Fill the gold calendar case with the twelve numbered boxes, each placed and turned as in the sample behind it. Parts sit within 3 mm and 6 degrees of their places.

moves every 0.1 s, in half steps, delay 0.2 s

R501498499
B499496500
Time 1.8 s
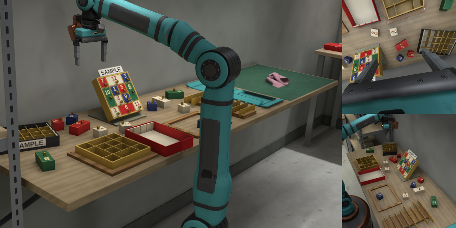C519 R434603670500600500433500426110

B497485500
B494470500
R508496503 B491456500
B489446500
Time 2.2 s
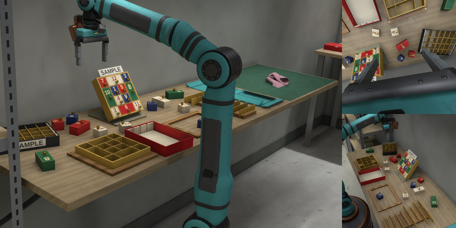C519 R437603672501600500433500426110

B488440499
B488439499
B488443499
B490450500
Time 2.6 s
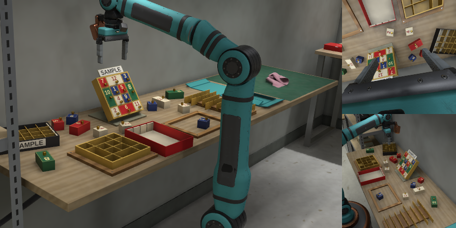C519 R456603686500600500433500426110

B492462500
B495476500
hold
hold
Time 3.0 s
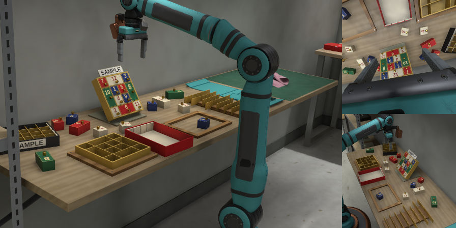C519 R472603698500600499433500426110

hold
hold
hold
R505502506500500500485
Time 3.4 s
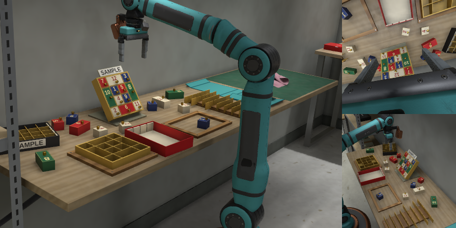C519 R472603698500600500433500426110

R508510517500500500469
R519528548
R530548578500502500484
R545568611
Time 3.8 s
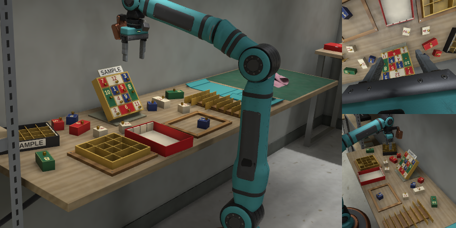C519 R472604699500600500433500426079

R552582631500502500485
R558590645
R559594649501502501485
R561596654
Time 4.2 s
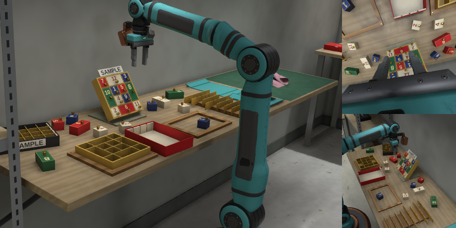C519 R478614715500600499432500427048

R560596655503502500492
R560596655
R561596655
R561596654501502499500
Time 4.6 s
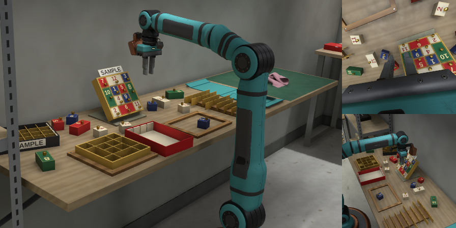C519 R487629738499600499431499427025

R560596653
R559596651
R555594647
R549588625503502500500
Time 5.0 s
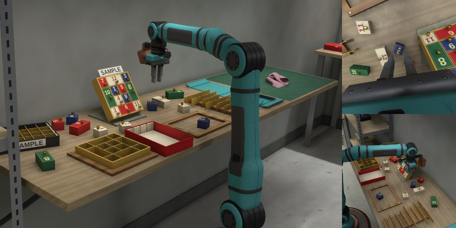C519 R495643761500600499431499428025

R538578600
R524560563
R514542534
hold
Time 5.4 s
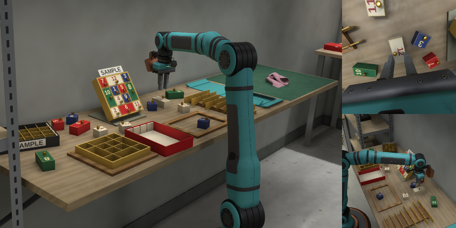C519 R503657780500600499430499429025

R503510503
hold
hold
hold
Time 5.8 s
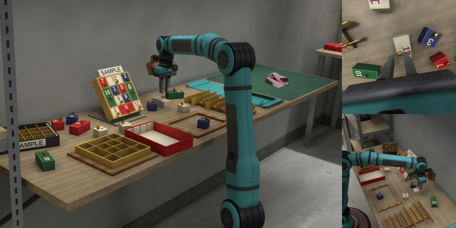C519 R504661783500600500430500429025

hold
hold
hold
R499494496
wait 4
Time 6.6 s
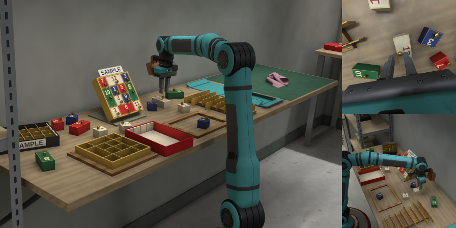C519 R504661783500600500430500429025

R499510496
R499522496
R499530496
R500530497
R500524497
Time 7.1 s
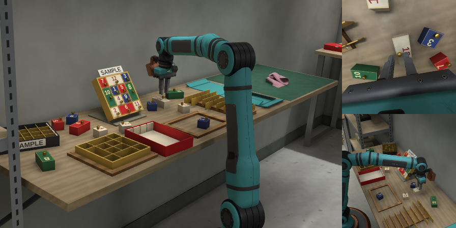C519 R503663783500600500430500429025

R500516497
hold
hold
hold
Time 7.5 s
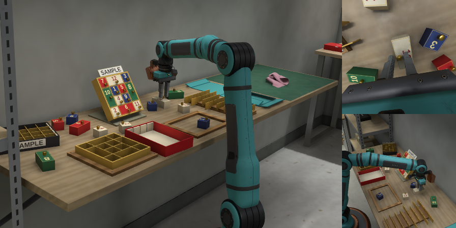C519 R503667783500600500430500429025

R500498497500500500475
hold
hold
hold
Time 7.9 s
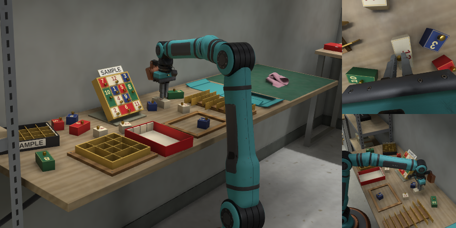C519 R503667783500600500430500429011

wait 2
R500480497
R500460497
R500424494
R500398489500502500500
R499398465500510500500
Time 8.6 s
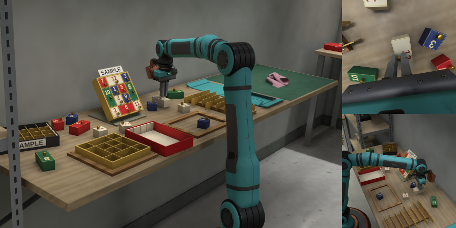C519 R503664783500600500430500429011

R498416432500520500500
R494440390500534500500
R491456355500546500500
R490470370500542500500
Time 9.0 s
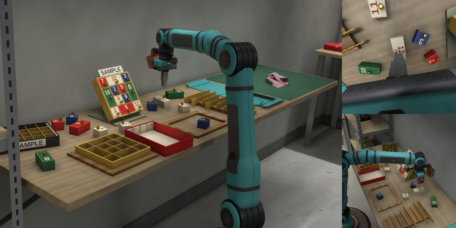C519 R503651778500600500426500433000

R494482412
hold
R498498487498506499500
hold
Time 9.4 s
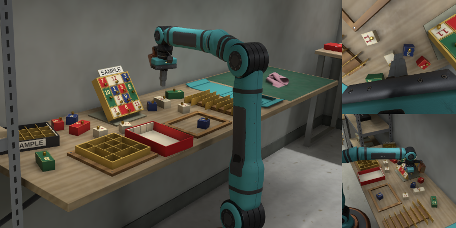C519 R502646760500600500414500449000

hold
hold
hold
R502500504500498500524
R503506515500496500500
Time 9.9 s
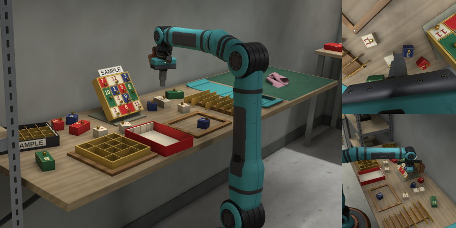C519 R502646759500600500413500450000

R506518541500492500500
R510530571500486500500
R512544596502482501500
R515552613502478501500
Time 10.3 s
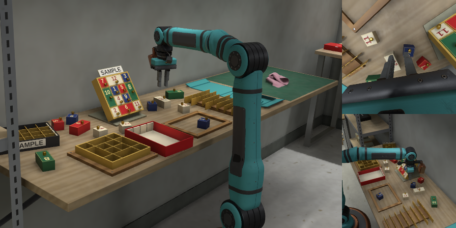C519 R502647761500600500414500449024

R516556604502480501500
R513556582500482500500
R509544552
R505532526
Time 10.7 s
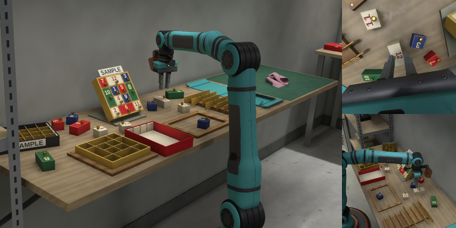C519 R504655776500600500420500440024

hold
hold
R500502500
hold
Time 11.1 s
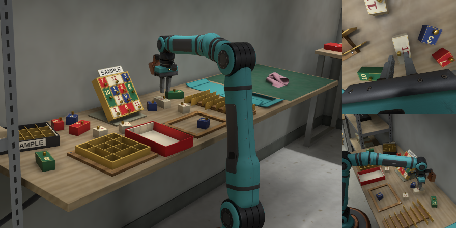C519 R505661783500600499423500436024

hold
hold
R500508497502500501500
R500520497
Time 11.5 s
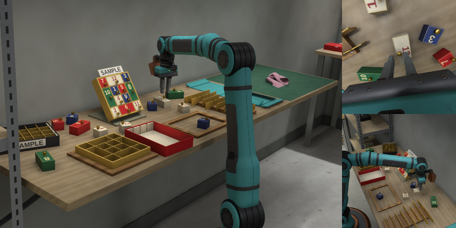C519 R505661784500600500423500436024

R500528497
R500530497
R500524497
R500516497
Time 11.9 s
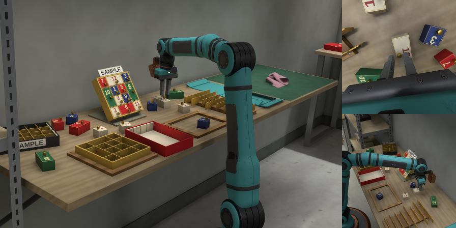C519 R505664784500600500423500436024

hold
hold
hold
R500498497500500500476
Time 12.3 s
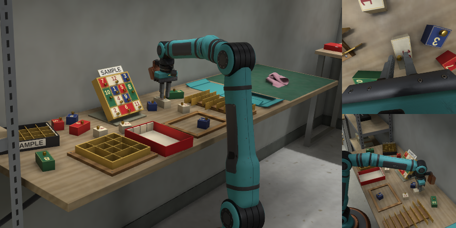C519 R505667784500600500423500436024

hold
hold
hold
hold
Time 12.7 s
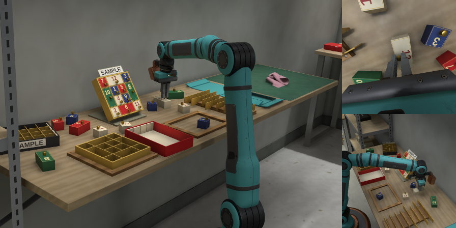C519 R505667784500600500423500436011

hold
R500480497
R500458497
R501422496
R500398487501502498500
R498402462501510498500
R495420431500520500500
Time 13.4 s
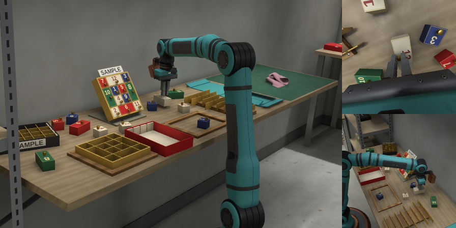C519 R505663784500600500423500436011

R489444389500532500500
R486460354500542500500
R479468330500550500500
R476474318500556500500
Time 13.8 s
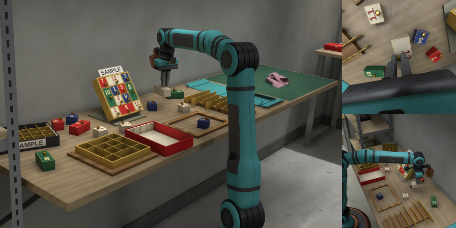C519 R504650776500600500418500443011

R471478315500558500500
R463484314500560500500
R456488315499558502500
R448494317499558502500
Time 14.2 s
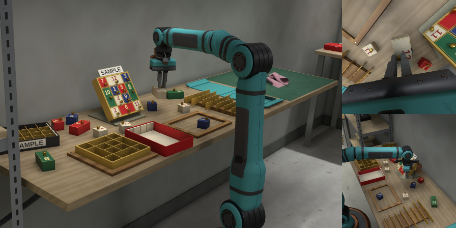C519 R500646750500600501406501467011

R443498319498556502500
R436502321498554500500
R431506324498550500500
R426508325498548500500
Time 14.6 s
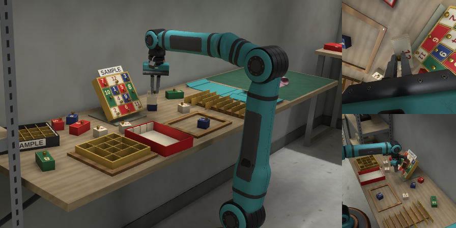C519 R493645723500600501400500497011

R422510326498544500500
R419510325498542502500
R418510326499540502500
R416510329498538501500
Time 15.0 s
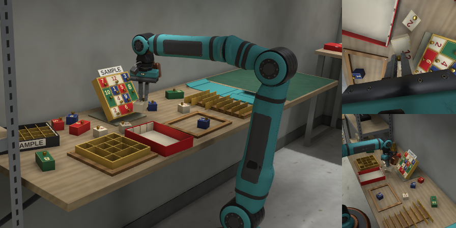C519 R482646697501600501403501523011

R416512328498536501500
R415512330498534501500
R415512328498532501500
R417512334498530501500
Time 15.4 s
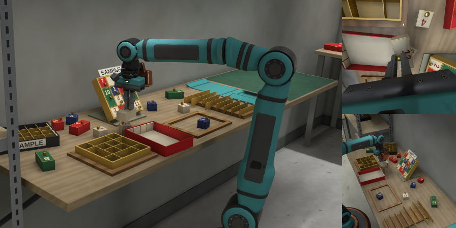C519 R470648671501600501409501542011

R426512349498526501500
R437514372498522501500
R457516410
R473516446497508500500
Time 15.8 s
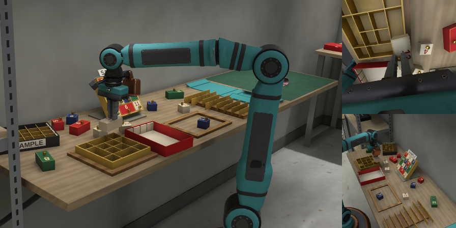C519 R458650647501600501417500556011

R488512474497504500500
hold
hold
hold
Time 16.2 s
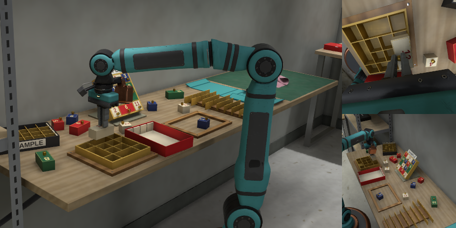C519 R452653635501600500421501562011

R500498500
hold
hold
hold
R504498502
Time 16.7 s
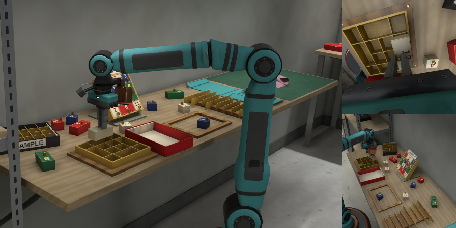C519 R452653635502600500422501562011

R505498503
hold
hold
hold
hold
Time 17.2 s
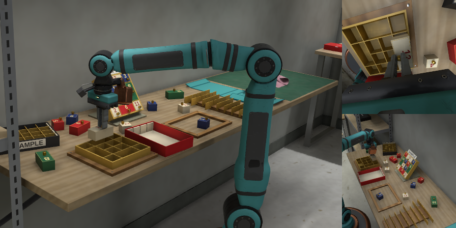C519 R452653635502600500422501562011

R502504499
R499512498
R499524498
R500532500
R503540500
R503544500498500501500
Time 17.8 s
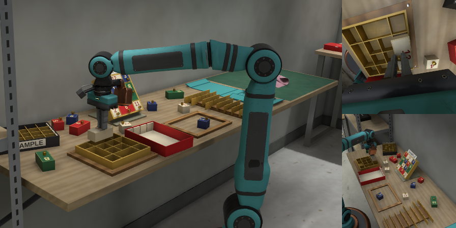C519 R451655635501600500422501562011

R503544500
R503542500
R503532500
R503522500
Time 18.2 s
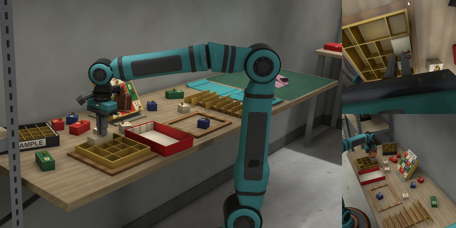C519 R451662635501600499422501562011

R503512500
hold
hold
hold
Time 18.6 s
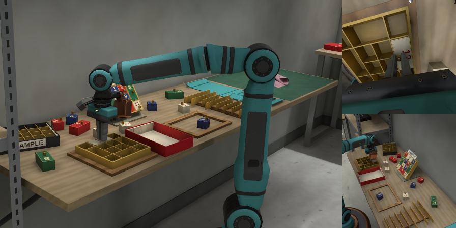C519 R451666635501600499422501562011

R503498500500500500514
hold
hold
hold
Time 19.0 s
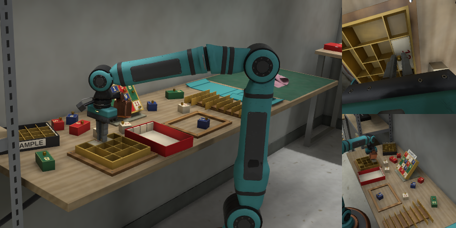C519 R451667635501600499422501562024

R502494499
R502482499
R501464502
R500448513501502502500
R495442532
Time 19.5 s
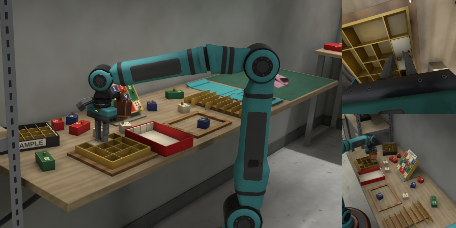C519 R451666635501600499422501562025

R485454568501506502500
R474472602501508502500
R467486632500512500500
R464496644500512500500
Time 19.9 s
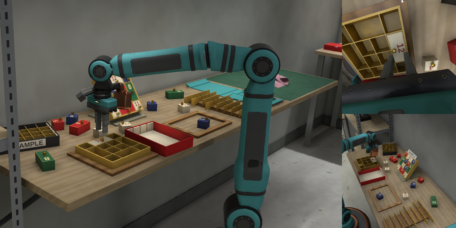C519 R450658641501600500422501563025

R468504632501512502500
R474516606501510501500
R484518569
R493518537
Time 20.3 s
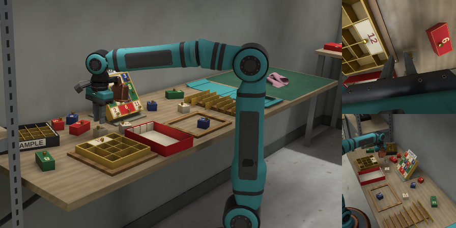C519 R444658661501600499426501568025

R500512517
hold
hold
hold
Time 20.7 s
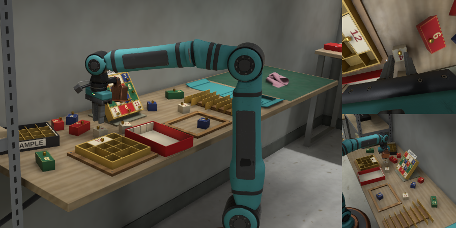C519 R443661667500600500428500569025

hold
R501510499
R501520499
R501530499
R500530500
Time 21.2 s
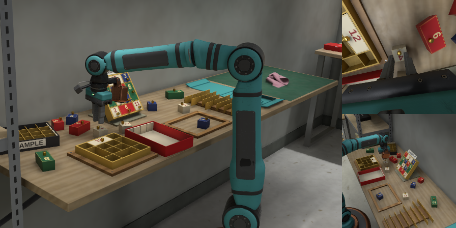C519 R443661667500600500428500569025

R500524500
R501516501
R503508500
hold
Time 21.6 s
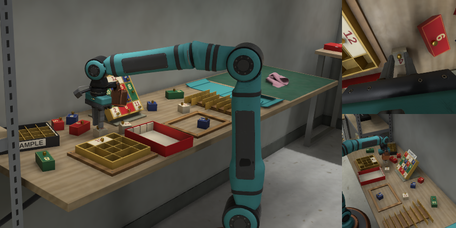C519 R442666667500600500428500569025

hold
R503496500501500501475
hold
hold
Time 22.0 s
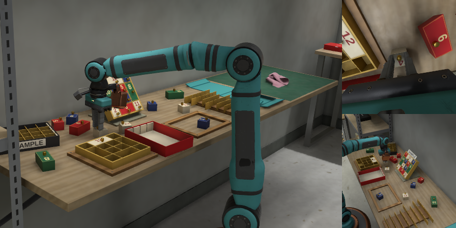C519 R442667667500600500428500569025

hold
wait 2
R503484500
R503464500
R503432497
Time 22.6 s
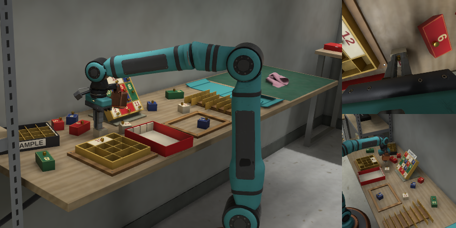C519 R442667667500600500428499569011

R504406496500496500500
R510408482500484500500
R519424468499470499500
R530454442499446499500
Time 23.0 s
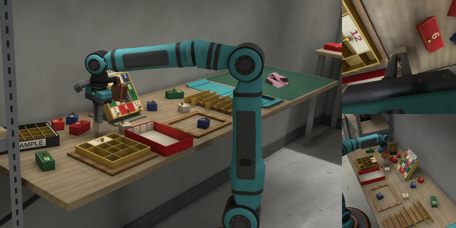C519 R442658667500600501427499569011

R540476421499426498500
R547490402500410500500
R552496392500400500500
R555496388500396500500
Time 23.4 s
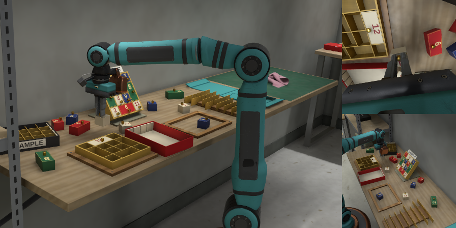C519 R446651658500600500411500546011

R556498387498394501500
R556498388498394500500
R554498387498394500500
R555498388500394500500
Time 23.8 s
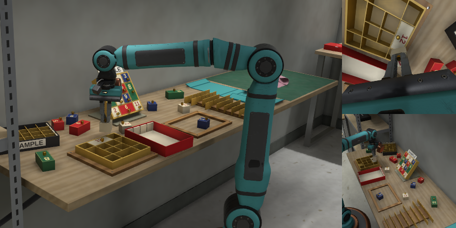C519 R454651642500600501400500494011

R553498390500398500500
R547500405500410500500
R540504421498426499500
R528508448498450499500
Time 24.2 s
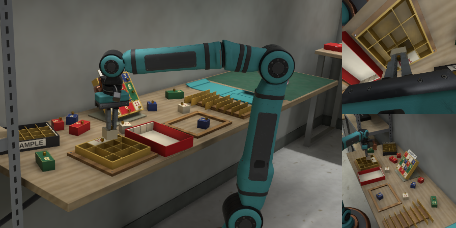C519 R462651625500600501418500443011

R516512468499470499500
hold
R505506493
hold
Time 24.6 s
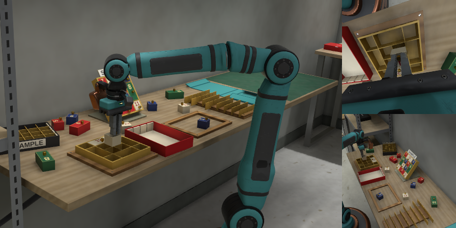C519 R466652617500600501436501423011

hold
hold
R504506502
R506516501
R506528501
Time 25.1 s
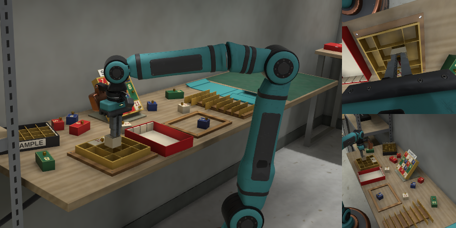C519 R466653616501600500438501422011

R506536501
R503542500
R503546500
R503544500
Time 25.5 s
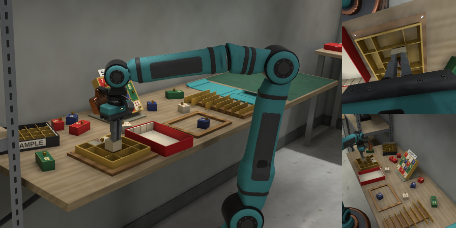C519 R466657616501600500437501422011

R503540500
R503532500
R503522500
R503514500
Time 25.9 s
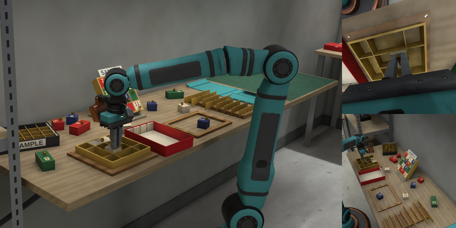C519 R466664616501600500437501422011

hold
hold
hold
R503500500500500500514
hold
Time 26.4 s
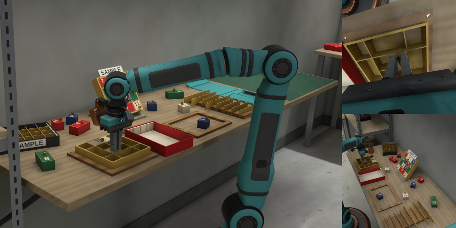C519 R466667616501600500437501422011

hold
hold
R503486500
R503470500
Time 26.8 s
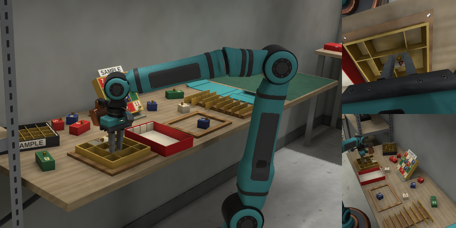C519 R466667616501600500437501422025

R505452509
R508442522
R517444553
R528458593501502502500
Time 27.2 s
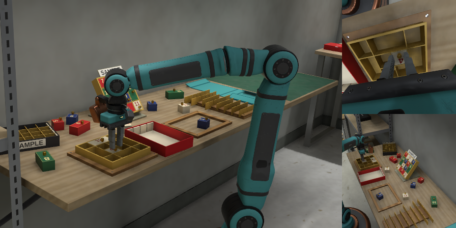C519 R466663617501600500437501422025

R541472628
R551482656501504502500
R558484669500504500500
R560486678500506500500
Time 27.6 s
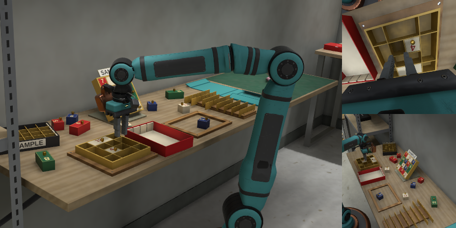C519 R470657630500600500437500422025

R563484679
R562484680503506500500
R564482680503506500500
R565482679503508500500
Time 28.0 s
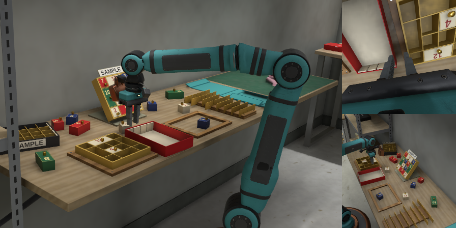C519 R478655656500600499435499424025

R565482680
R562484680501508499500
R557486684
R551490684501508499500
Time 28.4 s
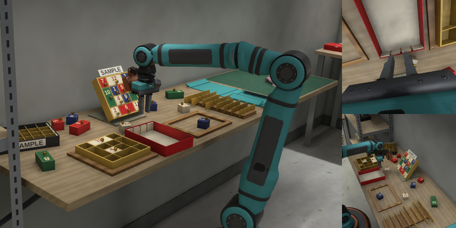C519 R488653683500600499432499426025

R543494688503506500500
R535498689503506500500
R521504690503506500500
R508512690
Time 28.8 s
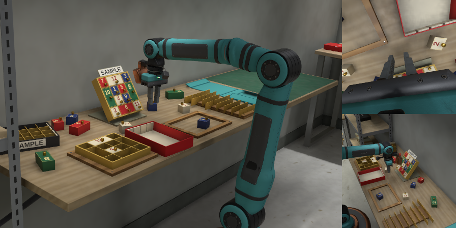C519 R495651711499600499430499429025

R494520688
R483526684
R477534664
R477540636
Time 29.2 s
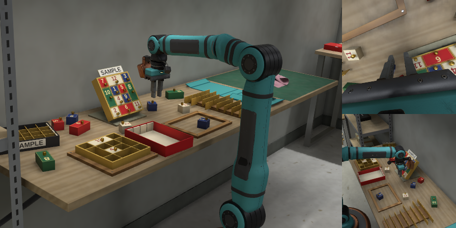C519 R496653739499600499428499431025

R481540595
R488534555
R493524527
hold
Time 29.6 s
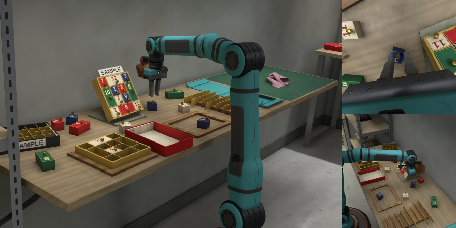C519 R492659759500600499428499431025

hold
hold
hold
hold
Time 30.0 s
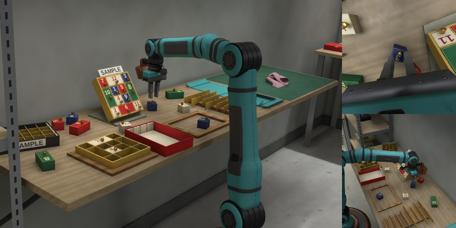C519 R492661761500600500428500431025

hold
hold
R499498496
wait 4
R500508497
R500520497
R501528499
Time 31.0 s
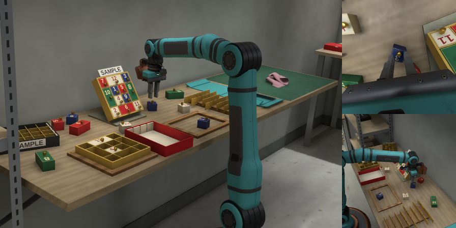C519 R492661761500600500428500431025

R501530499
R503524497
hold
R500506497
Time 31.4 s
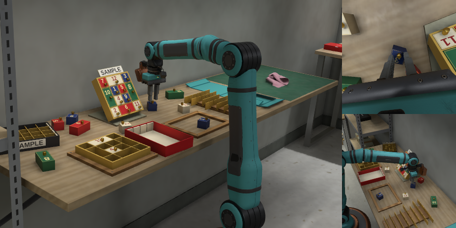C519 R491665761500600500428500431025

hold
hold
R501498499500502500475
R501498499
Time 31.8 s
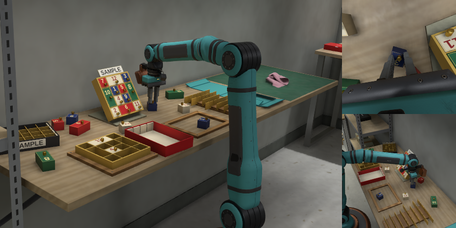C519 R492667761500600500428500431025

hold
R501498499500500500500
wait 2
R501484499
R500464497
R501430496
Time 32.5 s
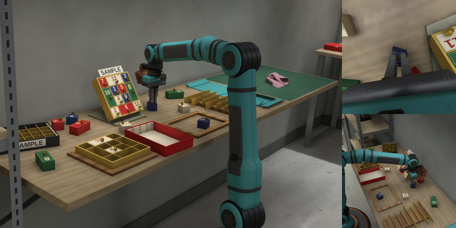C519 R492667761500600500428500431011

R503402491
R509400473
R514412450
R520434412500498500500
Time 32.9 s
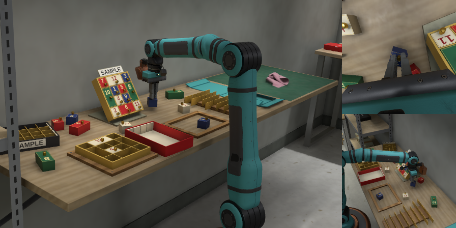C519 R492660761500600500428500431011

R521450376500496500500
R516464347500492500500
R505474333500488500500
R491484326500482500500
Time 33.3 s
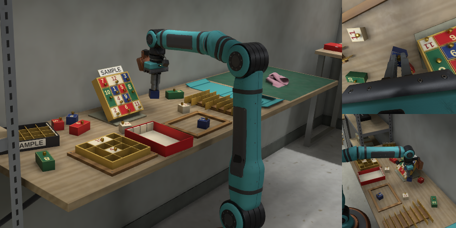C519 R494648751500600500428500430011

R477490326499478501500
R465498326499474501500
R455502329499470501500
R446506329498468501500
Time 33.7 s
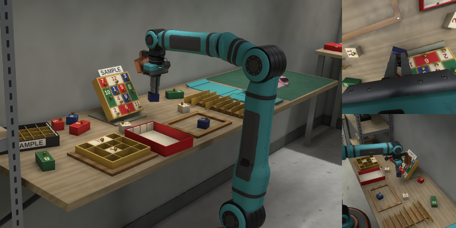C519 R494645726500600501434501425011

R439508332498466501500
R434510333498464501500
R432512334498464501500
R427512334498462501500
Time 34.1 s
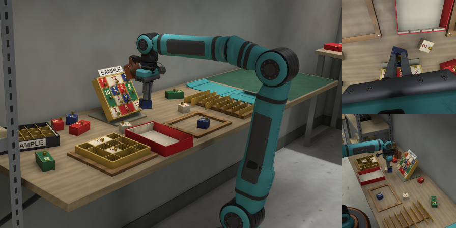C519 R486646700500600501446501416011

R427512335498462501500
R425512339498462501500
R428514344498462501500
R434514362498466501500
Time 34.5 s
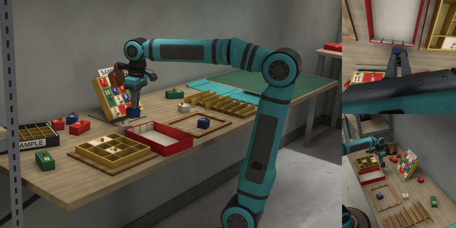C519 R476648676500600501464501407011

R446516384498472501500
R463516420498480500500
R477516454
R488512478
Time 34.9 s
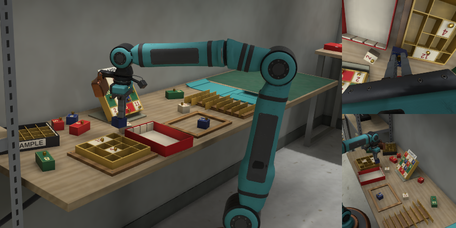C519 R466650654500600501481501402011

hold
hold
hold
hold
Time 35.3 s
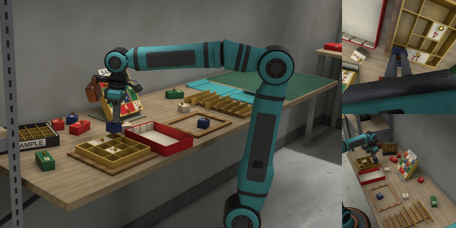C519 R462653648500600500486500401011

hold
hold
R504498501
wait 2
R504506501
R505514503
R505526503
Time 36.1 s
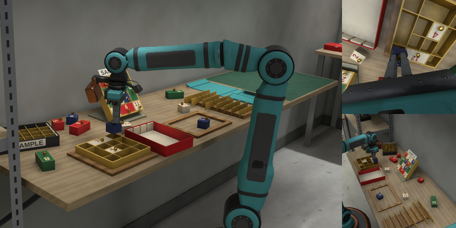C519 R463653648500600500486500401011

R504536501
R502544500
R502546500
R502544500
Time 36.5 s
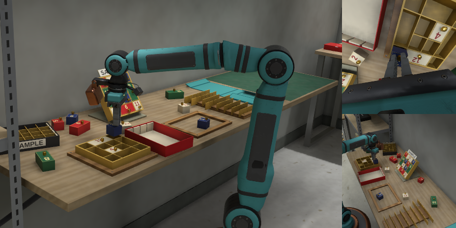C519 R463656649500600500486500401011

R502542500
R502532500
R502524500
hold
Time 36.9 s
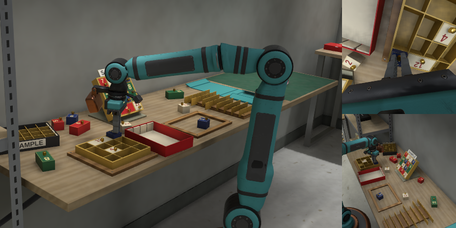C519 R463663649500600500486500401011

hold
hold
hold
R502498500500500500514
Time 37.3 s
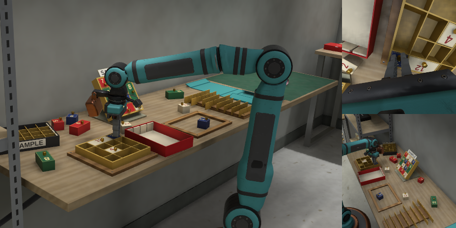C519 R463667649500600500486500401011

hold
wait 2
R502488500
R502472500
R503454508500496500500
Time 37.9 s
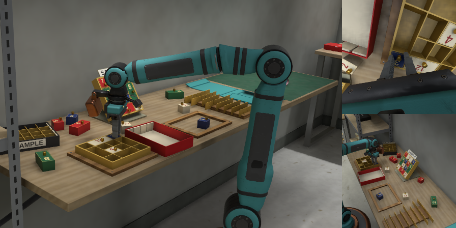C519 R463667649500600500486500401025

R505444523500488500500
R506450558500474500500
R508464598500454500500
R511482636500438500500
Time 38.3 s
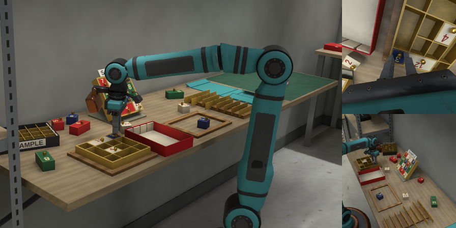C519 R463662650500600500488500401025

R512492658500426500500
R512500657502428500500
R510510635502438500500
R510516599502454499500
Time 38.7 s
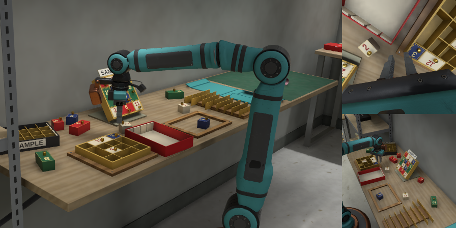C519 R464658666500600499515499401025

R507520559503472499500
R505518530
R503510512502494501500
hold
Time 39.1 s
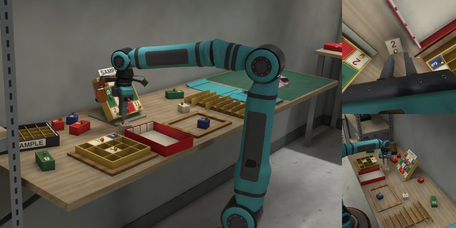C519 R465660684500600499542499409025

R502500501
hold
hold
hold
R503510499
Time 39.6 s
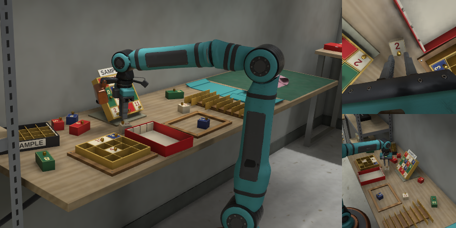C519 R465661686500600500544500410025

R502520501
R502530501
R502530501
R502524501
R502514501
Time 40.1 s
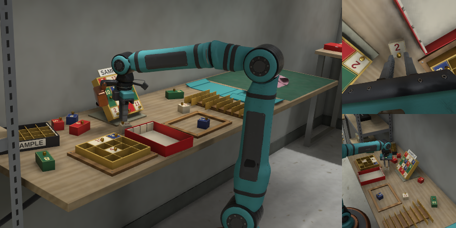C519 R465664686500600500544500410025

hold
R503502499
hold
R503498499500500500475
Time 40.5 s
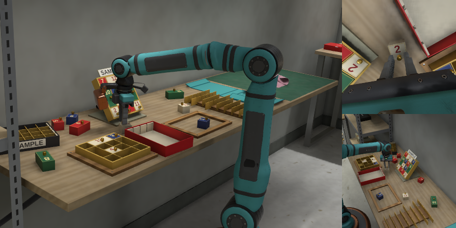C519 R465667686500600500544500410025

hold
hold
hold
hold
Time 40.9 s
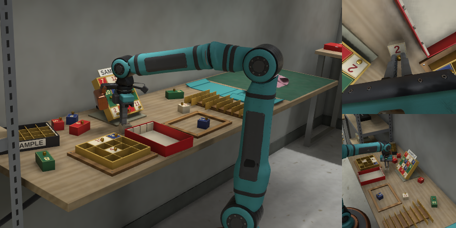C519 R465667686500600500544500410011

hold
R503482499
R503462499
R502426496500498500500
R502400492500494500500
R502406472500480500500
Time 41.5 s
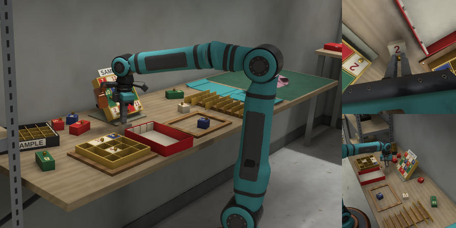C519 R465665686500600500544500410010

R505428446500464500500
R505460410500440500500
R507480379500420500500
R506492358500406500500
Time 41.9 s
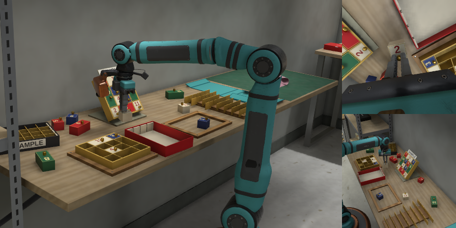C519 R465652681500600500554500416010

R508494348500398500500
R508498343500394500500
R509498342497392499500
R509498342497392499500
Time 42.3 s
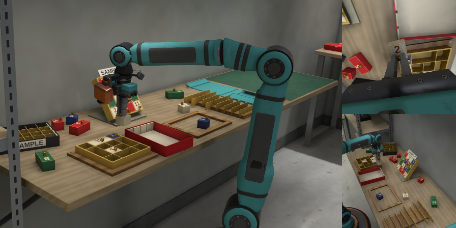C519 R466650661500600501586501450010

R510498341497392499500
R509500340498392500500
R509500340498392500500
R509498340498394500500
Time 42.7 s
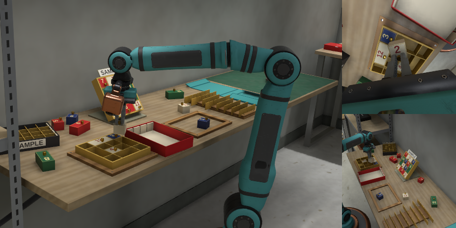C519 R467650637500600501600500504010

R508498345498396500500
R507502360498406499500
R508506382498420499500
R506510416498444499500
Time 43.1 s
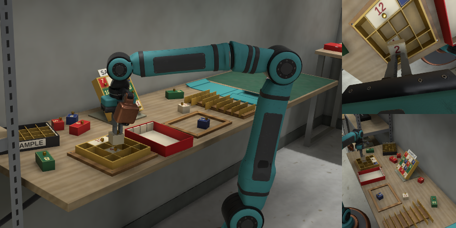C519 R468650614499600501583500555010

R504512449
R503510476499484501500
hold
hold
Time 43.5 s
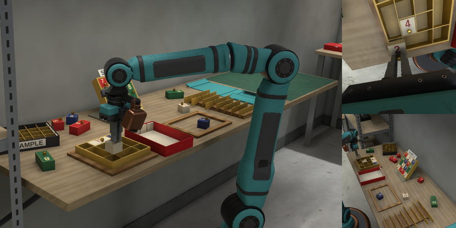C519 R468652601500600500563500577010

hold
hold
R501506502
R501516502
R500528500
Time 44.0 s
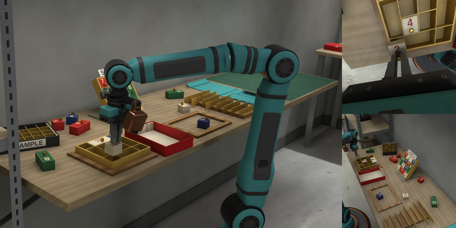C519 R468653600499600500562501579010

R500536500
R500542500
R503546500
R503546500
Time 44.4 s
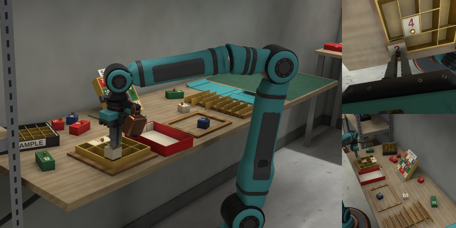C519 R468657600499600500562501579010

R503540500
R503532500
R503522500
R503512500
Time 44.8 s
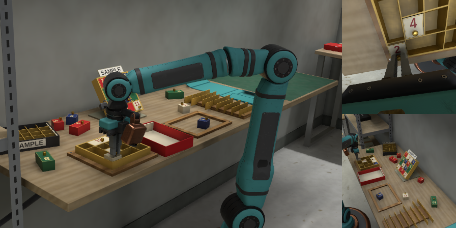C519 R468664601499600500562501578010

hold
hold
hold
R503500500500500500514
hold
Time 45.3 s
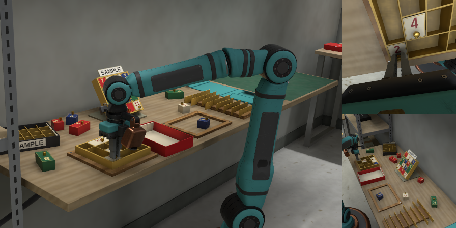C519 R468667601499600500562501578010

hold
hold
R503488500
R503472500
R496456501
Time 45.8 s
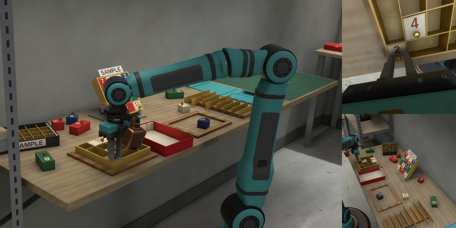C519 R468667601500600500562501579024

R484444500
R455448497500502500500
R418462499500504500500
R379480499500506500500
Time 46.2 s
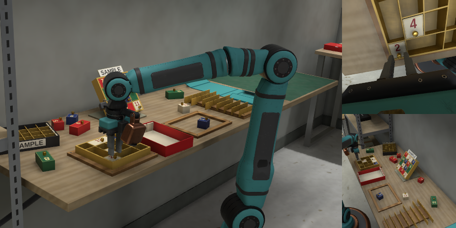C519 R467662601499600500562501579024

R349492497500508500500
R334496496500508500500
R326498497500508500500
R327498497501508502500
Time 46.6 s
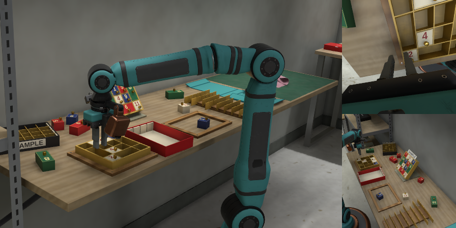C519 R452658600500600499564501577024

R330498500501508502500
R349504498
R378512500501506501500
R415518499
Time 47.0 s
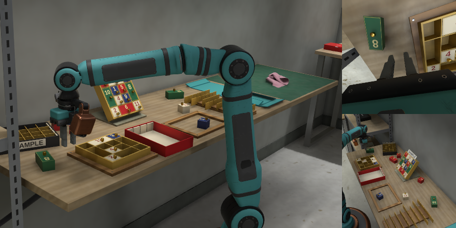C519 R426658600500600500567500574024

R453520500
R477514499
hold
R500502500
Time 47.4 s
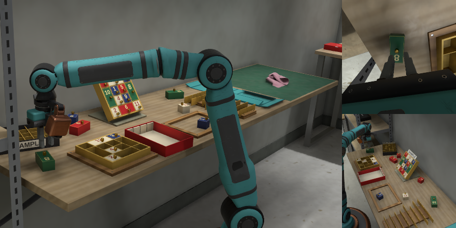C519 R409660600500600500569500572024

hold
hold
hold
R503508500
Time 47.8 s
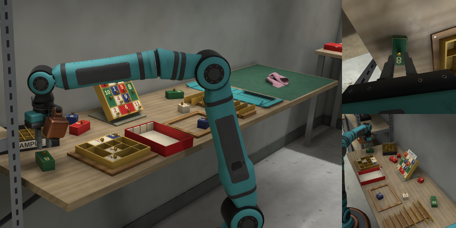C519 R408661600500600500569500572024

R501520501
R501528501
R501530501
R503522500
R503514500
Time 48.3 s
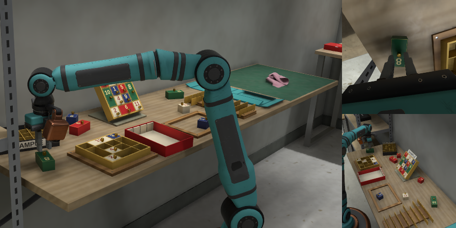C519 R408664600500600500569500572024

hold
hold
hold
R503498500500500500476
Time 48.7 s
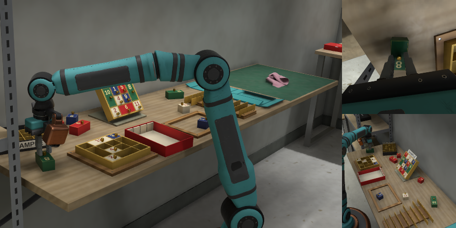C519 R408667600500600500569500572024

hold
hold
hold
hold
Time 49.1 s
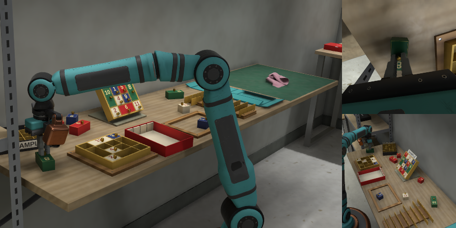C519 R408667600500600500569500572011

hold
R503480500
R503460500
R504424502500502500500
R508400503500506500500
R521404510500522500500
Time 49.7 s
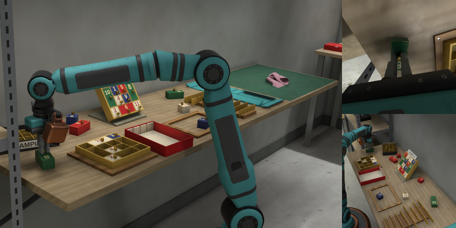C519 R408665600500600500569500572011

R536428520500540500500
R558460532500566500500
R575480542500588500500
R589492551500602500500
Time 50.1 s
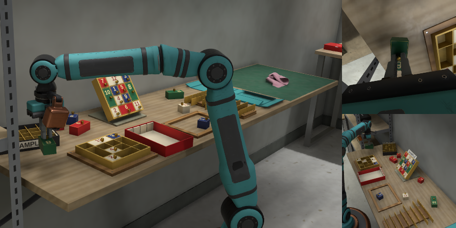C519 R411652602500600500577500563011

R595494555499610502500
R598496557499614502500
R597496557500614500500
R599496557500616500500
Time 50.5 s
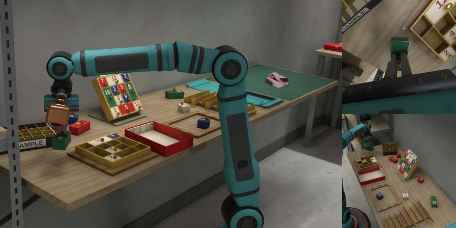C519 R423651609500600500599500517011

R597498556500616500500
R600498557502616500500
R598496557502616499500
R599496557502616499500
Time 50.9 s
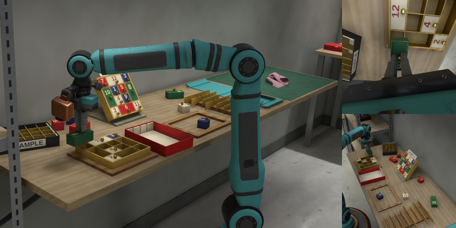C519 R438651617500600500591500458011

R597496556500616500500
R598498556500614500500
R600498556500614500500
R599498557500614500500
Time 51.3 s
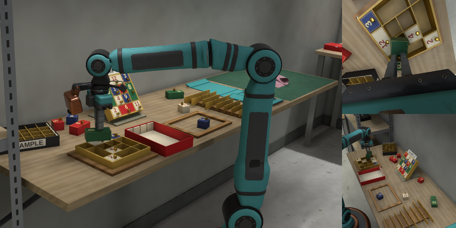C519 R452651626500600500550500414011

R596498555500612500500
R585500550502602500500
R572502540502586500500
R552508527502560500500
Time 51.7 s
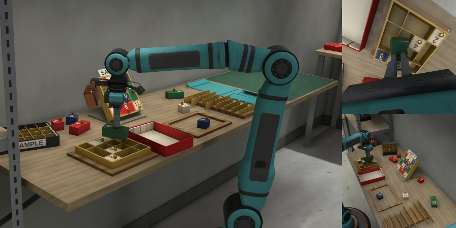C519 R466651635500600499493499400011

R533512516500536500500
hold
hold
hold
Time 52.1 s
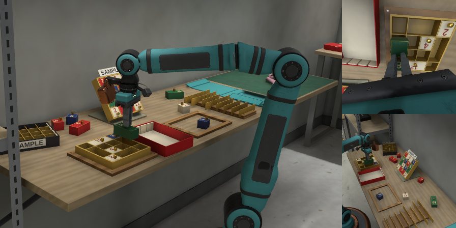C519 R474652639500600500462500407011

R502500499
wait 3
R502506499
R504516498
R504528498
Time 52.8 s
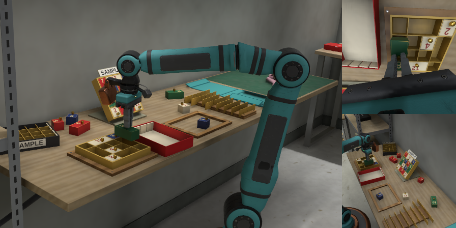C519 R474653639500600500460500408011

R504536498
R502542499
R502546499
R502546499
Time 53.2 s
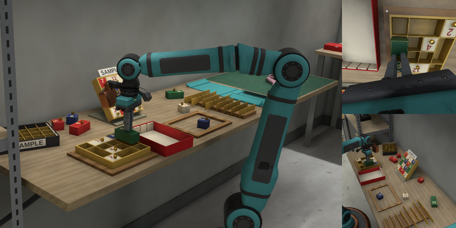C519 R475656639500600500461500408011

R503540501
R503532501
R503524501
hold
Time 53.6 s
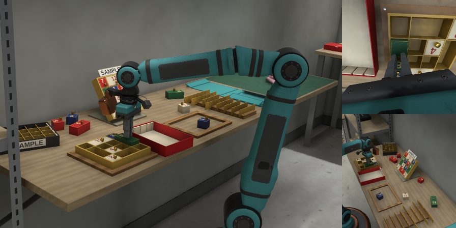C519 R475664639500600500461500408011

hold
hold
hold
R502500499500502500514
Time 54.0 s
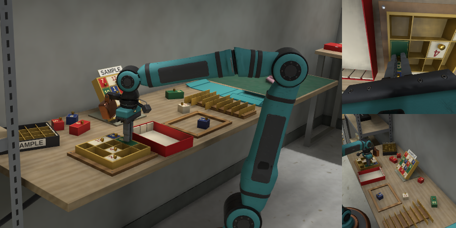C519 R475667639500600500461500408011

hold
hold
R502498499500500500500
R502488499
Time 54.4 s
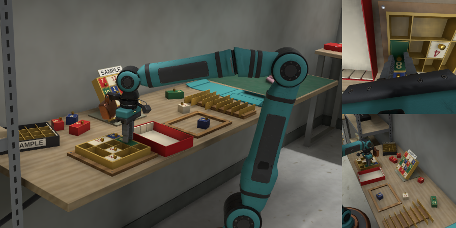C519 R475667639500600500460500408025

R502472499
R505456507
R508442518500498500500
R516444547500494500500
R527460582500488500500
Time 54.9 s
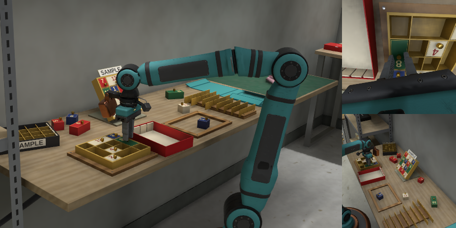C519 R475664639500600499460500408025

R537476619502484499500
R546486645502482499500
R551490662502482499500
R554492670502482499500
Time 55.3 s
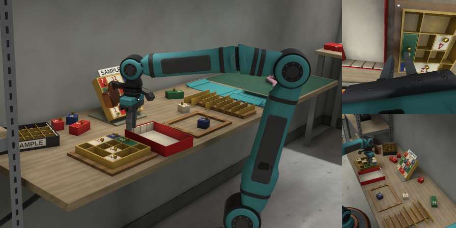C519 R477658649501600499464499407025

R557494673502482499500
R557494675502482499500
R555494676502484499500
R555494676502486500500
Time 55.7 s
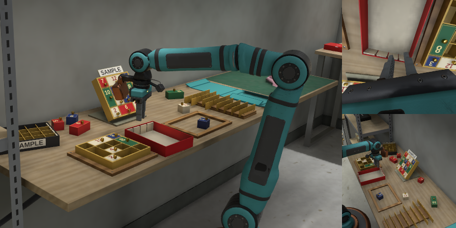C519 R485656674501600499473499404025

R553494677502486500500
R554496677502488500500
R551496678502490500500
R550496678502492500500
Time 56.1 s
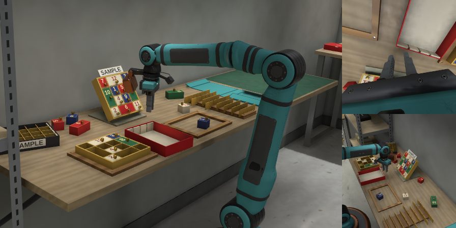C519 R492656700500600499481499402025

R547498679502492500500
R548498679
R546500679502494500500
R544500680
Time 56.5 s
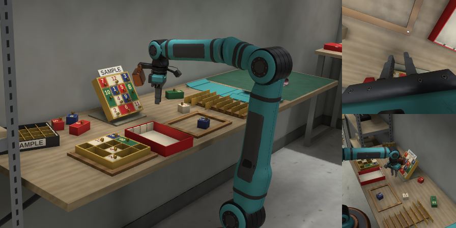C519 R499655726500600499486499401025

R541500680
R540502678
R537502679
R535504679502498500500
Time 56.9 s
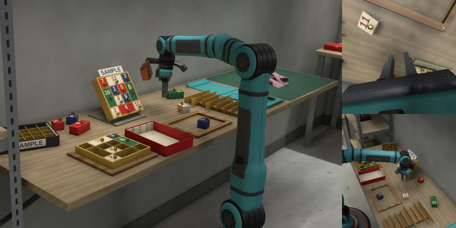C519 R506655753500600499488499401025

R533504681
R533504679
R530506678
R529506672
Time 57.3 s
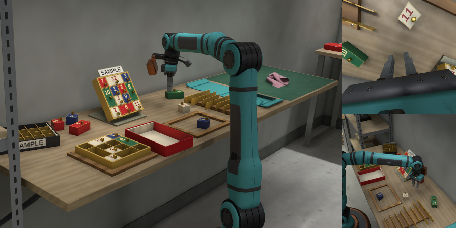C519 R511656780500600499489499401025

R525510654
R520518625
R514522587
R507522549
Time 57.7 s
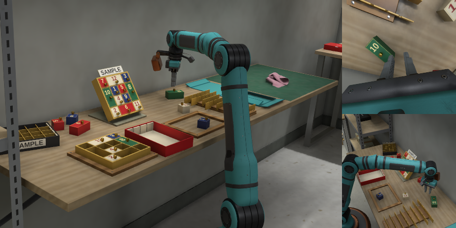C519 R515657807500600499489499401025

R504516522
hold
hold
R500500498
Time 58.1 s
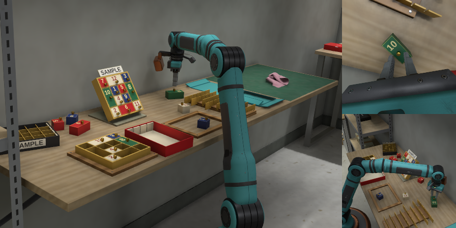C519 R517661818500600500489499401025

hold
hold
hold
hold
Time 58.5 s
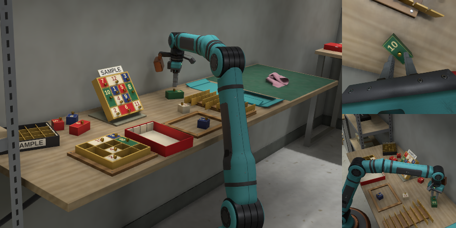C519 R517661818500600500489500401025

hold
R497496494
hold
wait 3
R500508498
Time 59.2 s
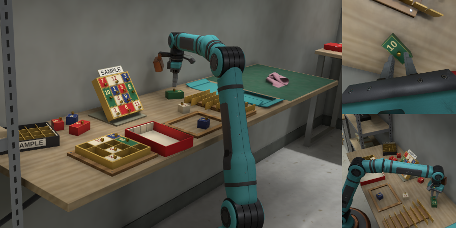C519 R517661818500600500489500401025

R500518498
R500528498
R500530498
R500524498
hold
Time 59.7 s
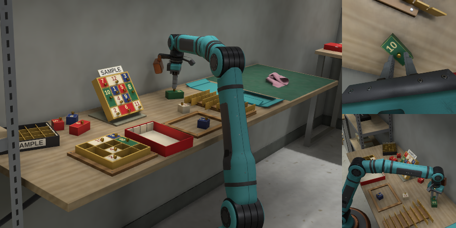C519 R517664818500600500489500401025

R500506498
hold
R500498498500500500475
hold
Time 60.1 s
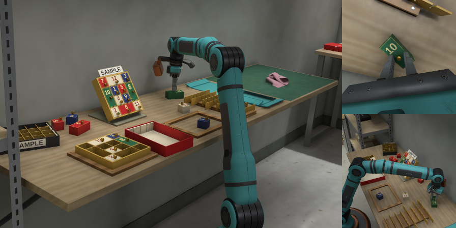C519 R517667818500600500489500401025

hold
hold
hold
hold
hold
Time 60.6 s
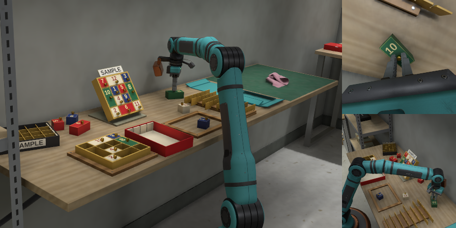C519 R517667818500600500489500401011

hold
R502480496
R502460496
R499424494
R499400488502498500500
R492404463500490500500
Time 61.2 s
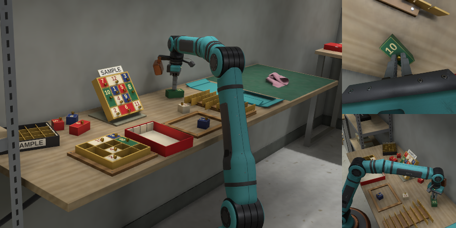C519 R517664818500600500489500401011

R487424433500482500500
R475452392500470500500
R468472358500460500500
R460482333500452500500
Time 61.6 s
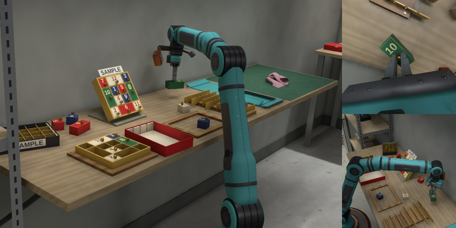C519 R515652813500600500495500400011

R457488319500448500500
R455492316500448500500
R456494315500448500500
R454494315498448500500
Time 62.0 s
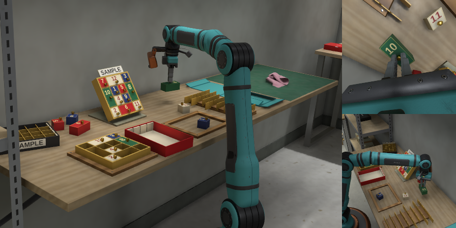C519 R510649789500600501519501402011

R451494316498446501500
R449494316497446501500
R448496316499446502500
R448496316499446502500
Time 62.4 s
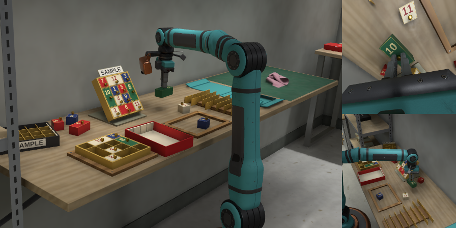C519 R502649761500600501545500411011

R446498318500448500500
R444498318497448500500
R443498318497448500500
R444498318497446500500
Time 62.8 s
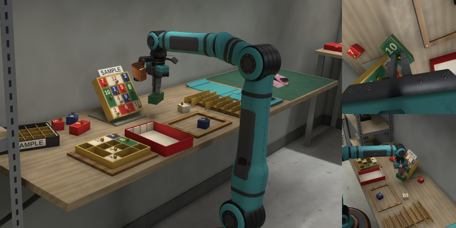C519 R494648734500600501568501426011

R443498318499446501500
R441500318498446501500
R441500319498448501500
R439500318498448501500
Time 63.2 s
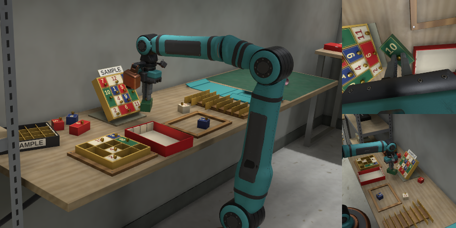C519 R486648707500600501585500448011

R441502320498450501500
R439502320498450501500
R439502320498450501500
R438500320498450500500
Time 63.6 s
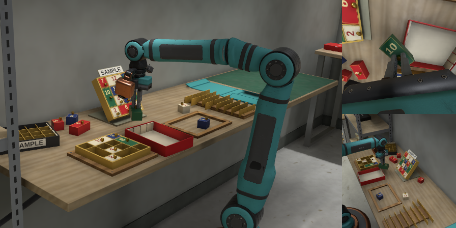C519 R477649680500600501596500473011

R438500318498450500500
R439500318498450500500
R437502319498450500500
R437502319498452500500
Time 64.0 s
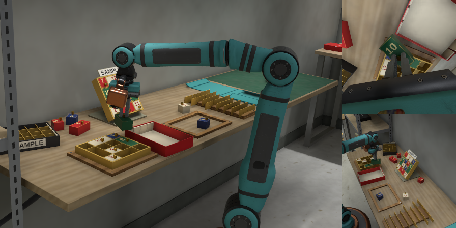C519 R467650654500600501600500498011

R438502324498452500500
R447504341498458500500
R457506366498466500500
R470510405498476499500
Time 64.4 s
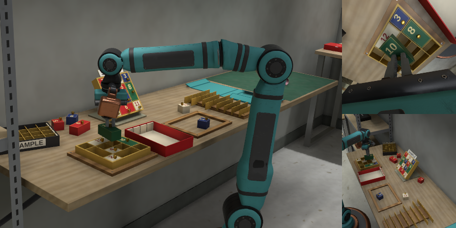C519 R458650627500600501597500523011

R483512442
R491510471497492501500
hold
hold
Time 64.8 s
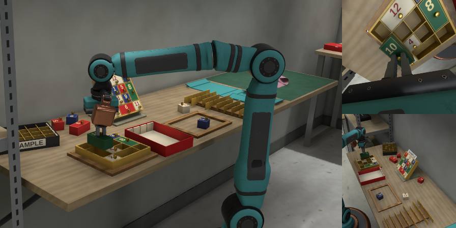C519 R453652613501600501593499536011

hold
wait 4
R503498503
R505498504
hold
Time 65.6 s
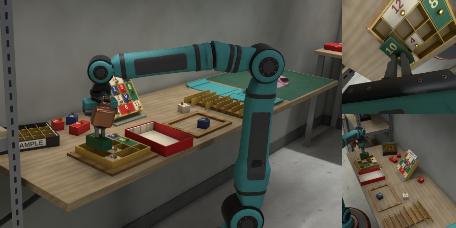C519 R453653612500600500593500537011

hold
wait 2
R502504501
R500514500
R500526500
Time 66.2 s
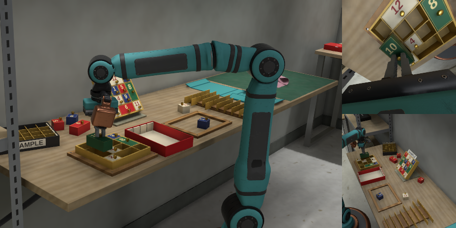C519 R453653612500600500593500537011

R502536501
R502542501
R502546501
R502544501
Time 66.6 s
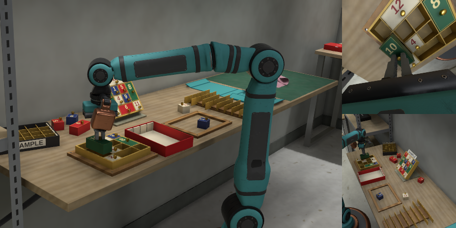C519 R453656612500600500593500537011

R503542499
R504532500
R504522500
R502512501
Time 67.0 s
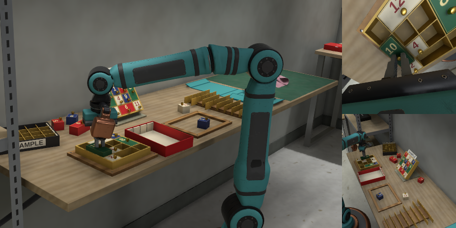C519 R453663612500600500593500537011

R502506501
hold
hold
R503498499500500500514
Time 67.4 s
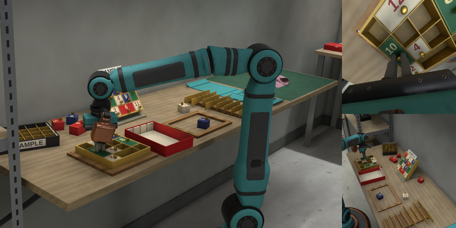C519 R453666612500600500593500537011

hold
hold
hold
R504494501
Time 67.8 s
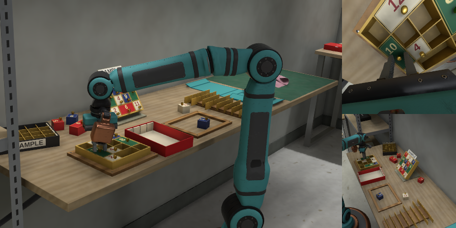C519 R453667612500600500593500537025

R504480501
R501464503
R497450512502502501500
R489444528502504501500
R473456563504508501500
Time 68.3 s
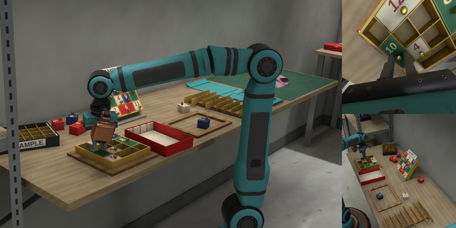C519 R453665612500600500593500537025

R456472597507512503500
R441488632509516504500
R432494652511518504500
R428496661513518505500
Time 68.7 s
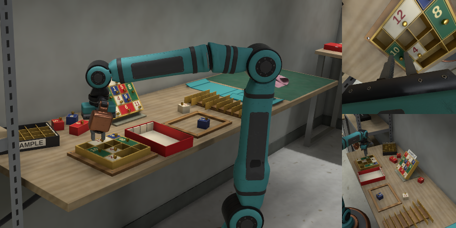C519 R450658619500600501594500534025

R426496667513520504500
R425496670513520504500
R424496670514520504500
R425496671516520504500
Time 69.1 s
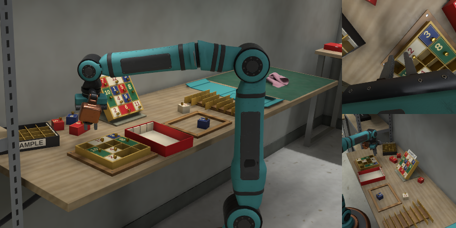C519 R439658642498600507597500525025

R425496670516520503500
R425498671516520501500
R425498669514520500500
R428498667514520500500
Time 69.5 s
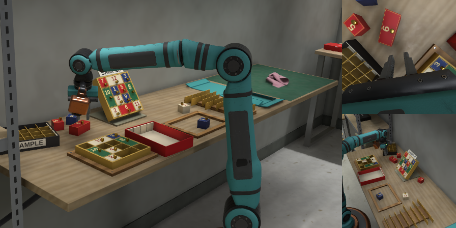C519 R427657667498599513599500515025

R433498659514518502500
R443506635512516501500
R457512603510512503500
R473518566
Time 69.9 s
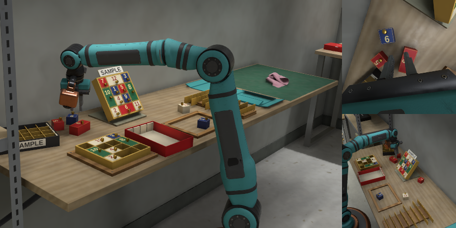C519 R415658692500598520600499505025

R486518535
hold
R500506506502500500500
hold
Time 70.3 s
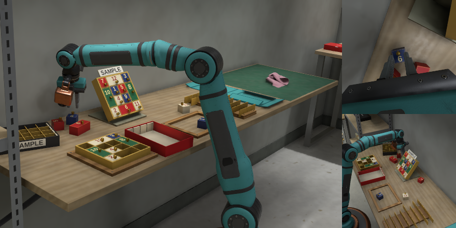C519 R410660705500597523600500499025

hold
hold
R502496500
R502498500
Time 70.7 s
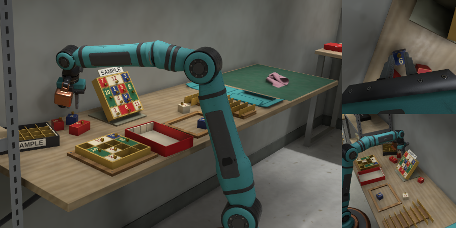C519 R409661706500597524600500499025

R502508500
R502518500
R502528500
R502528500
R502524498
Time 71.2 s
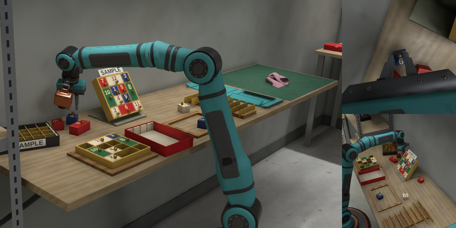C519 R409663706500597524600500499025

hold
R502506500
hold
hold
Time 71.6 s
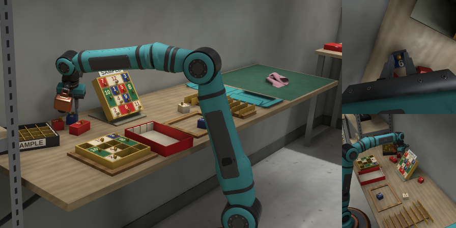C519 R409667706500597524600500499025

R502498500500500500475
hold
hold
hold
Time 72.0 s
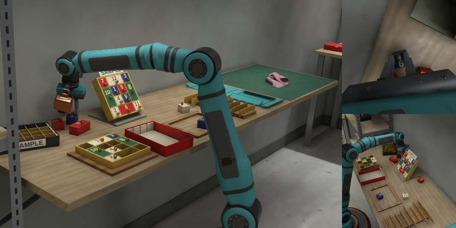C519 R409667706500597524600500499013

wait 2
R504480500
R504460500
R504424498500502500500
R508400494500506500500
R523406477500520500500
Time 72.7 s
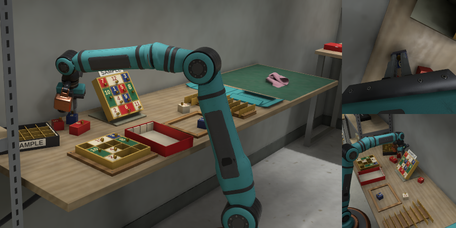C519 R409665706500597524600500499010

R540430457500536500500
R565460427500558500500
R585480403500578500500
R598490385500592502500
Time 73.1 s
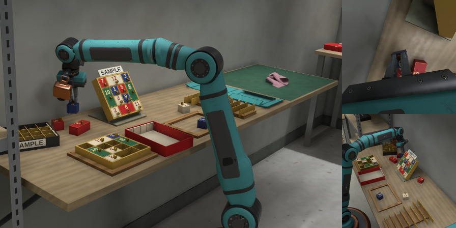C519 R411652703502597524600500492010

R607494377500600502500
R609496374500602500500
R610496371500604500500
R609498368499604498500
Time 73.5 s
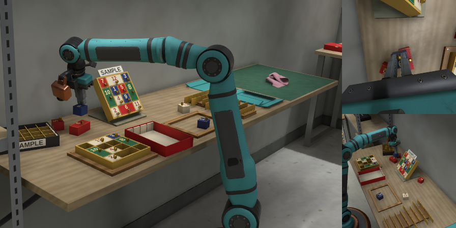C519 R424650688511597522587501451010

R609498367497606500500
R608498366497606500500
R608496367497606501500
R607496366498606499500
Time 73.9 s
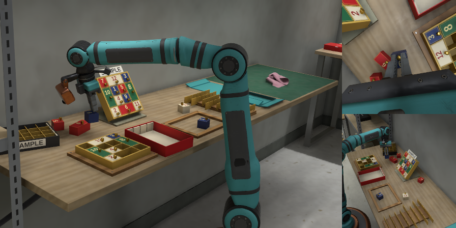C519 R440650668521597513549501413010

R604498368498606499500
R603498368498604500500
R600498372498602500500
R589500384498592500500
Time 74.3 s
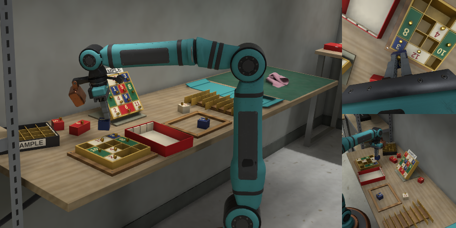C519 R456650649524597500497501400010

R574504402498578501500
R551508433500554500500
R532512458500532500500
hold
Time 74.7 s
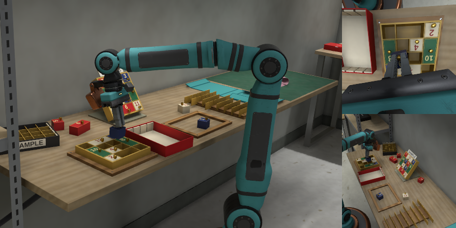C519 R470651631521597489449501414010

hold
hold
hold
hold
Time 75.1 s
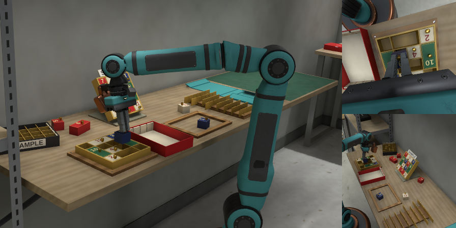C519 R473652626520597486438501422010

R502508499
R502516499
R502528499
R503536500
R503542500
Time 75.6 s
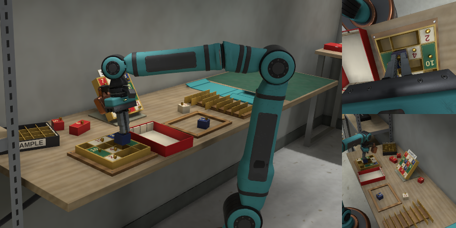C519 R473654625519597486438501422010

R503546500
R503546500
R503542500
R503532500
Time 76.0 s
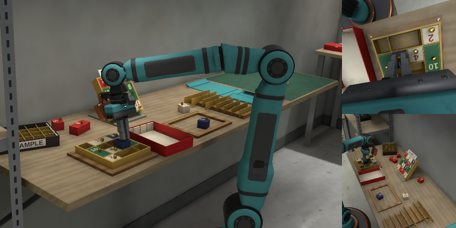C519 R473661625520597486438501422010

R503522500
R502512499
hold
hold
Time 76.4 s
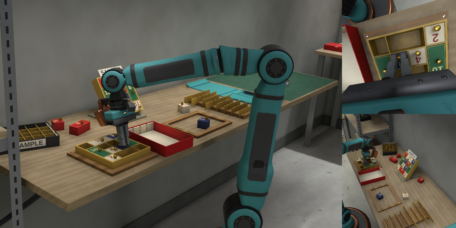C519 R473666625519597486438501422010

hold
hold
hold
R503500500500500500514
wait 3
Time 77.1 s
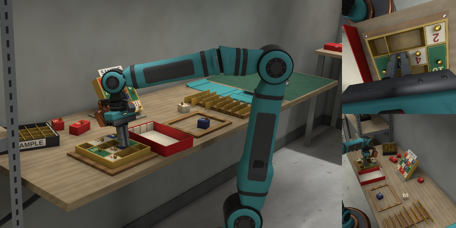C519 R473666625519597486438501422018

R503488500
R503472500
R505454507500504500500
R507442520498510501500
R511442549498520501500
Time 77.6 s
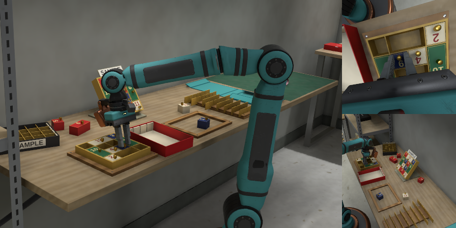C519 R473666625520597486438501422024

R519454586500536500500
R526468622500550500500
R532476649500560500500
R536480663500568500500
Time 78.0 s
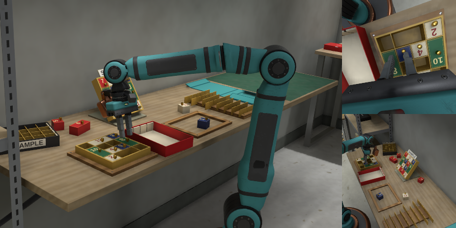C519 R474658631518597484432500427024

R538480672500570500500
R541480674502572501500
R542480676503574499500
R543480675503574499500
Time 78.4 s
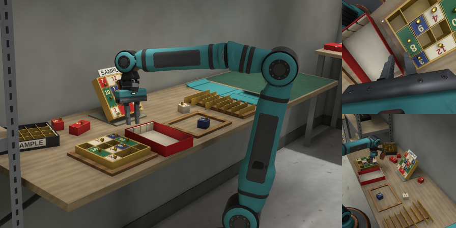C519 R479654654512597478412500453024

R542482677503576499500
R541482678502576500500
R539482678502578500500
R537484678502578500500
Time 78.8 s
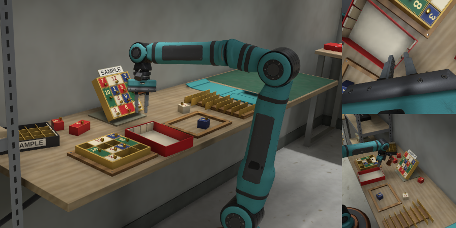C519 R484652680503597475401500490024

R533486681502580500500
R525488680502582500500
R516492682502582500500
R504498682502584499500
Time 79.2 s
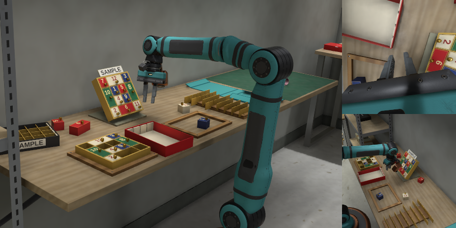C519 R490649707492597476405500530024

R486506682502586499500
R465514678500586500500
R440522670500582500500
R417530657500578500500
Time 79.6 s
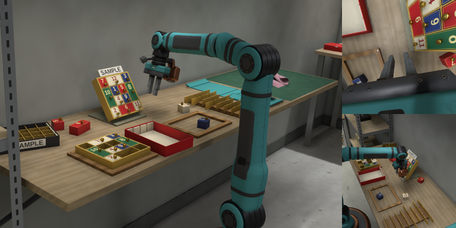C519 R491649734484597482426500567024

R399536642502572501500
R397542617502560501500
R408544588502546501500
R431542558502532501500
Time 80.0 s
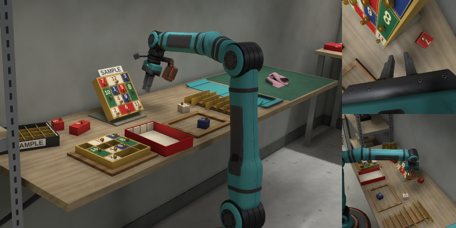C519 R481652758478597489459501591024

R457536532
R479524515
hold
hold
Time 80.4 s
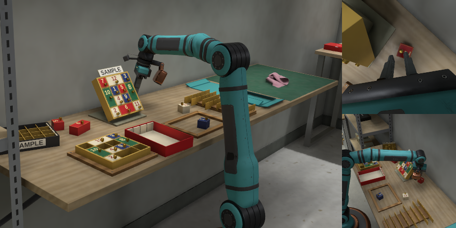C519 R469659770476597494479501598024

hold
hold
hold
hold
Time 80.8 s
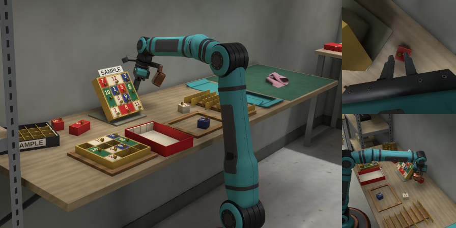C519 R468661771476597495480500598024

hold
R499498496
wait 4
R499508498
R499520498
R499528498
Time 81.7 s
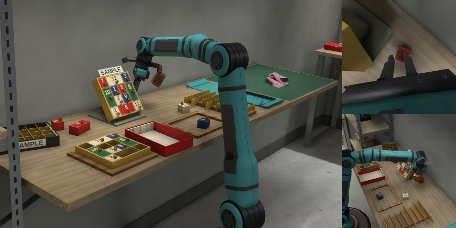C519 R467661771476597495480500598024

R499530498
R500524498
R500516498
hold
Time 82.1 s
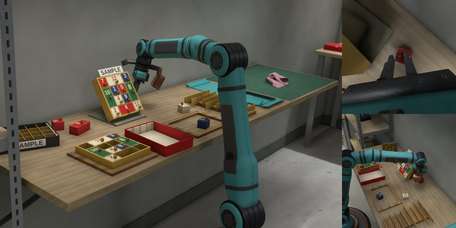C519 R467665771476597495480500598024

hold
hold
R500498498500500500476
hold
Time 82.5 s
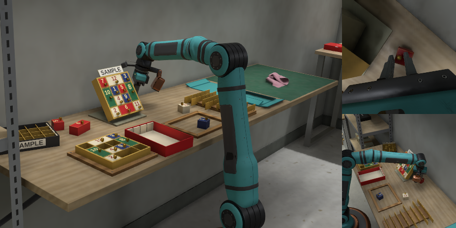C519 R467667771476597495480500598024

hold
hold
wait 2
R500480498
R500460498
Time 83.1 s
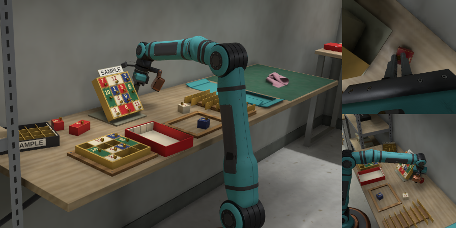C519 R467667771476597495480500598011

R503424497
R508398492
R530396481500496500500
R554408464500492500500
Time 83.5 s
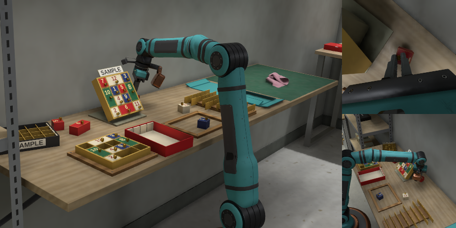C519 R467661771476597495480500598011

R586424439500488500500
R608434415500484500500
R611442386500480500500
R604450360500476500500
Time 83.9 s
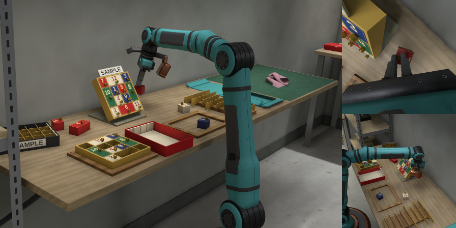C519 R475648765476597494477500597011

R573464339498472499500
R544474324499470497500
R508486317498466499500
R482496314498464499500
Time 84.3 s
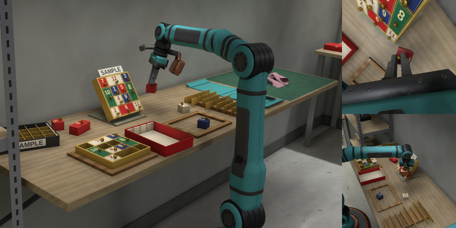C519 R490640745477597491465500594011

R462502315498462499500
R447508318500462500500
R436510322500462500500
R429514323499460502500
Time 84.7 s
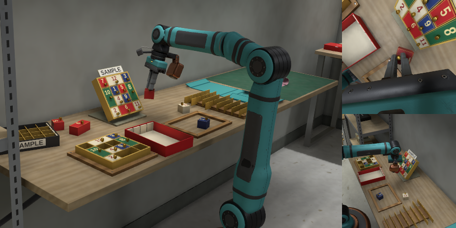C519 R488640718479597487448500586011

R423514326497460500500
R419516327497458500500
R416518328497458500500
R414518329499456501500
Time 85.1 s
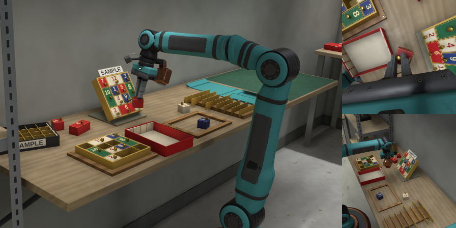C519 R477642692483597484432500574011

R415518329498456501500
R414518330498454501500
R411518331498454501500
R409518331498452501500
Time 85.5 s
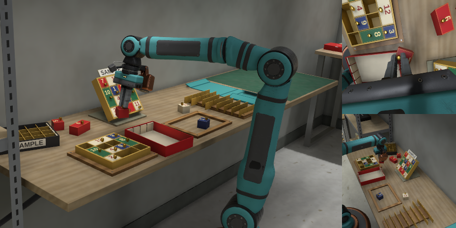C519 R465645666487597480417501556011

R410518333498452501500
R413518335498452501500
R423518351498458501500
R436518375498464501500
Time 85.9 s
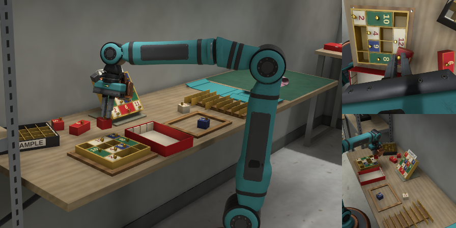C519 R451648642492597478406501535011

R454520412498476500500
R472518446498484500500
hold
hold
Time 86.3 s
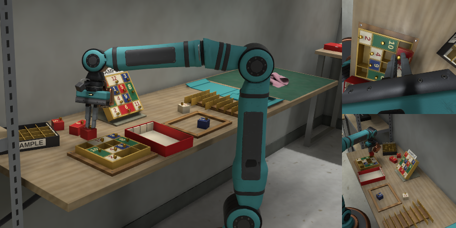C519 R442651624497597476401501517011

hold
hold
hold
hold
R502498500
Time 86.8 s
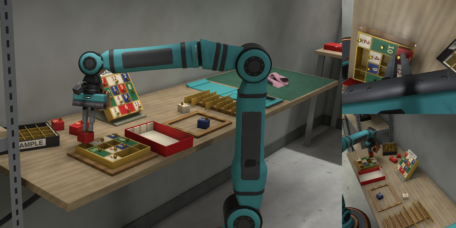C519 R441652621497597476401501515011

R502498502
hold
R504498502
R504498502
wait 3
R502506500
R504516500
R504528500
R504536500
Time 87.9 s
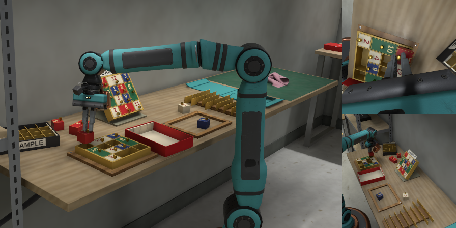C519 R441653622497597476401501515011

R502542500
R502544500
R502544500
R504540502
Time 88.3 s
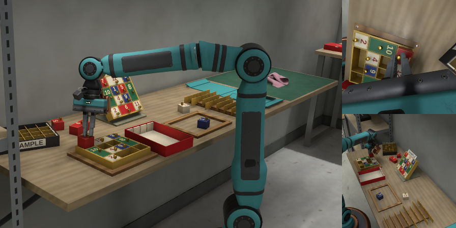C519 R441658622497597476401501515011

R502532502
R502524502
R502512500
hold
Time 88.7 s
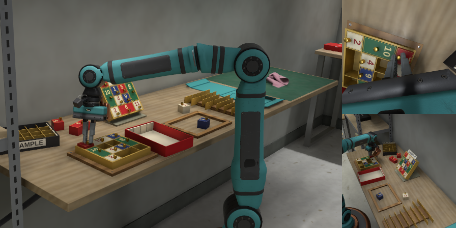C519 R441665622497597476401501515011

hold
R502500500500500500514
hold
hold
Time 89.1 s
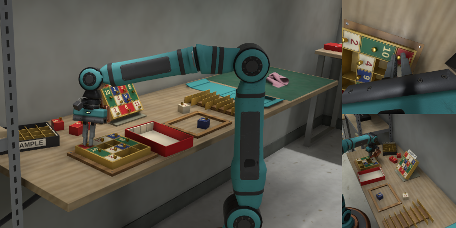C519 R441666622497597476401501515011

hold
R504494500
R504480500
R502464502
R495448513
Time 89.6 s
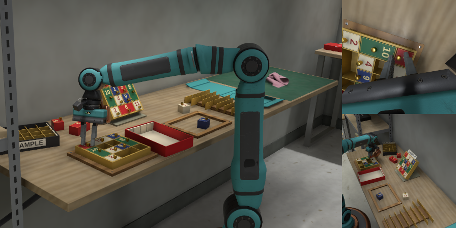C519 R441667622498597476401501515025

R485444528502498500500
R466456560506496499500
R445472590510494499500
R427486621514494499500
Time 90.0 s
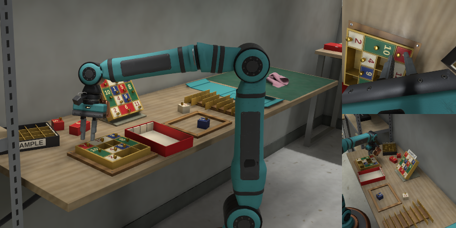C519 R440661623498597476401501515025

R416494640516492499500
R410498652518492499500
R408498656518492501500
R407498659518492501500
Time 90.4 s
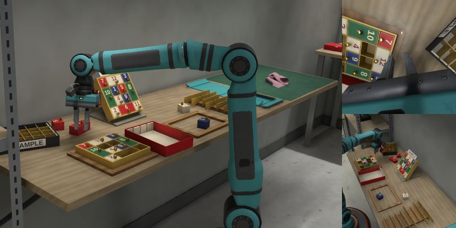C519 R430657638499598481401501512025

R406498658518492501500
R407498656518492501500
R412500649518492499500
R426508626516492499500
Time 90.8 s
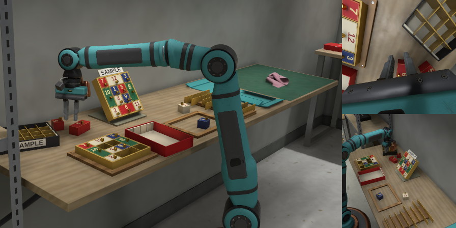C519 R416657662500599490400501507025

R442516596512494502500
R464520561508496502500
R483518533506498502500
R494512514
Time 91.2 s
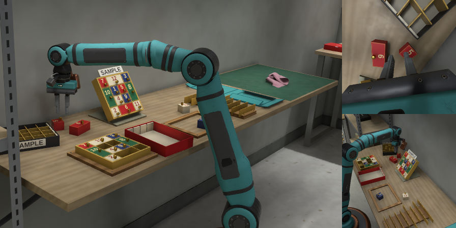C519 R403659682501600498400501503025

hold
hold
hold
hold
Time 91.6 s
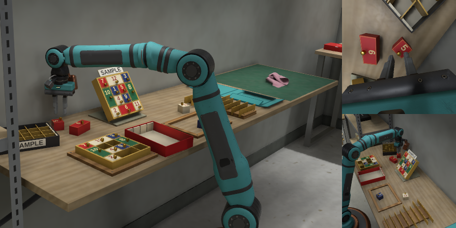C519 R401661686500600500400500502025

R502508500
R504520498
R504528498
R502530500
R502522500
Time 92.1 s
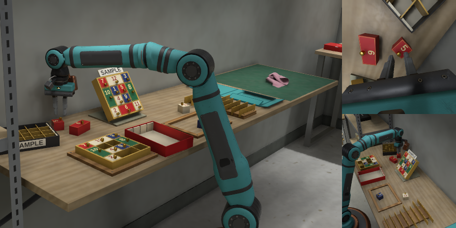C519 R401663686500600500400500502025

R502514500
R502506500
hold
hold
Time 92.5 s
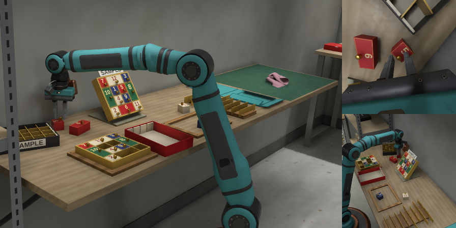C519 R401667686500600500400500502025

R504498500500500500475
hold
hold
hold
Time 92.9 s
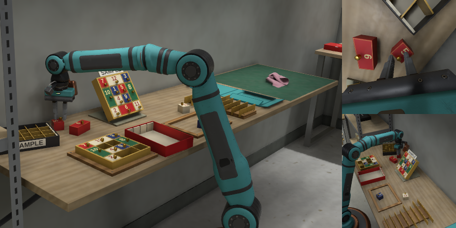C519 R401668686500600500400500502020

R502496500
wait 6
R504480500
R504460500
R506426500
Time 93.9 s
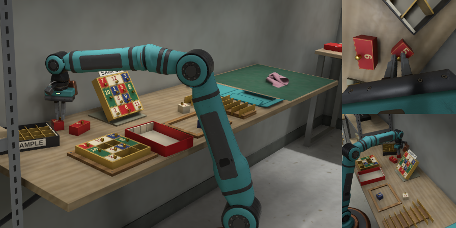C519 R401668686500600500400500502011

R510402496500504500500
R526406481500512500500
R547428463500524500500
R577456437500540500500
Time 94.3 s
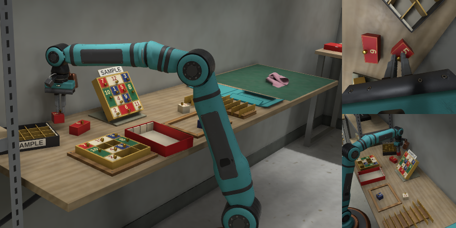C519 R401657685500600500400500503011

R604478414500554500500
R624488398500564500500
R635494389500568500500
R638498387498572501500
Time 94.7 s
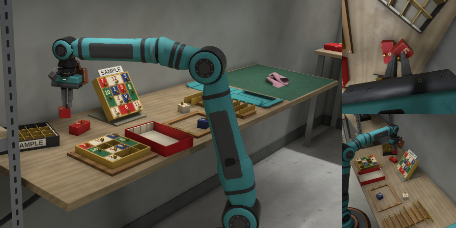C519 R412651676500600500403500524011

R640498387498572501500
R642498386498574501500
R642498384499572498500
R640498383499572498500
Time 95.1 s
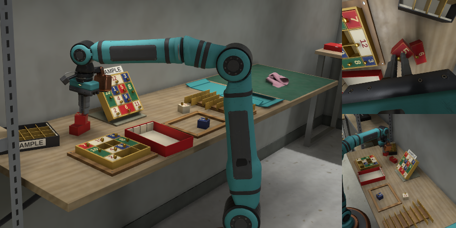C519 R432651659500600500418499557011

R636500388499570499500
R621502401498564499500
R601504418498552499500
R571508444498536499500
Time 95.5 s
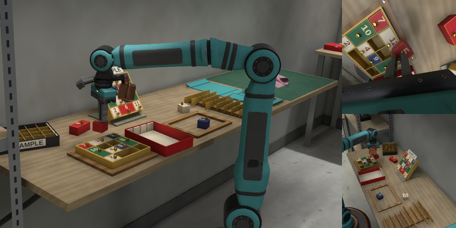C519 R453651642500600501445499584011

R542512465498522499500
hold
hold
hold
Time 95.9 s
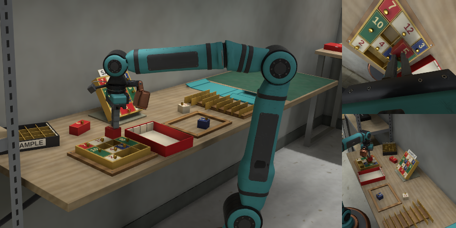C519 R464652633500600500463500593011

hold
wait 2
R503506499
R503516499
R503528499
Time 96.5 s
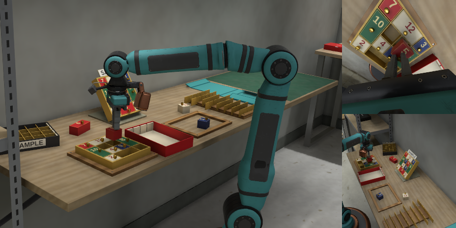C519 R464653633501600500464500593011

R502536501
R502542501
R502546501
R503546499
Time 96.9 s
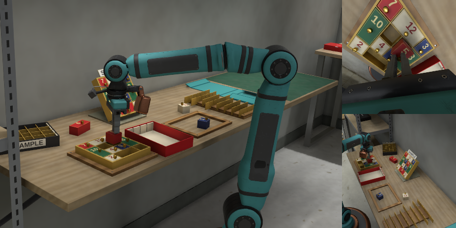C519 R464657633501600500464500593011

R503540499
R503532499
R503522499
R502512501
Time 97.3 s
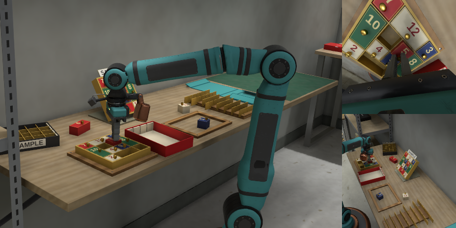C519 R464664633501600500464500593011

hold
hold
hold
hold
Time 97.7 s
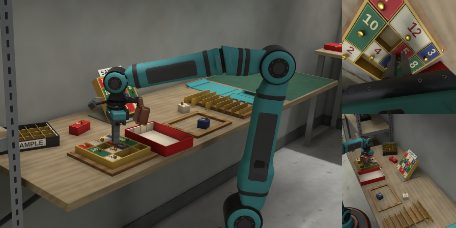C519 R464667633501600500464500593011

R503498499500500500514
hold
hold
hold
R502488501
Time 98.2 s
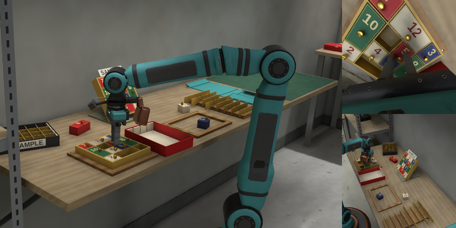C519 R464667633501600500464500593025

R502474501
R506456507
R512442518
R526444544499498502500
R541462578500496500500
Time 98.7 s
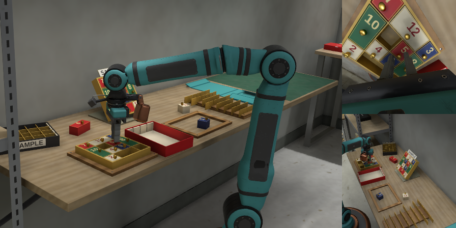C519 R464663633501600500464500593025

R557480612500494500500
R569492640502492501500
R578494653502492501500
R582498660502492501500
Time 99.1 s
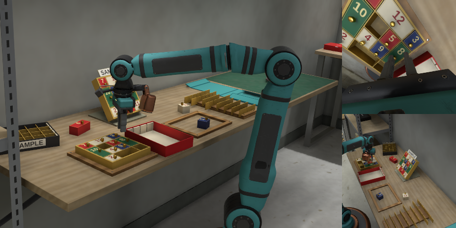C519 R470658644501600499462501592025

R581498664502492501500
R582498664502492501500
R582498666503492499500
R583498666503492499500
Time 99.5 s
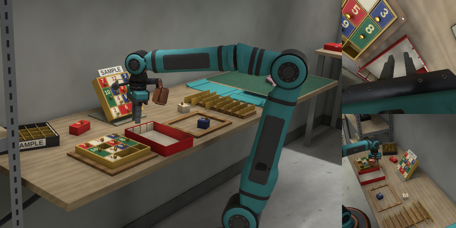C519 R481657668500600499458501591025

R584498666503492499500
R585500666503492499500
R586500666503492499500
R584500667503492499500
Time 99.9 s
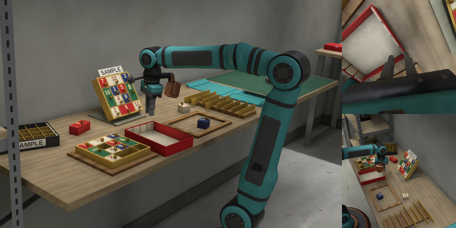C519 R493657693499600499454501589025

R583498666503492499500
R584498666503492499500
R583500665503492499500
R584498665503492499500
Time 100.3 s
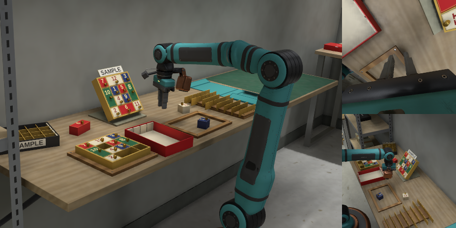C519 R505657718499600499450501587025

R583500664503492499500
R582498661
R573504643502494497500
R560512617502494497500
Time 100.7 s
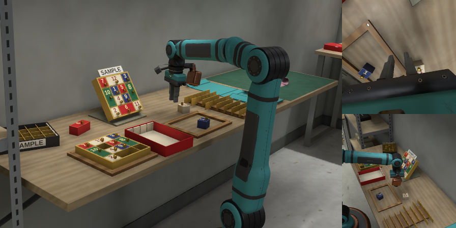C519 R517657742499600499446500584025

R542520582
R526522548
R512518522
hold
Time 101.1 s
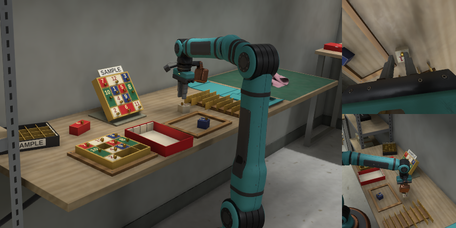C519 R526659760500600499444500583025

hold
hold
hold
hold
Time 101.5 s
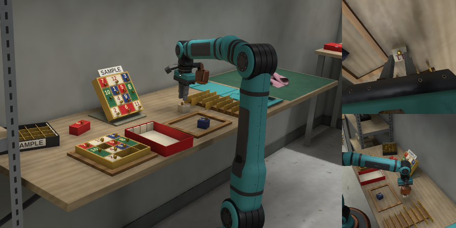C519 R527661762500600500444500583025

hold
R499498497
hold
R498498496
hold
R499498497
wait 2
R499510497
R499520497
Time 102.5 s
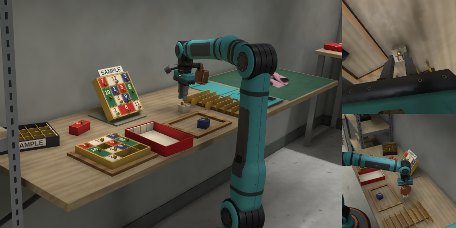C519 R526661761500600500444500583025

R499530497
R499530497
R499524497
R499516497
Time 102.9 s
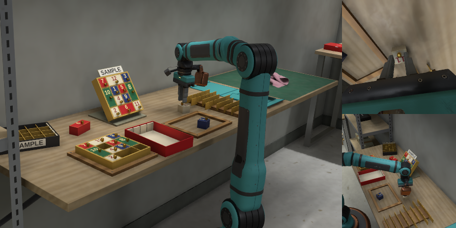C519 R526665761500600500444500583025

hold
hold
hold
R501498498500500500475
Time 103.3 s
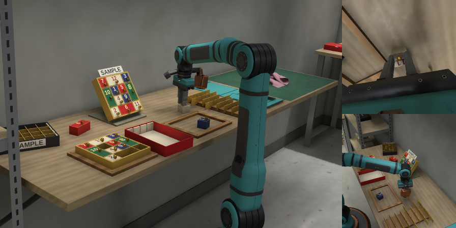C519 R526667761500600500444500583025

hold
hold
hold
hold
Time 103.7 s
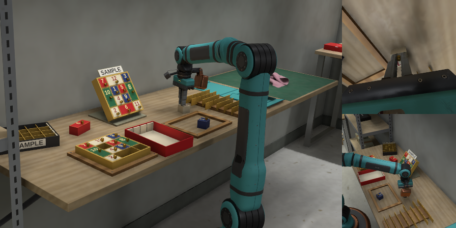C519 R526668761500600500444500583011

hold
R499480497
R499462497
R499426494
R498402489500496500500
R492406468500488500500
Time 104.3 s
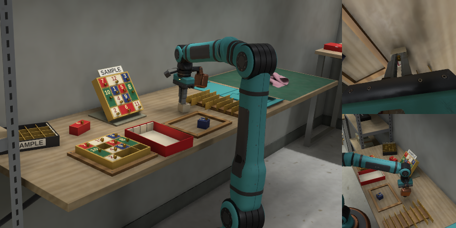C519 R526665761500600500444500583011

R486428439500476500500
R474458401500462500500
R465478366500448500500
R456490342500438500500
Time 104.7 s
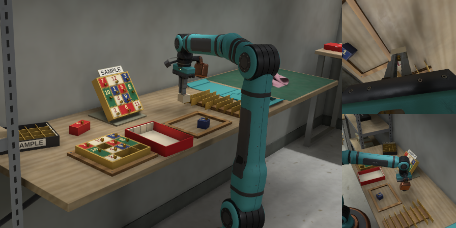C519 R525652757500600500438500579011

R456496329499432501500
R454498323499430501500
R454500322498430501500
R453500320498430501500
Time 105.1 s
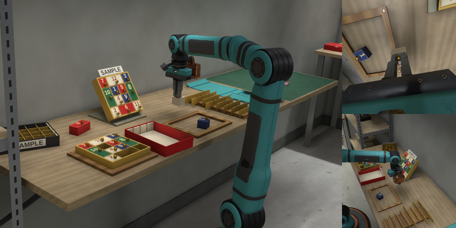C519 R518651734501600500417500556011

R452500321498430501500
R453498321498430501500
R454498322498430501500
R453498322498430500500
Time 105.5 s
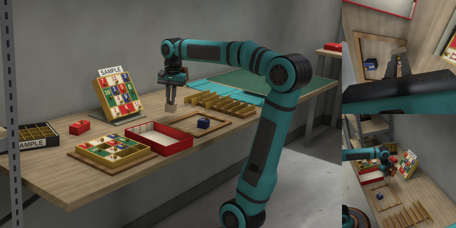C519 R511651707501600501403501523011

R453500322498430500500
R454498322498428502500
R454498321498428502500
R454498321498430502500
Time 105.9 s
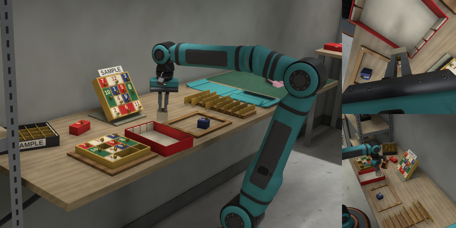C519 R504651681501600501401501486011

R453498320498430501500
R454500321498430499500
R455500326497432501500
R460502344497440501500
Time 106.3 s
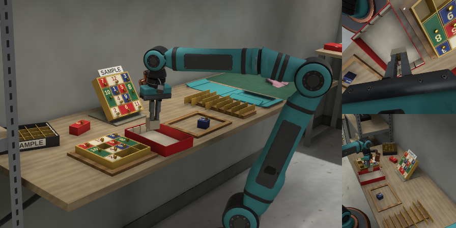C519 R497651655500600501413501451011

R465504369497450500500
R477510408497464500500
R486512443
R493510471
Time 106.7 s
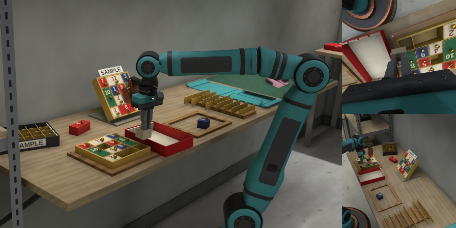C519 R491651632500600501432501427011

R498506488500496500500
hold
R500500497
hold
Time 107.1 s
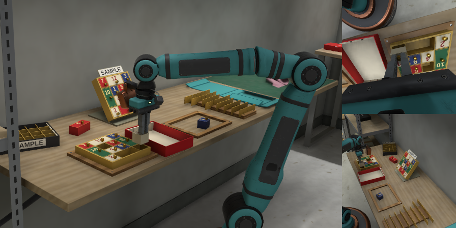C519 R489653627500600501437501423011

hold
R502506499
R503516500
R503528500
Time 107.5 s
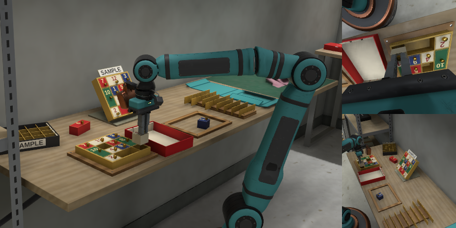C519 R489653627500600501437501422011

R503538500
R503544500
R502546499
R502546499
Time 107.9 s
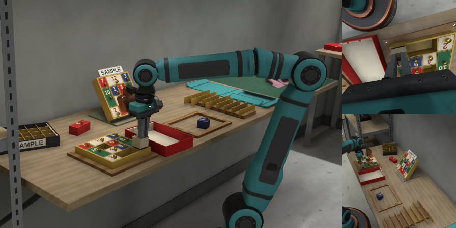C519 R489658627501600501437501422011

R502542499
R502532499
R502524499
hold
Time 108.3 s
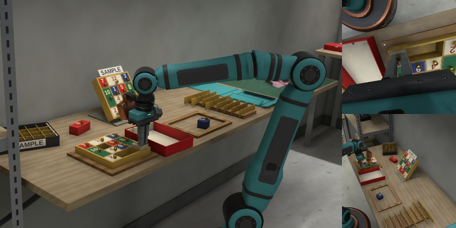C519 R489664627500600501437501422011

R502506499
hold
hold
R502500499500500500514
hold
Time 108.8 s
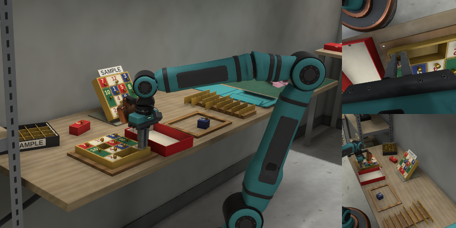C519 R489667627500600501437501422011

hold
hold
R503488500
R503472500
R508454506
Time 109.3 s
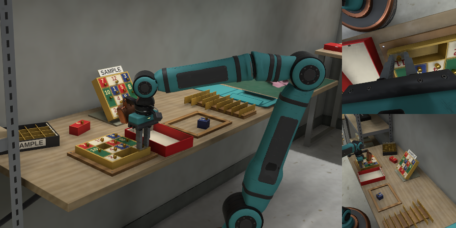C519 R489667627500600501437501422025

R515442519500498500500
R535446543500496500500
R559462576500494500500
R579480606500492500500
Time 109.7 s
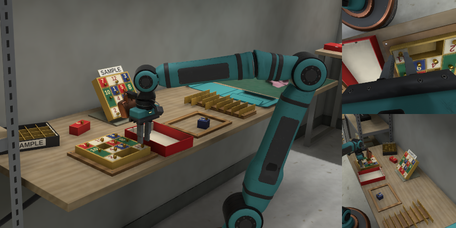C519 R490661628501600501437501422025

R593492625500490500500
R597496632500490500500
R600498633500490500500
R597498630503490500500
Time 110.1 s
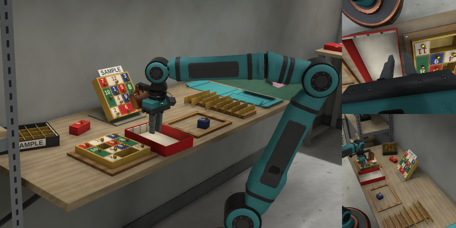C519 R501658644500600500441500420025

R596500625503490500500
R591500622503490501500
R590500620502490499500
R588500620502490499500
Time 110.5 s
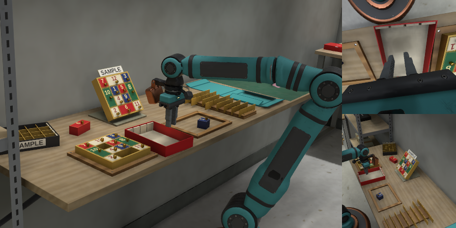C519 R515658663500600500445499417025

R588500620502490499500
R588500620502490499500
R591498620503490498500
R592498622503490498500
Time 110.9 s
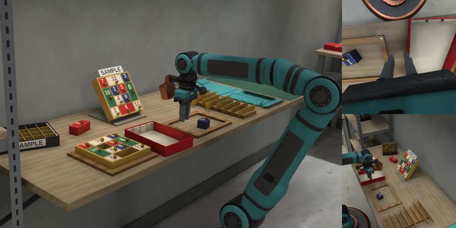C519 R528658681499600499449499414025

R595500628503490498500
R595502628502490499500
R584510616501492497500
R568516593501494497500
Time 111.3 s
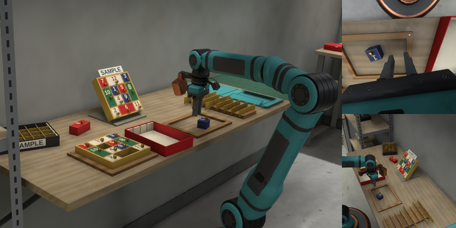C519 R542657699499600500454499411025

R546520560
R527520531
R513514514502498499500
hold
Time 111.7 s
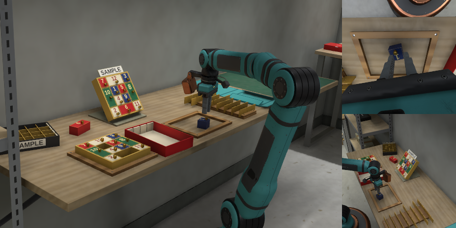C519 R551660713500600500456499410025

hold
hold
hold
hold
R499500498
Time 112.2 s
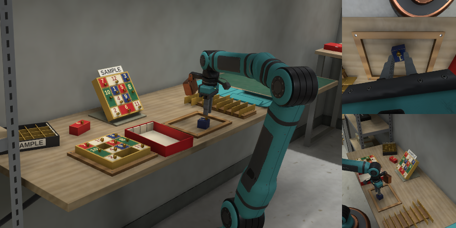C519 R552661714500600500457500410025

R502510499
R502522499
R502530499
R502530499
R502524499
R502516499
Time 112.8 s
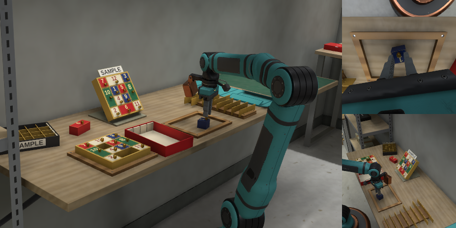C519 R552664714500600500457500410025

hold
hold
hold
R501498497500500500476
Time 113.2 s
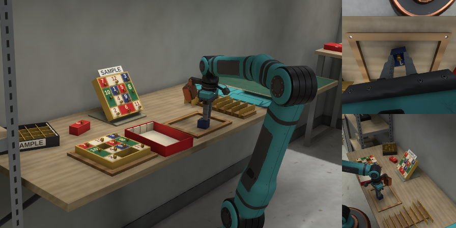C519 R552667714500600500457500410025

hold
hold
hold
R502498499
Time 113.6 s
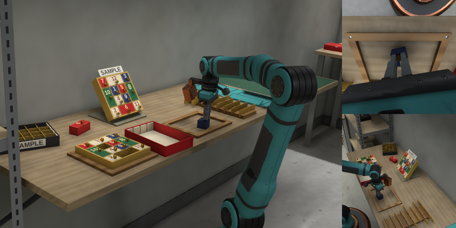C519 R552667714500600500457500410011

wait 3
R502480499
R501460497
R498426496
R494402492
R476408474500502500500
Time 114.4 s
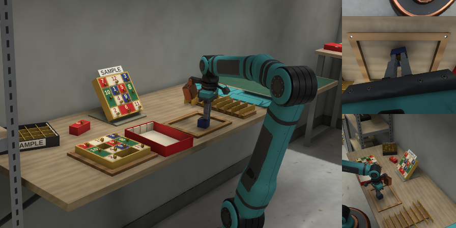C519 R552666714500600500457500410011

R454430453500504500500
R424460425500506500500
R403482405498506501500
R391492391499508503500
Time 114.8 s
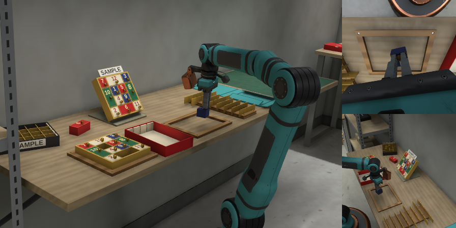C519 R549653712500600500456500410011

R384498386499508503500
R381498383499508503500
R381500382498508501500
R381500382498508501500
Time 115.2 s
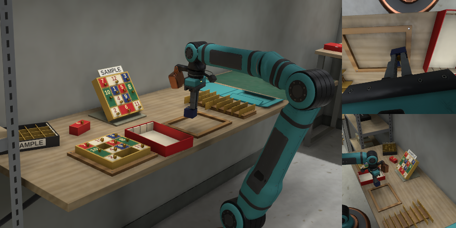C519 R534651697501600501453501412011

R379500382497508502500
R378500379498508504500
R372500376498510504500
R366498370499510503500
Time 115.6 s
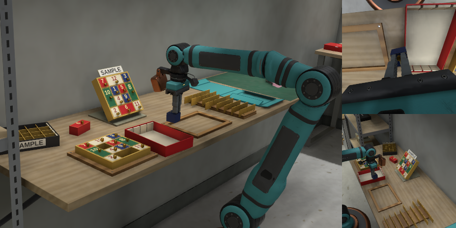C519 R516651680501600501450501414011

R365498367498510501500
R362500365498510501500
R364500364498510501500
R363500363498510501500
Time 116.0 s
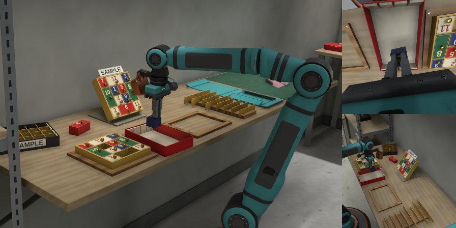C519 R497651662500600501445501416011

R362500364497510502500
R365500368497510502500
R379504381
R399506398498506501500
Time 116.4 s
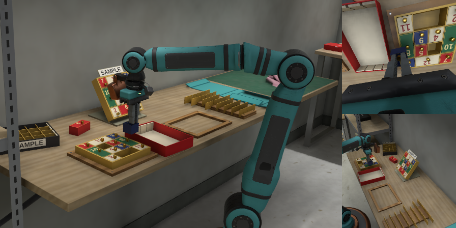C519 R476650642500600501441501419011

R430510428
R457512457498504501500
R481510479
R494506492
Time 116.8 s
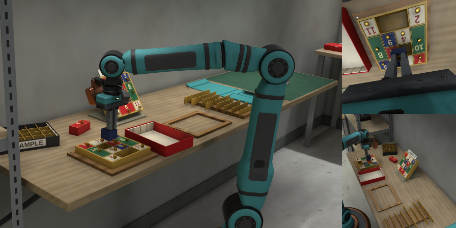C519 R460651626500600500438500421011

hold
hold
hold
hold
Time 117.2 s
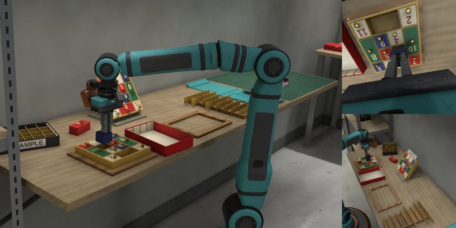C519 R457653623500600500438499422011

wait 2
R504498502
R504498505
hold
R504496502
hold
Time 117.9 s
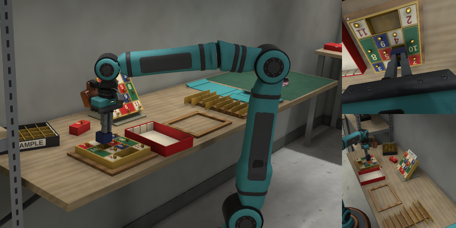C519 R457653623500600500438499422011

hold
R503506500
R503516500
R503528500
R503536500
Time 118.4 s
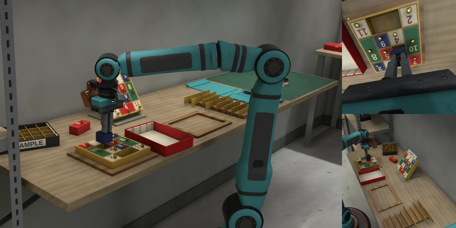C519 R457653624500600500438499422011

R503542500
R502546499
R503546500
R502542499
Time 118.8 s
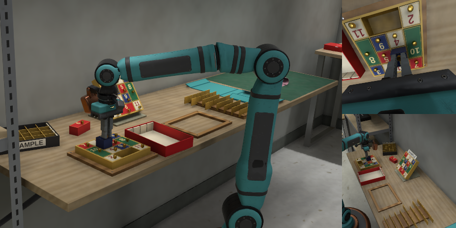C519 R457659624500600500438500422011

R503532500
R503522500
R503512500
hold
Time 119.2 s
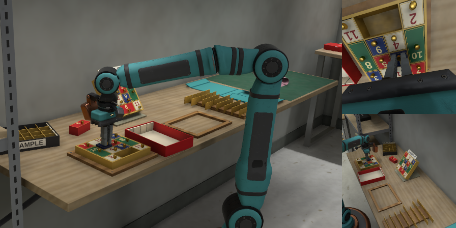C519 R457666623500600500438499422011

hold
hold
R503498500500500500514
hold
hold
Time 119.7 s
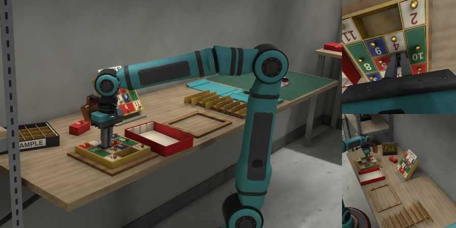C519 R457667624500600500438499422011

R503498500
R503488500
R503472500
R498454507
R491442520500498500500
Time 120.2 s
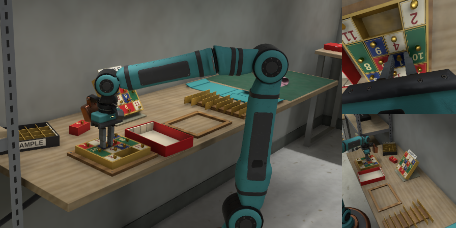C519 R457667624500600500438500422025

R475446548500494500500
R454462583500488500500
R435480615500484500500
R420492639500480500500
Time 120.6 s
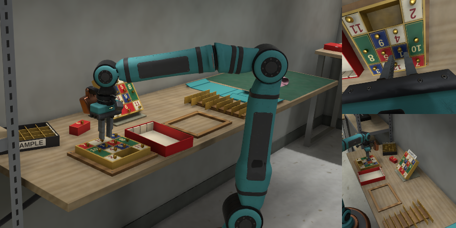C519 R455659627500600500439499421025

R414496654503478500500
R411498661503478501500
R410498663503478501500
R411498662501478502500
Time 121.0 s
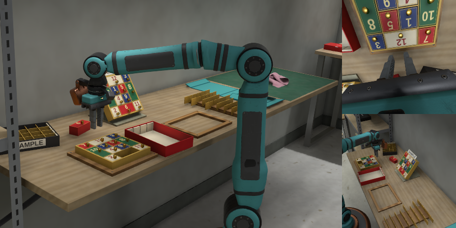C519 R443658647500600499447499415025

R419502645501480502500
R433510621501484502500
R453518586503488501500
R474520552
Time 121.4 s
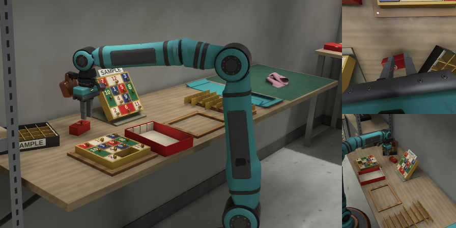C519 R429658671500600499457499410025

R489516525
R498508510
R502504504500500500500
hold
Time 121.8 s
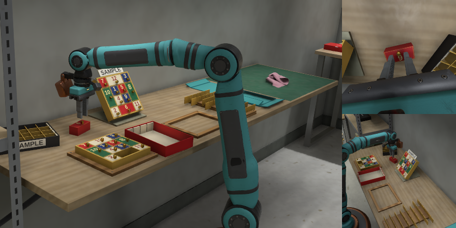C519 R425661679500600500460500408025

hold
hold
R502496499
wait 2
R502496499
hold
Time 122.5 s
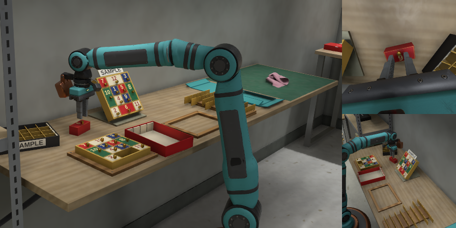C519 R424661679500600500460500408025

R502496499
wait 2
R502508499
R504520500
R504530500
R504530500
R503522501
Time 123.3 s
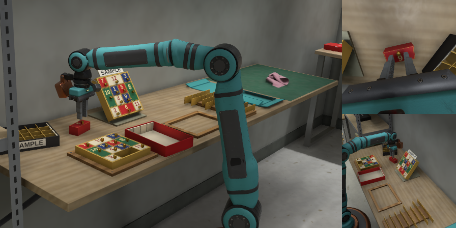C519 R424662679500600500460500408025

R502514499
R502506499
hold
hold
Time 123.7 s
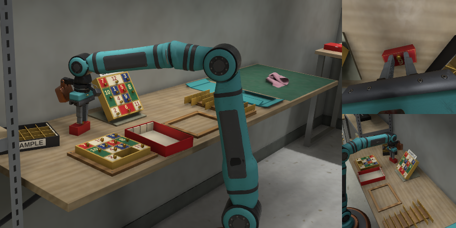C519 R424667679500600500460500408025

R503498501500500500475
hold
hold
hold
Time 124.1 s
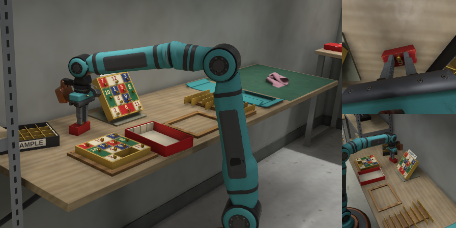C519 R424667679500600500460500408017

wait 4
R504498500
hold
hold
R503482501
R503462501
R504428498
R508402494
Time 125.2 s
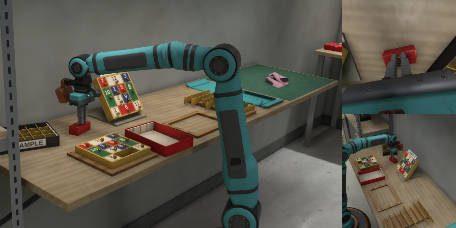C519 R425667679500600500460500408010

R522406475500502500500
R541426454500506500500
R568456420500510500500
R591476394500512500500
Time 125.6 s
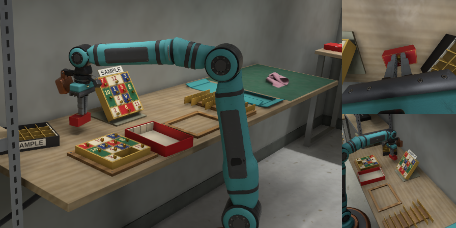C519 R425656678500600500460500408010

R607488374500514500500
R615494365500514500500
R619496362498516501500
R620498359498516501500
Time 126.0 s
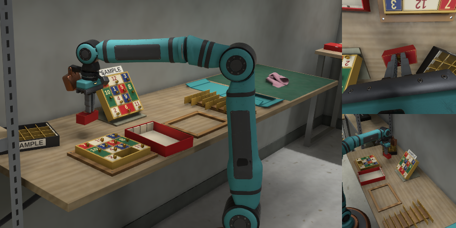C519 R436650665500600501455500411010

R620498358498516501500
R621498358499516498500
R620498358499516498500
R617500363499516498500
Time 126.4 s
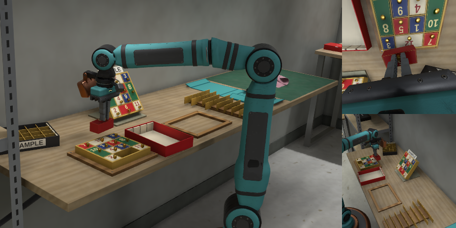C519 R454650644500600501448500415010

R605502376497514499500
R588506399497512500500
R561510431
R537512457
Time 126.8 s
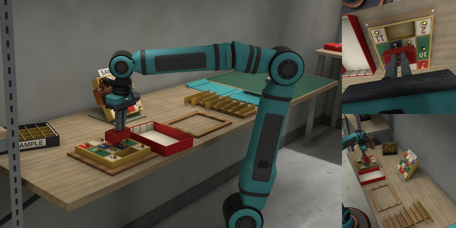C519 R471651623500600501441501419010

R518510478
hold
hold
hold
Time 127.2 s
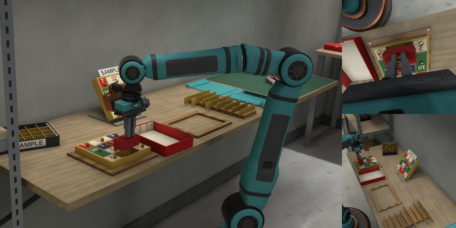C519 R478652614500600500438500421010

hold
R502506499
R502516499
R502528499
R503536500
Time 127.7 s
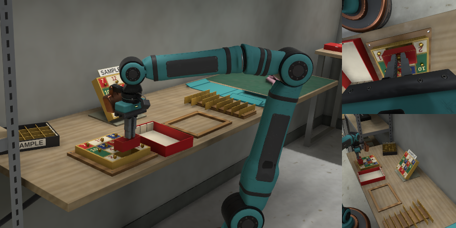C519 R479653614500600500438500421010

R503544500
R503546500
R503544500
R503542500
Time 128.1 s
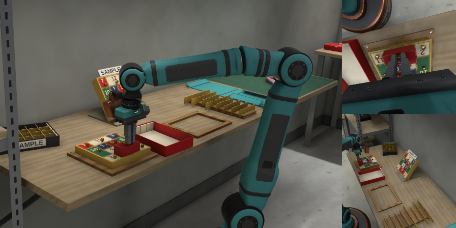C519 R479659614501600500438500421010

R503532500
R502524499
hold
hold
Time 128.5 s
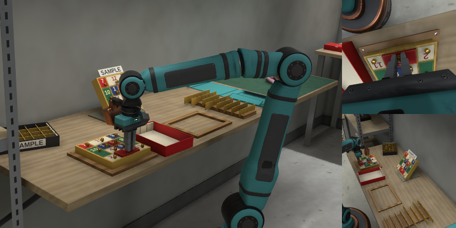C519 R479665614500600500438500421010

hold
R501500502501500502514
hold
hold
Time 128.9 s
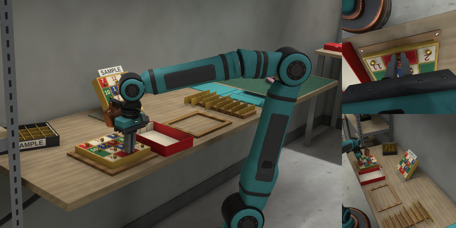C519 R479666614501600500438500421011

hold
R502496499
R502490499
R502480499500500500540
R502454499500500500540
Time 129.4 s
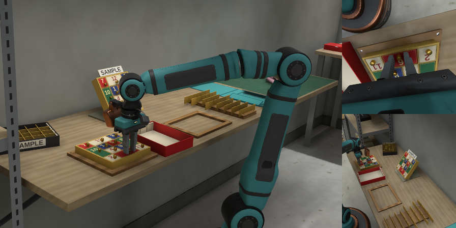C519 R479667614500600500438500421024

R503424500500500500540
R504388499500500500540
R504362499500500500540
R504360499500500500526
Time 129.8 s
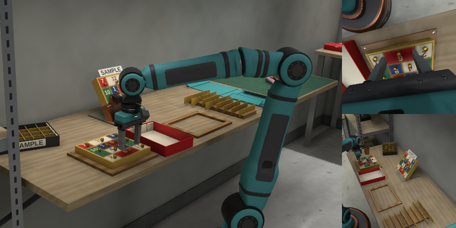C519 R478660614500600500438500421074

R503372500
R502404499
R502436499
hold
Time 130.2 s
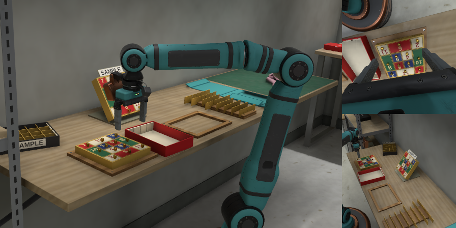C519 R479640614500600500438500421110

hold
hold
hold
hold
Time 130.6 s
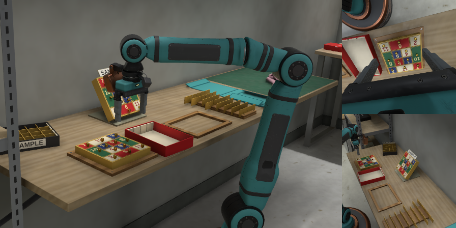C519 R479634614500600500438500421110

hold
hold
hold
hold
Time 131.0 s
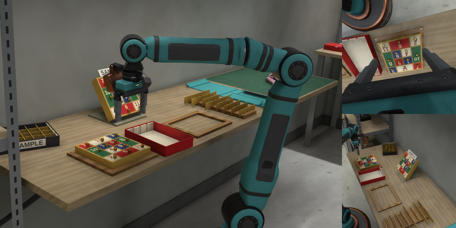C519 R479634614500600500438500421110

hold
hold
hold
hold
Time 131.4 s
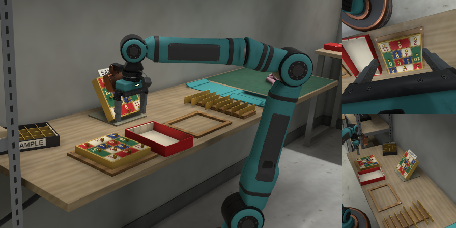C519 R479634614500600500438500421110

done
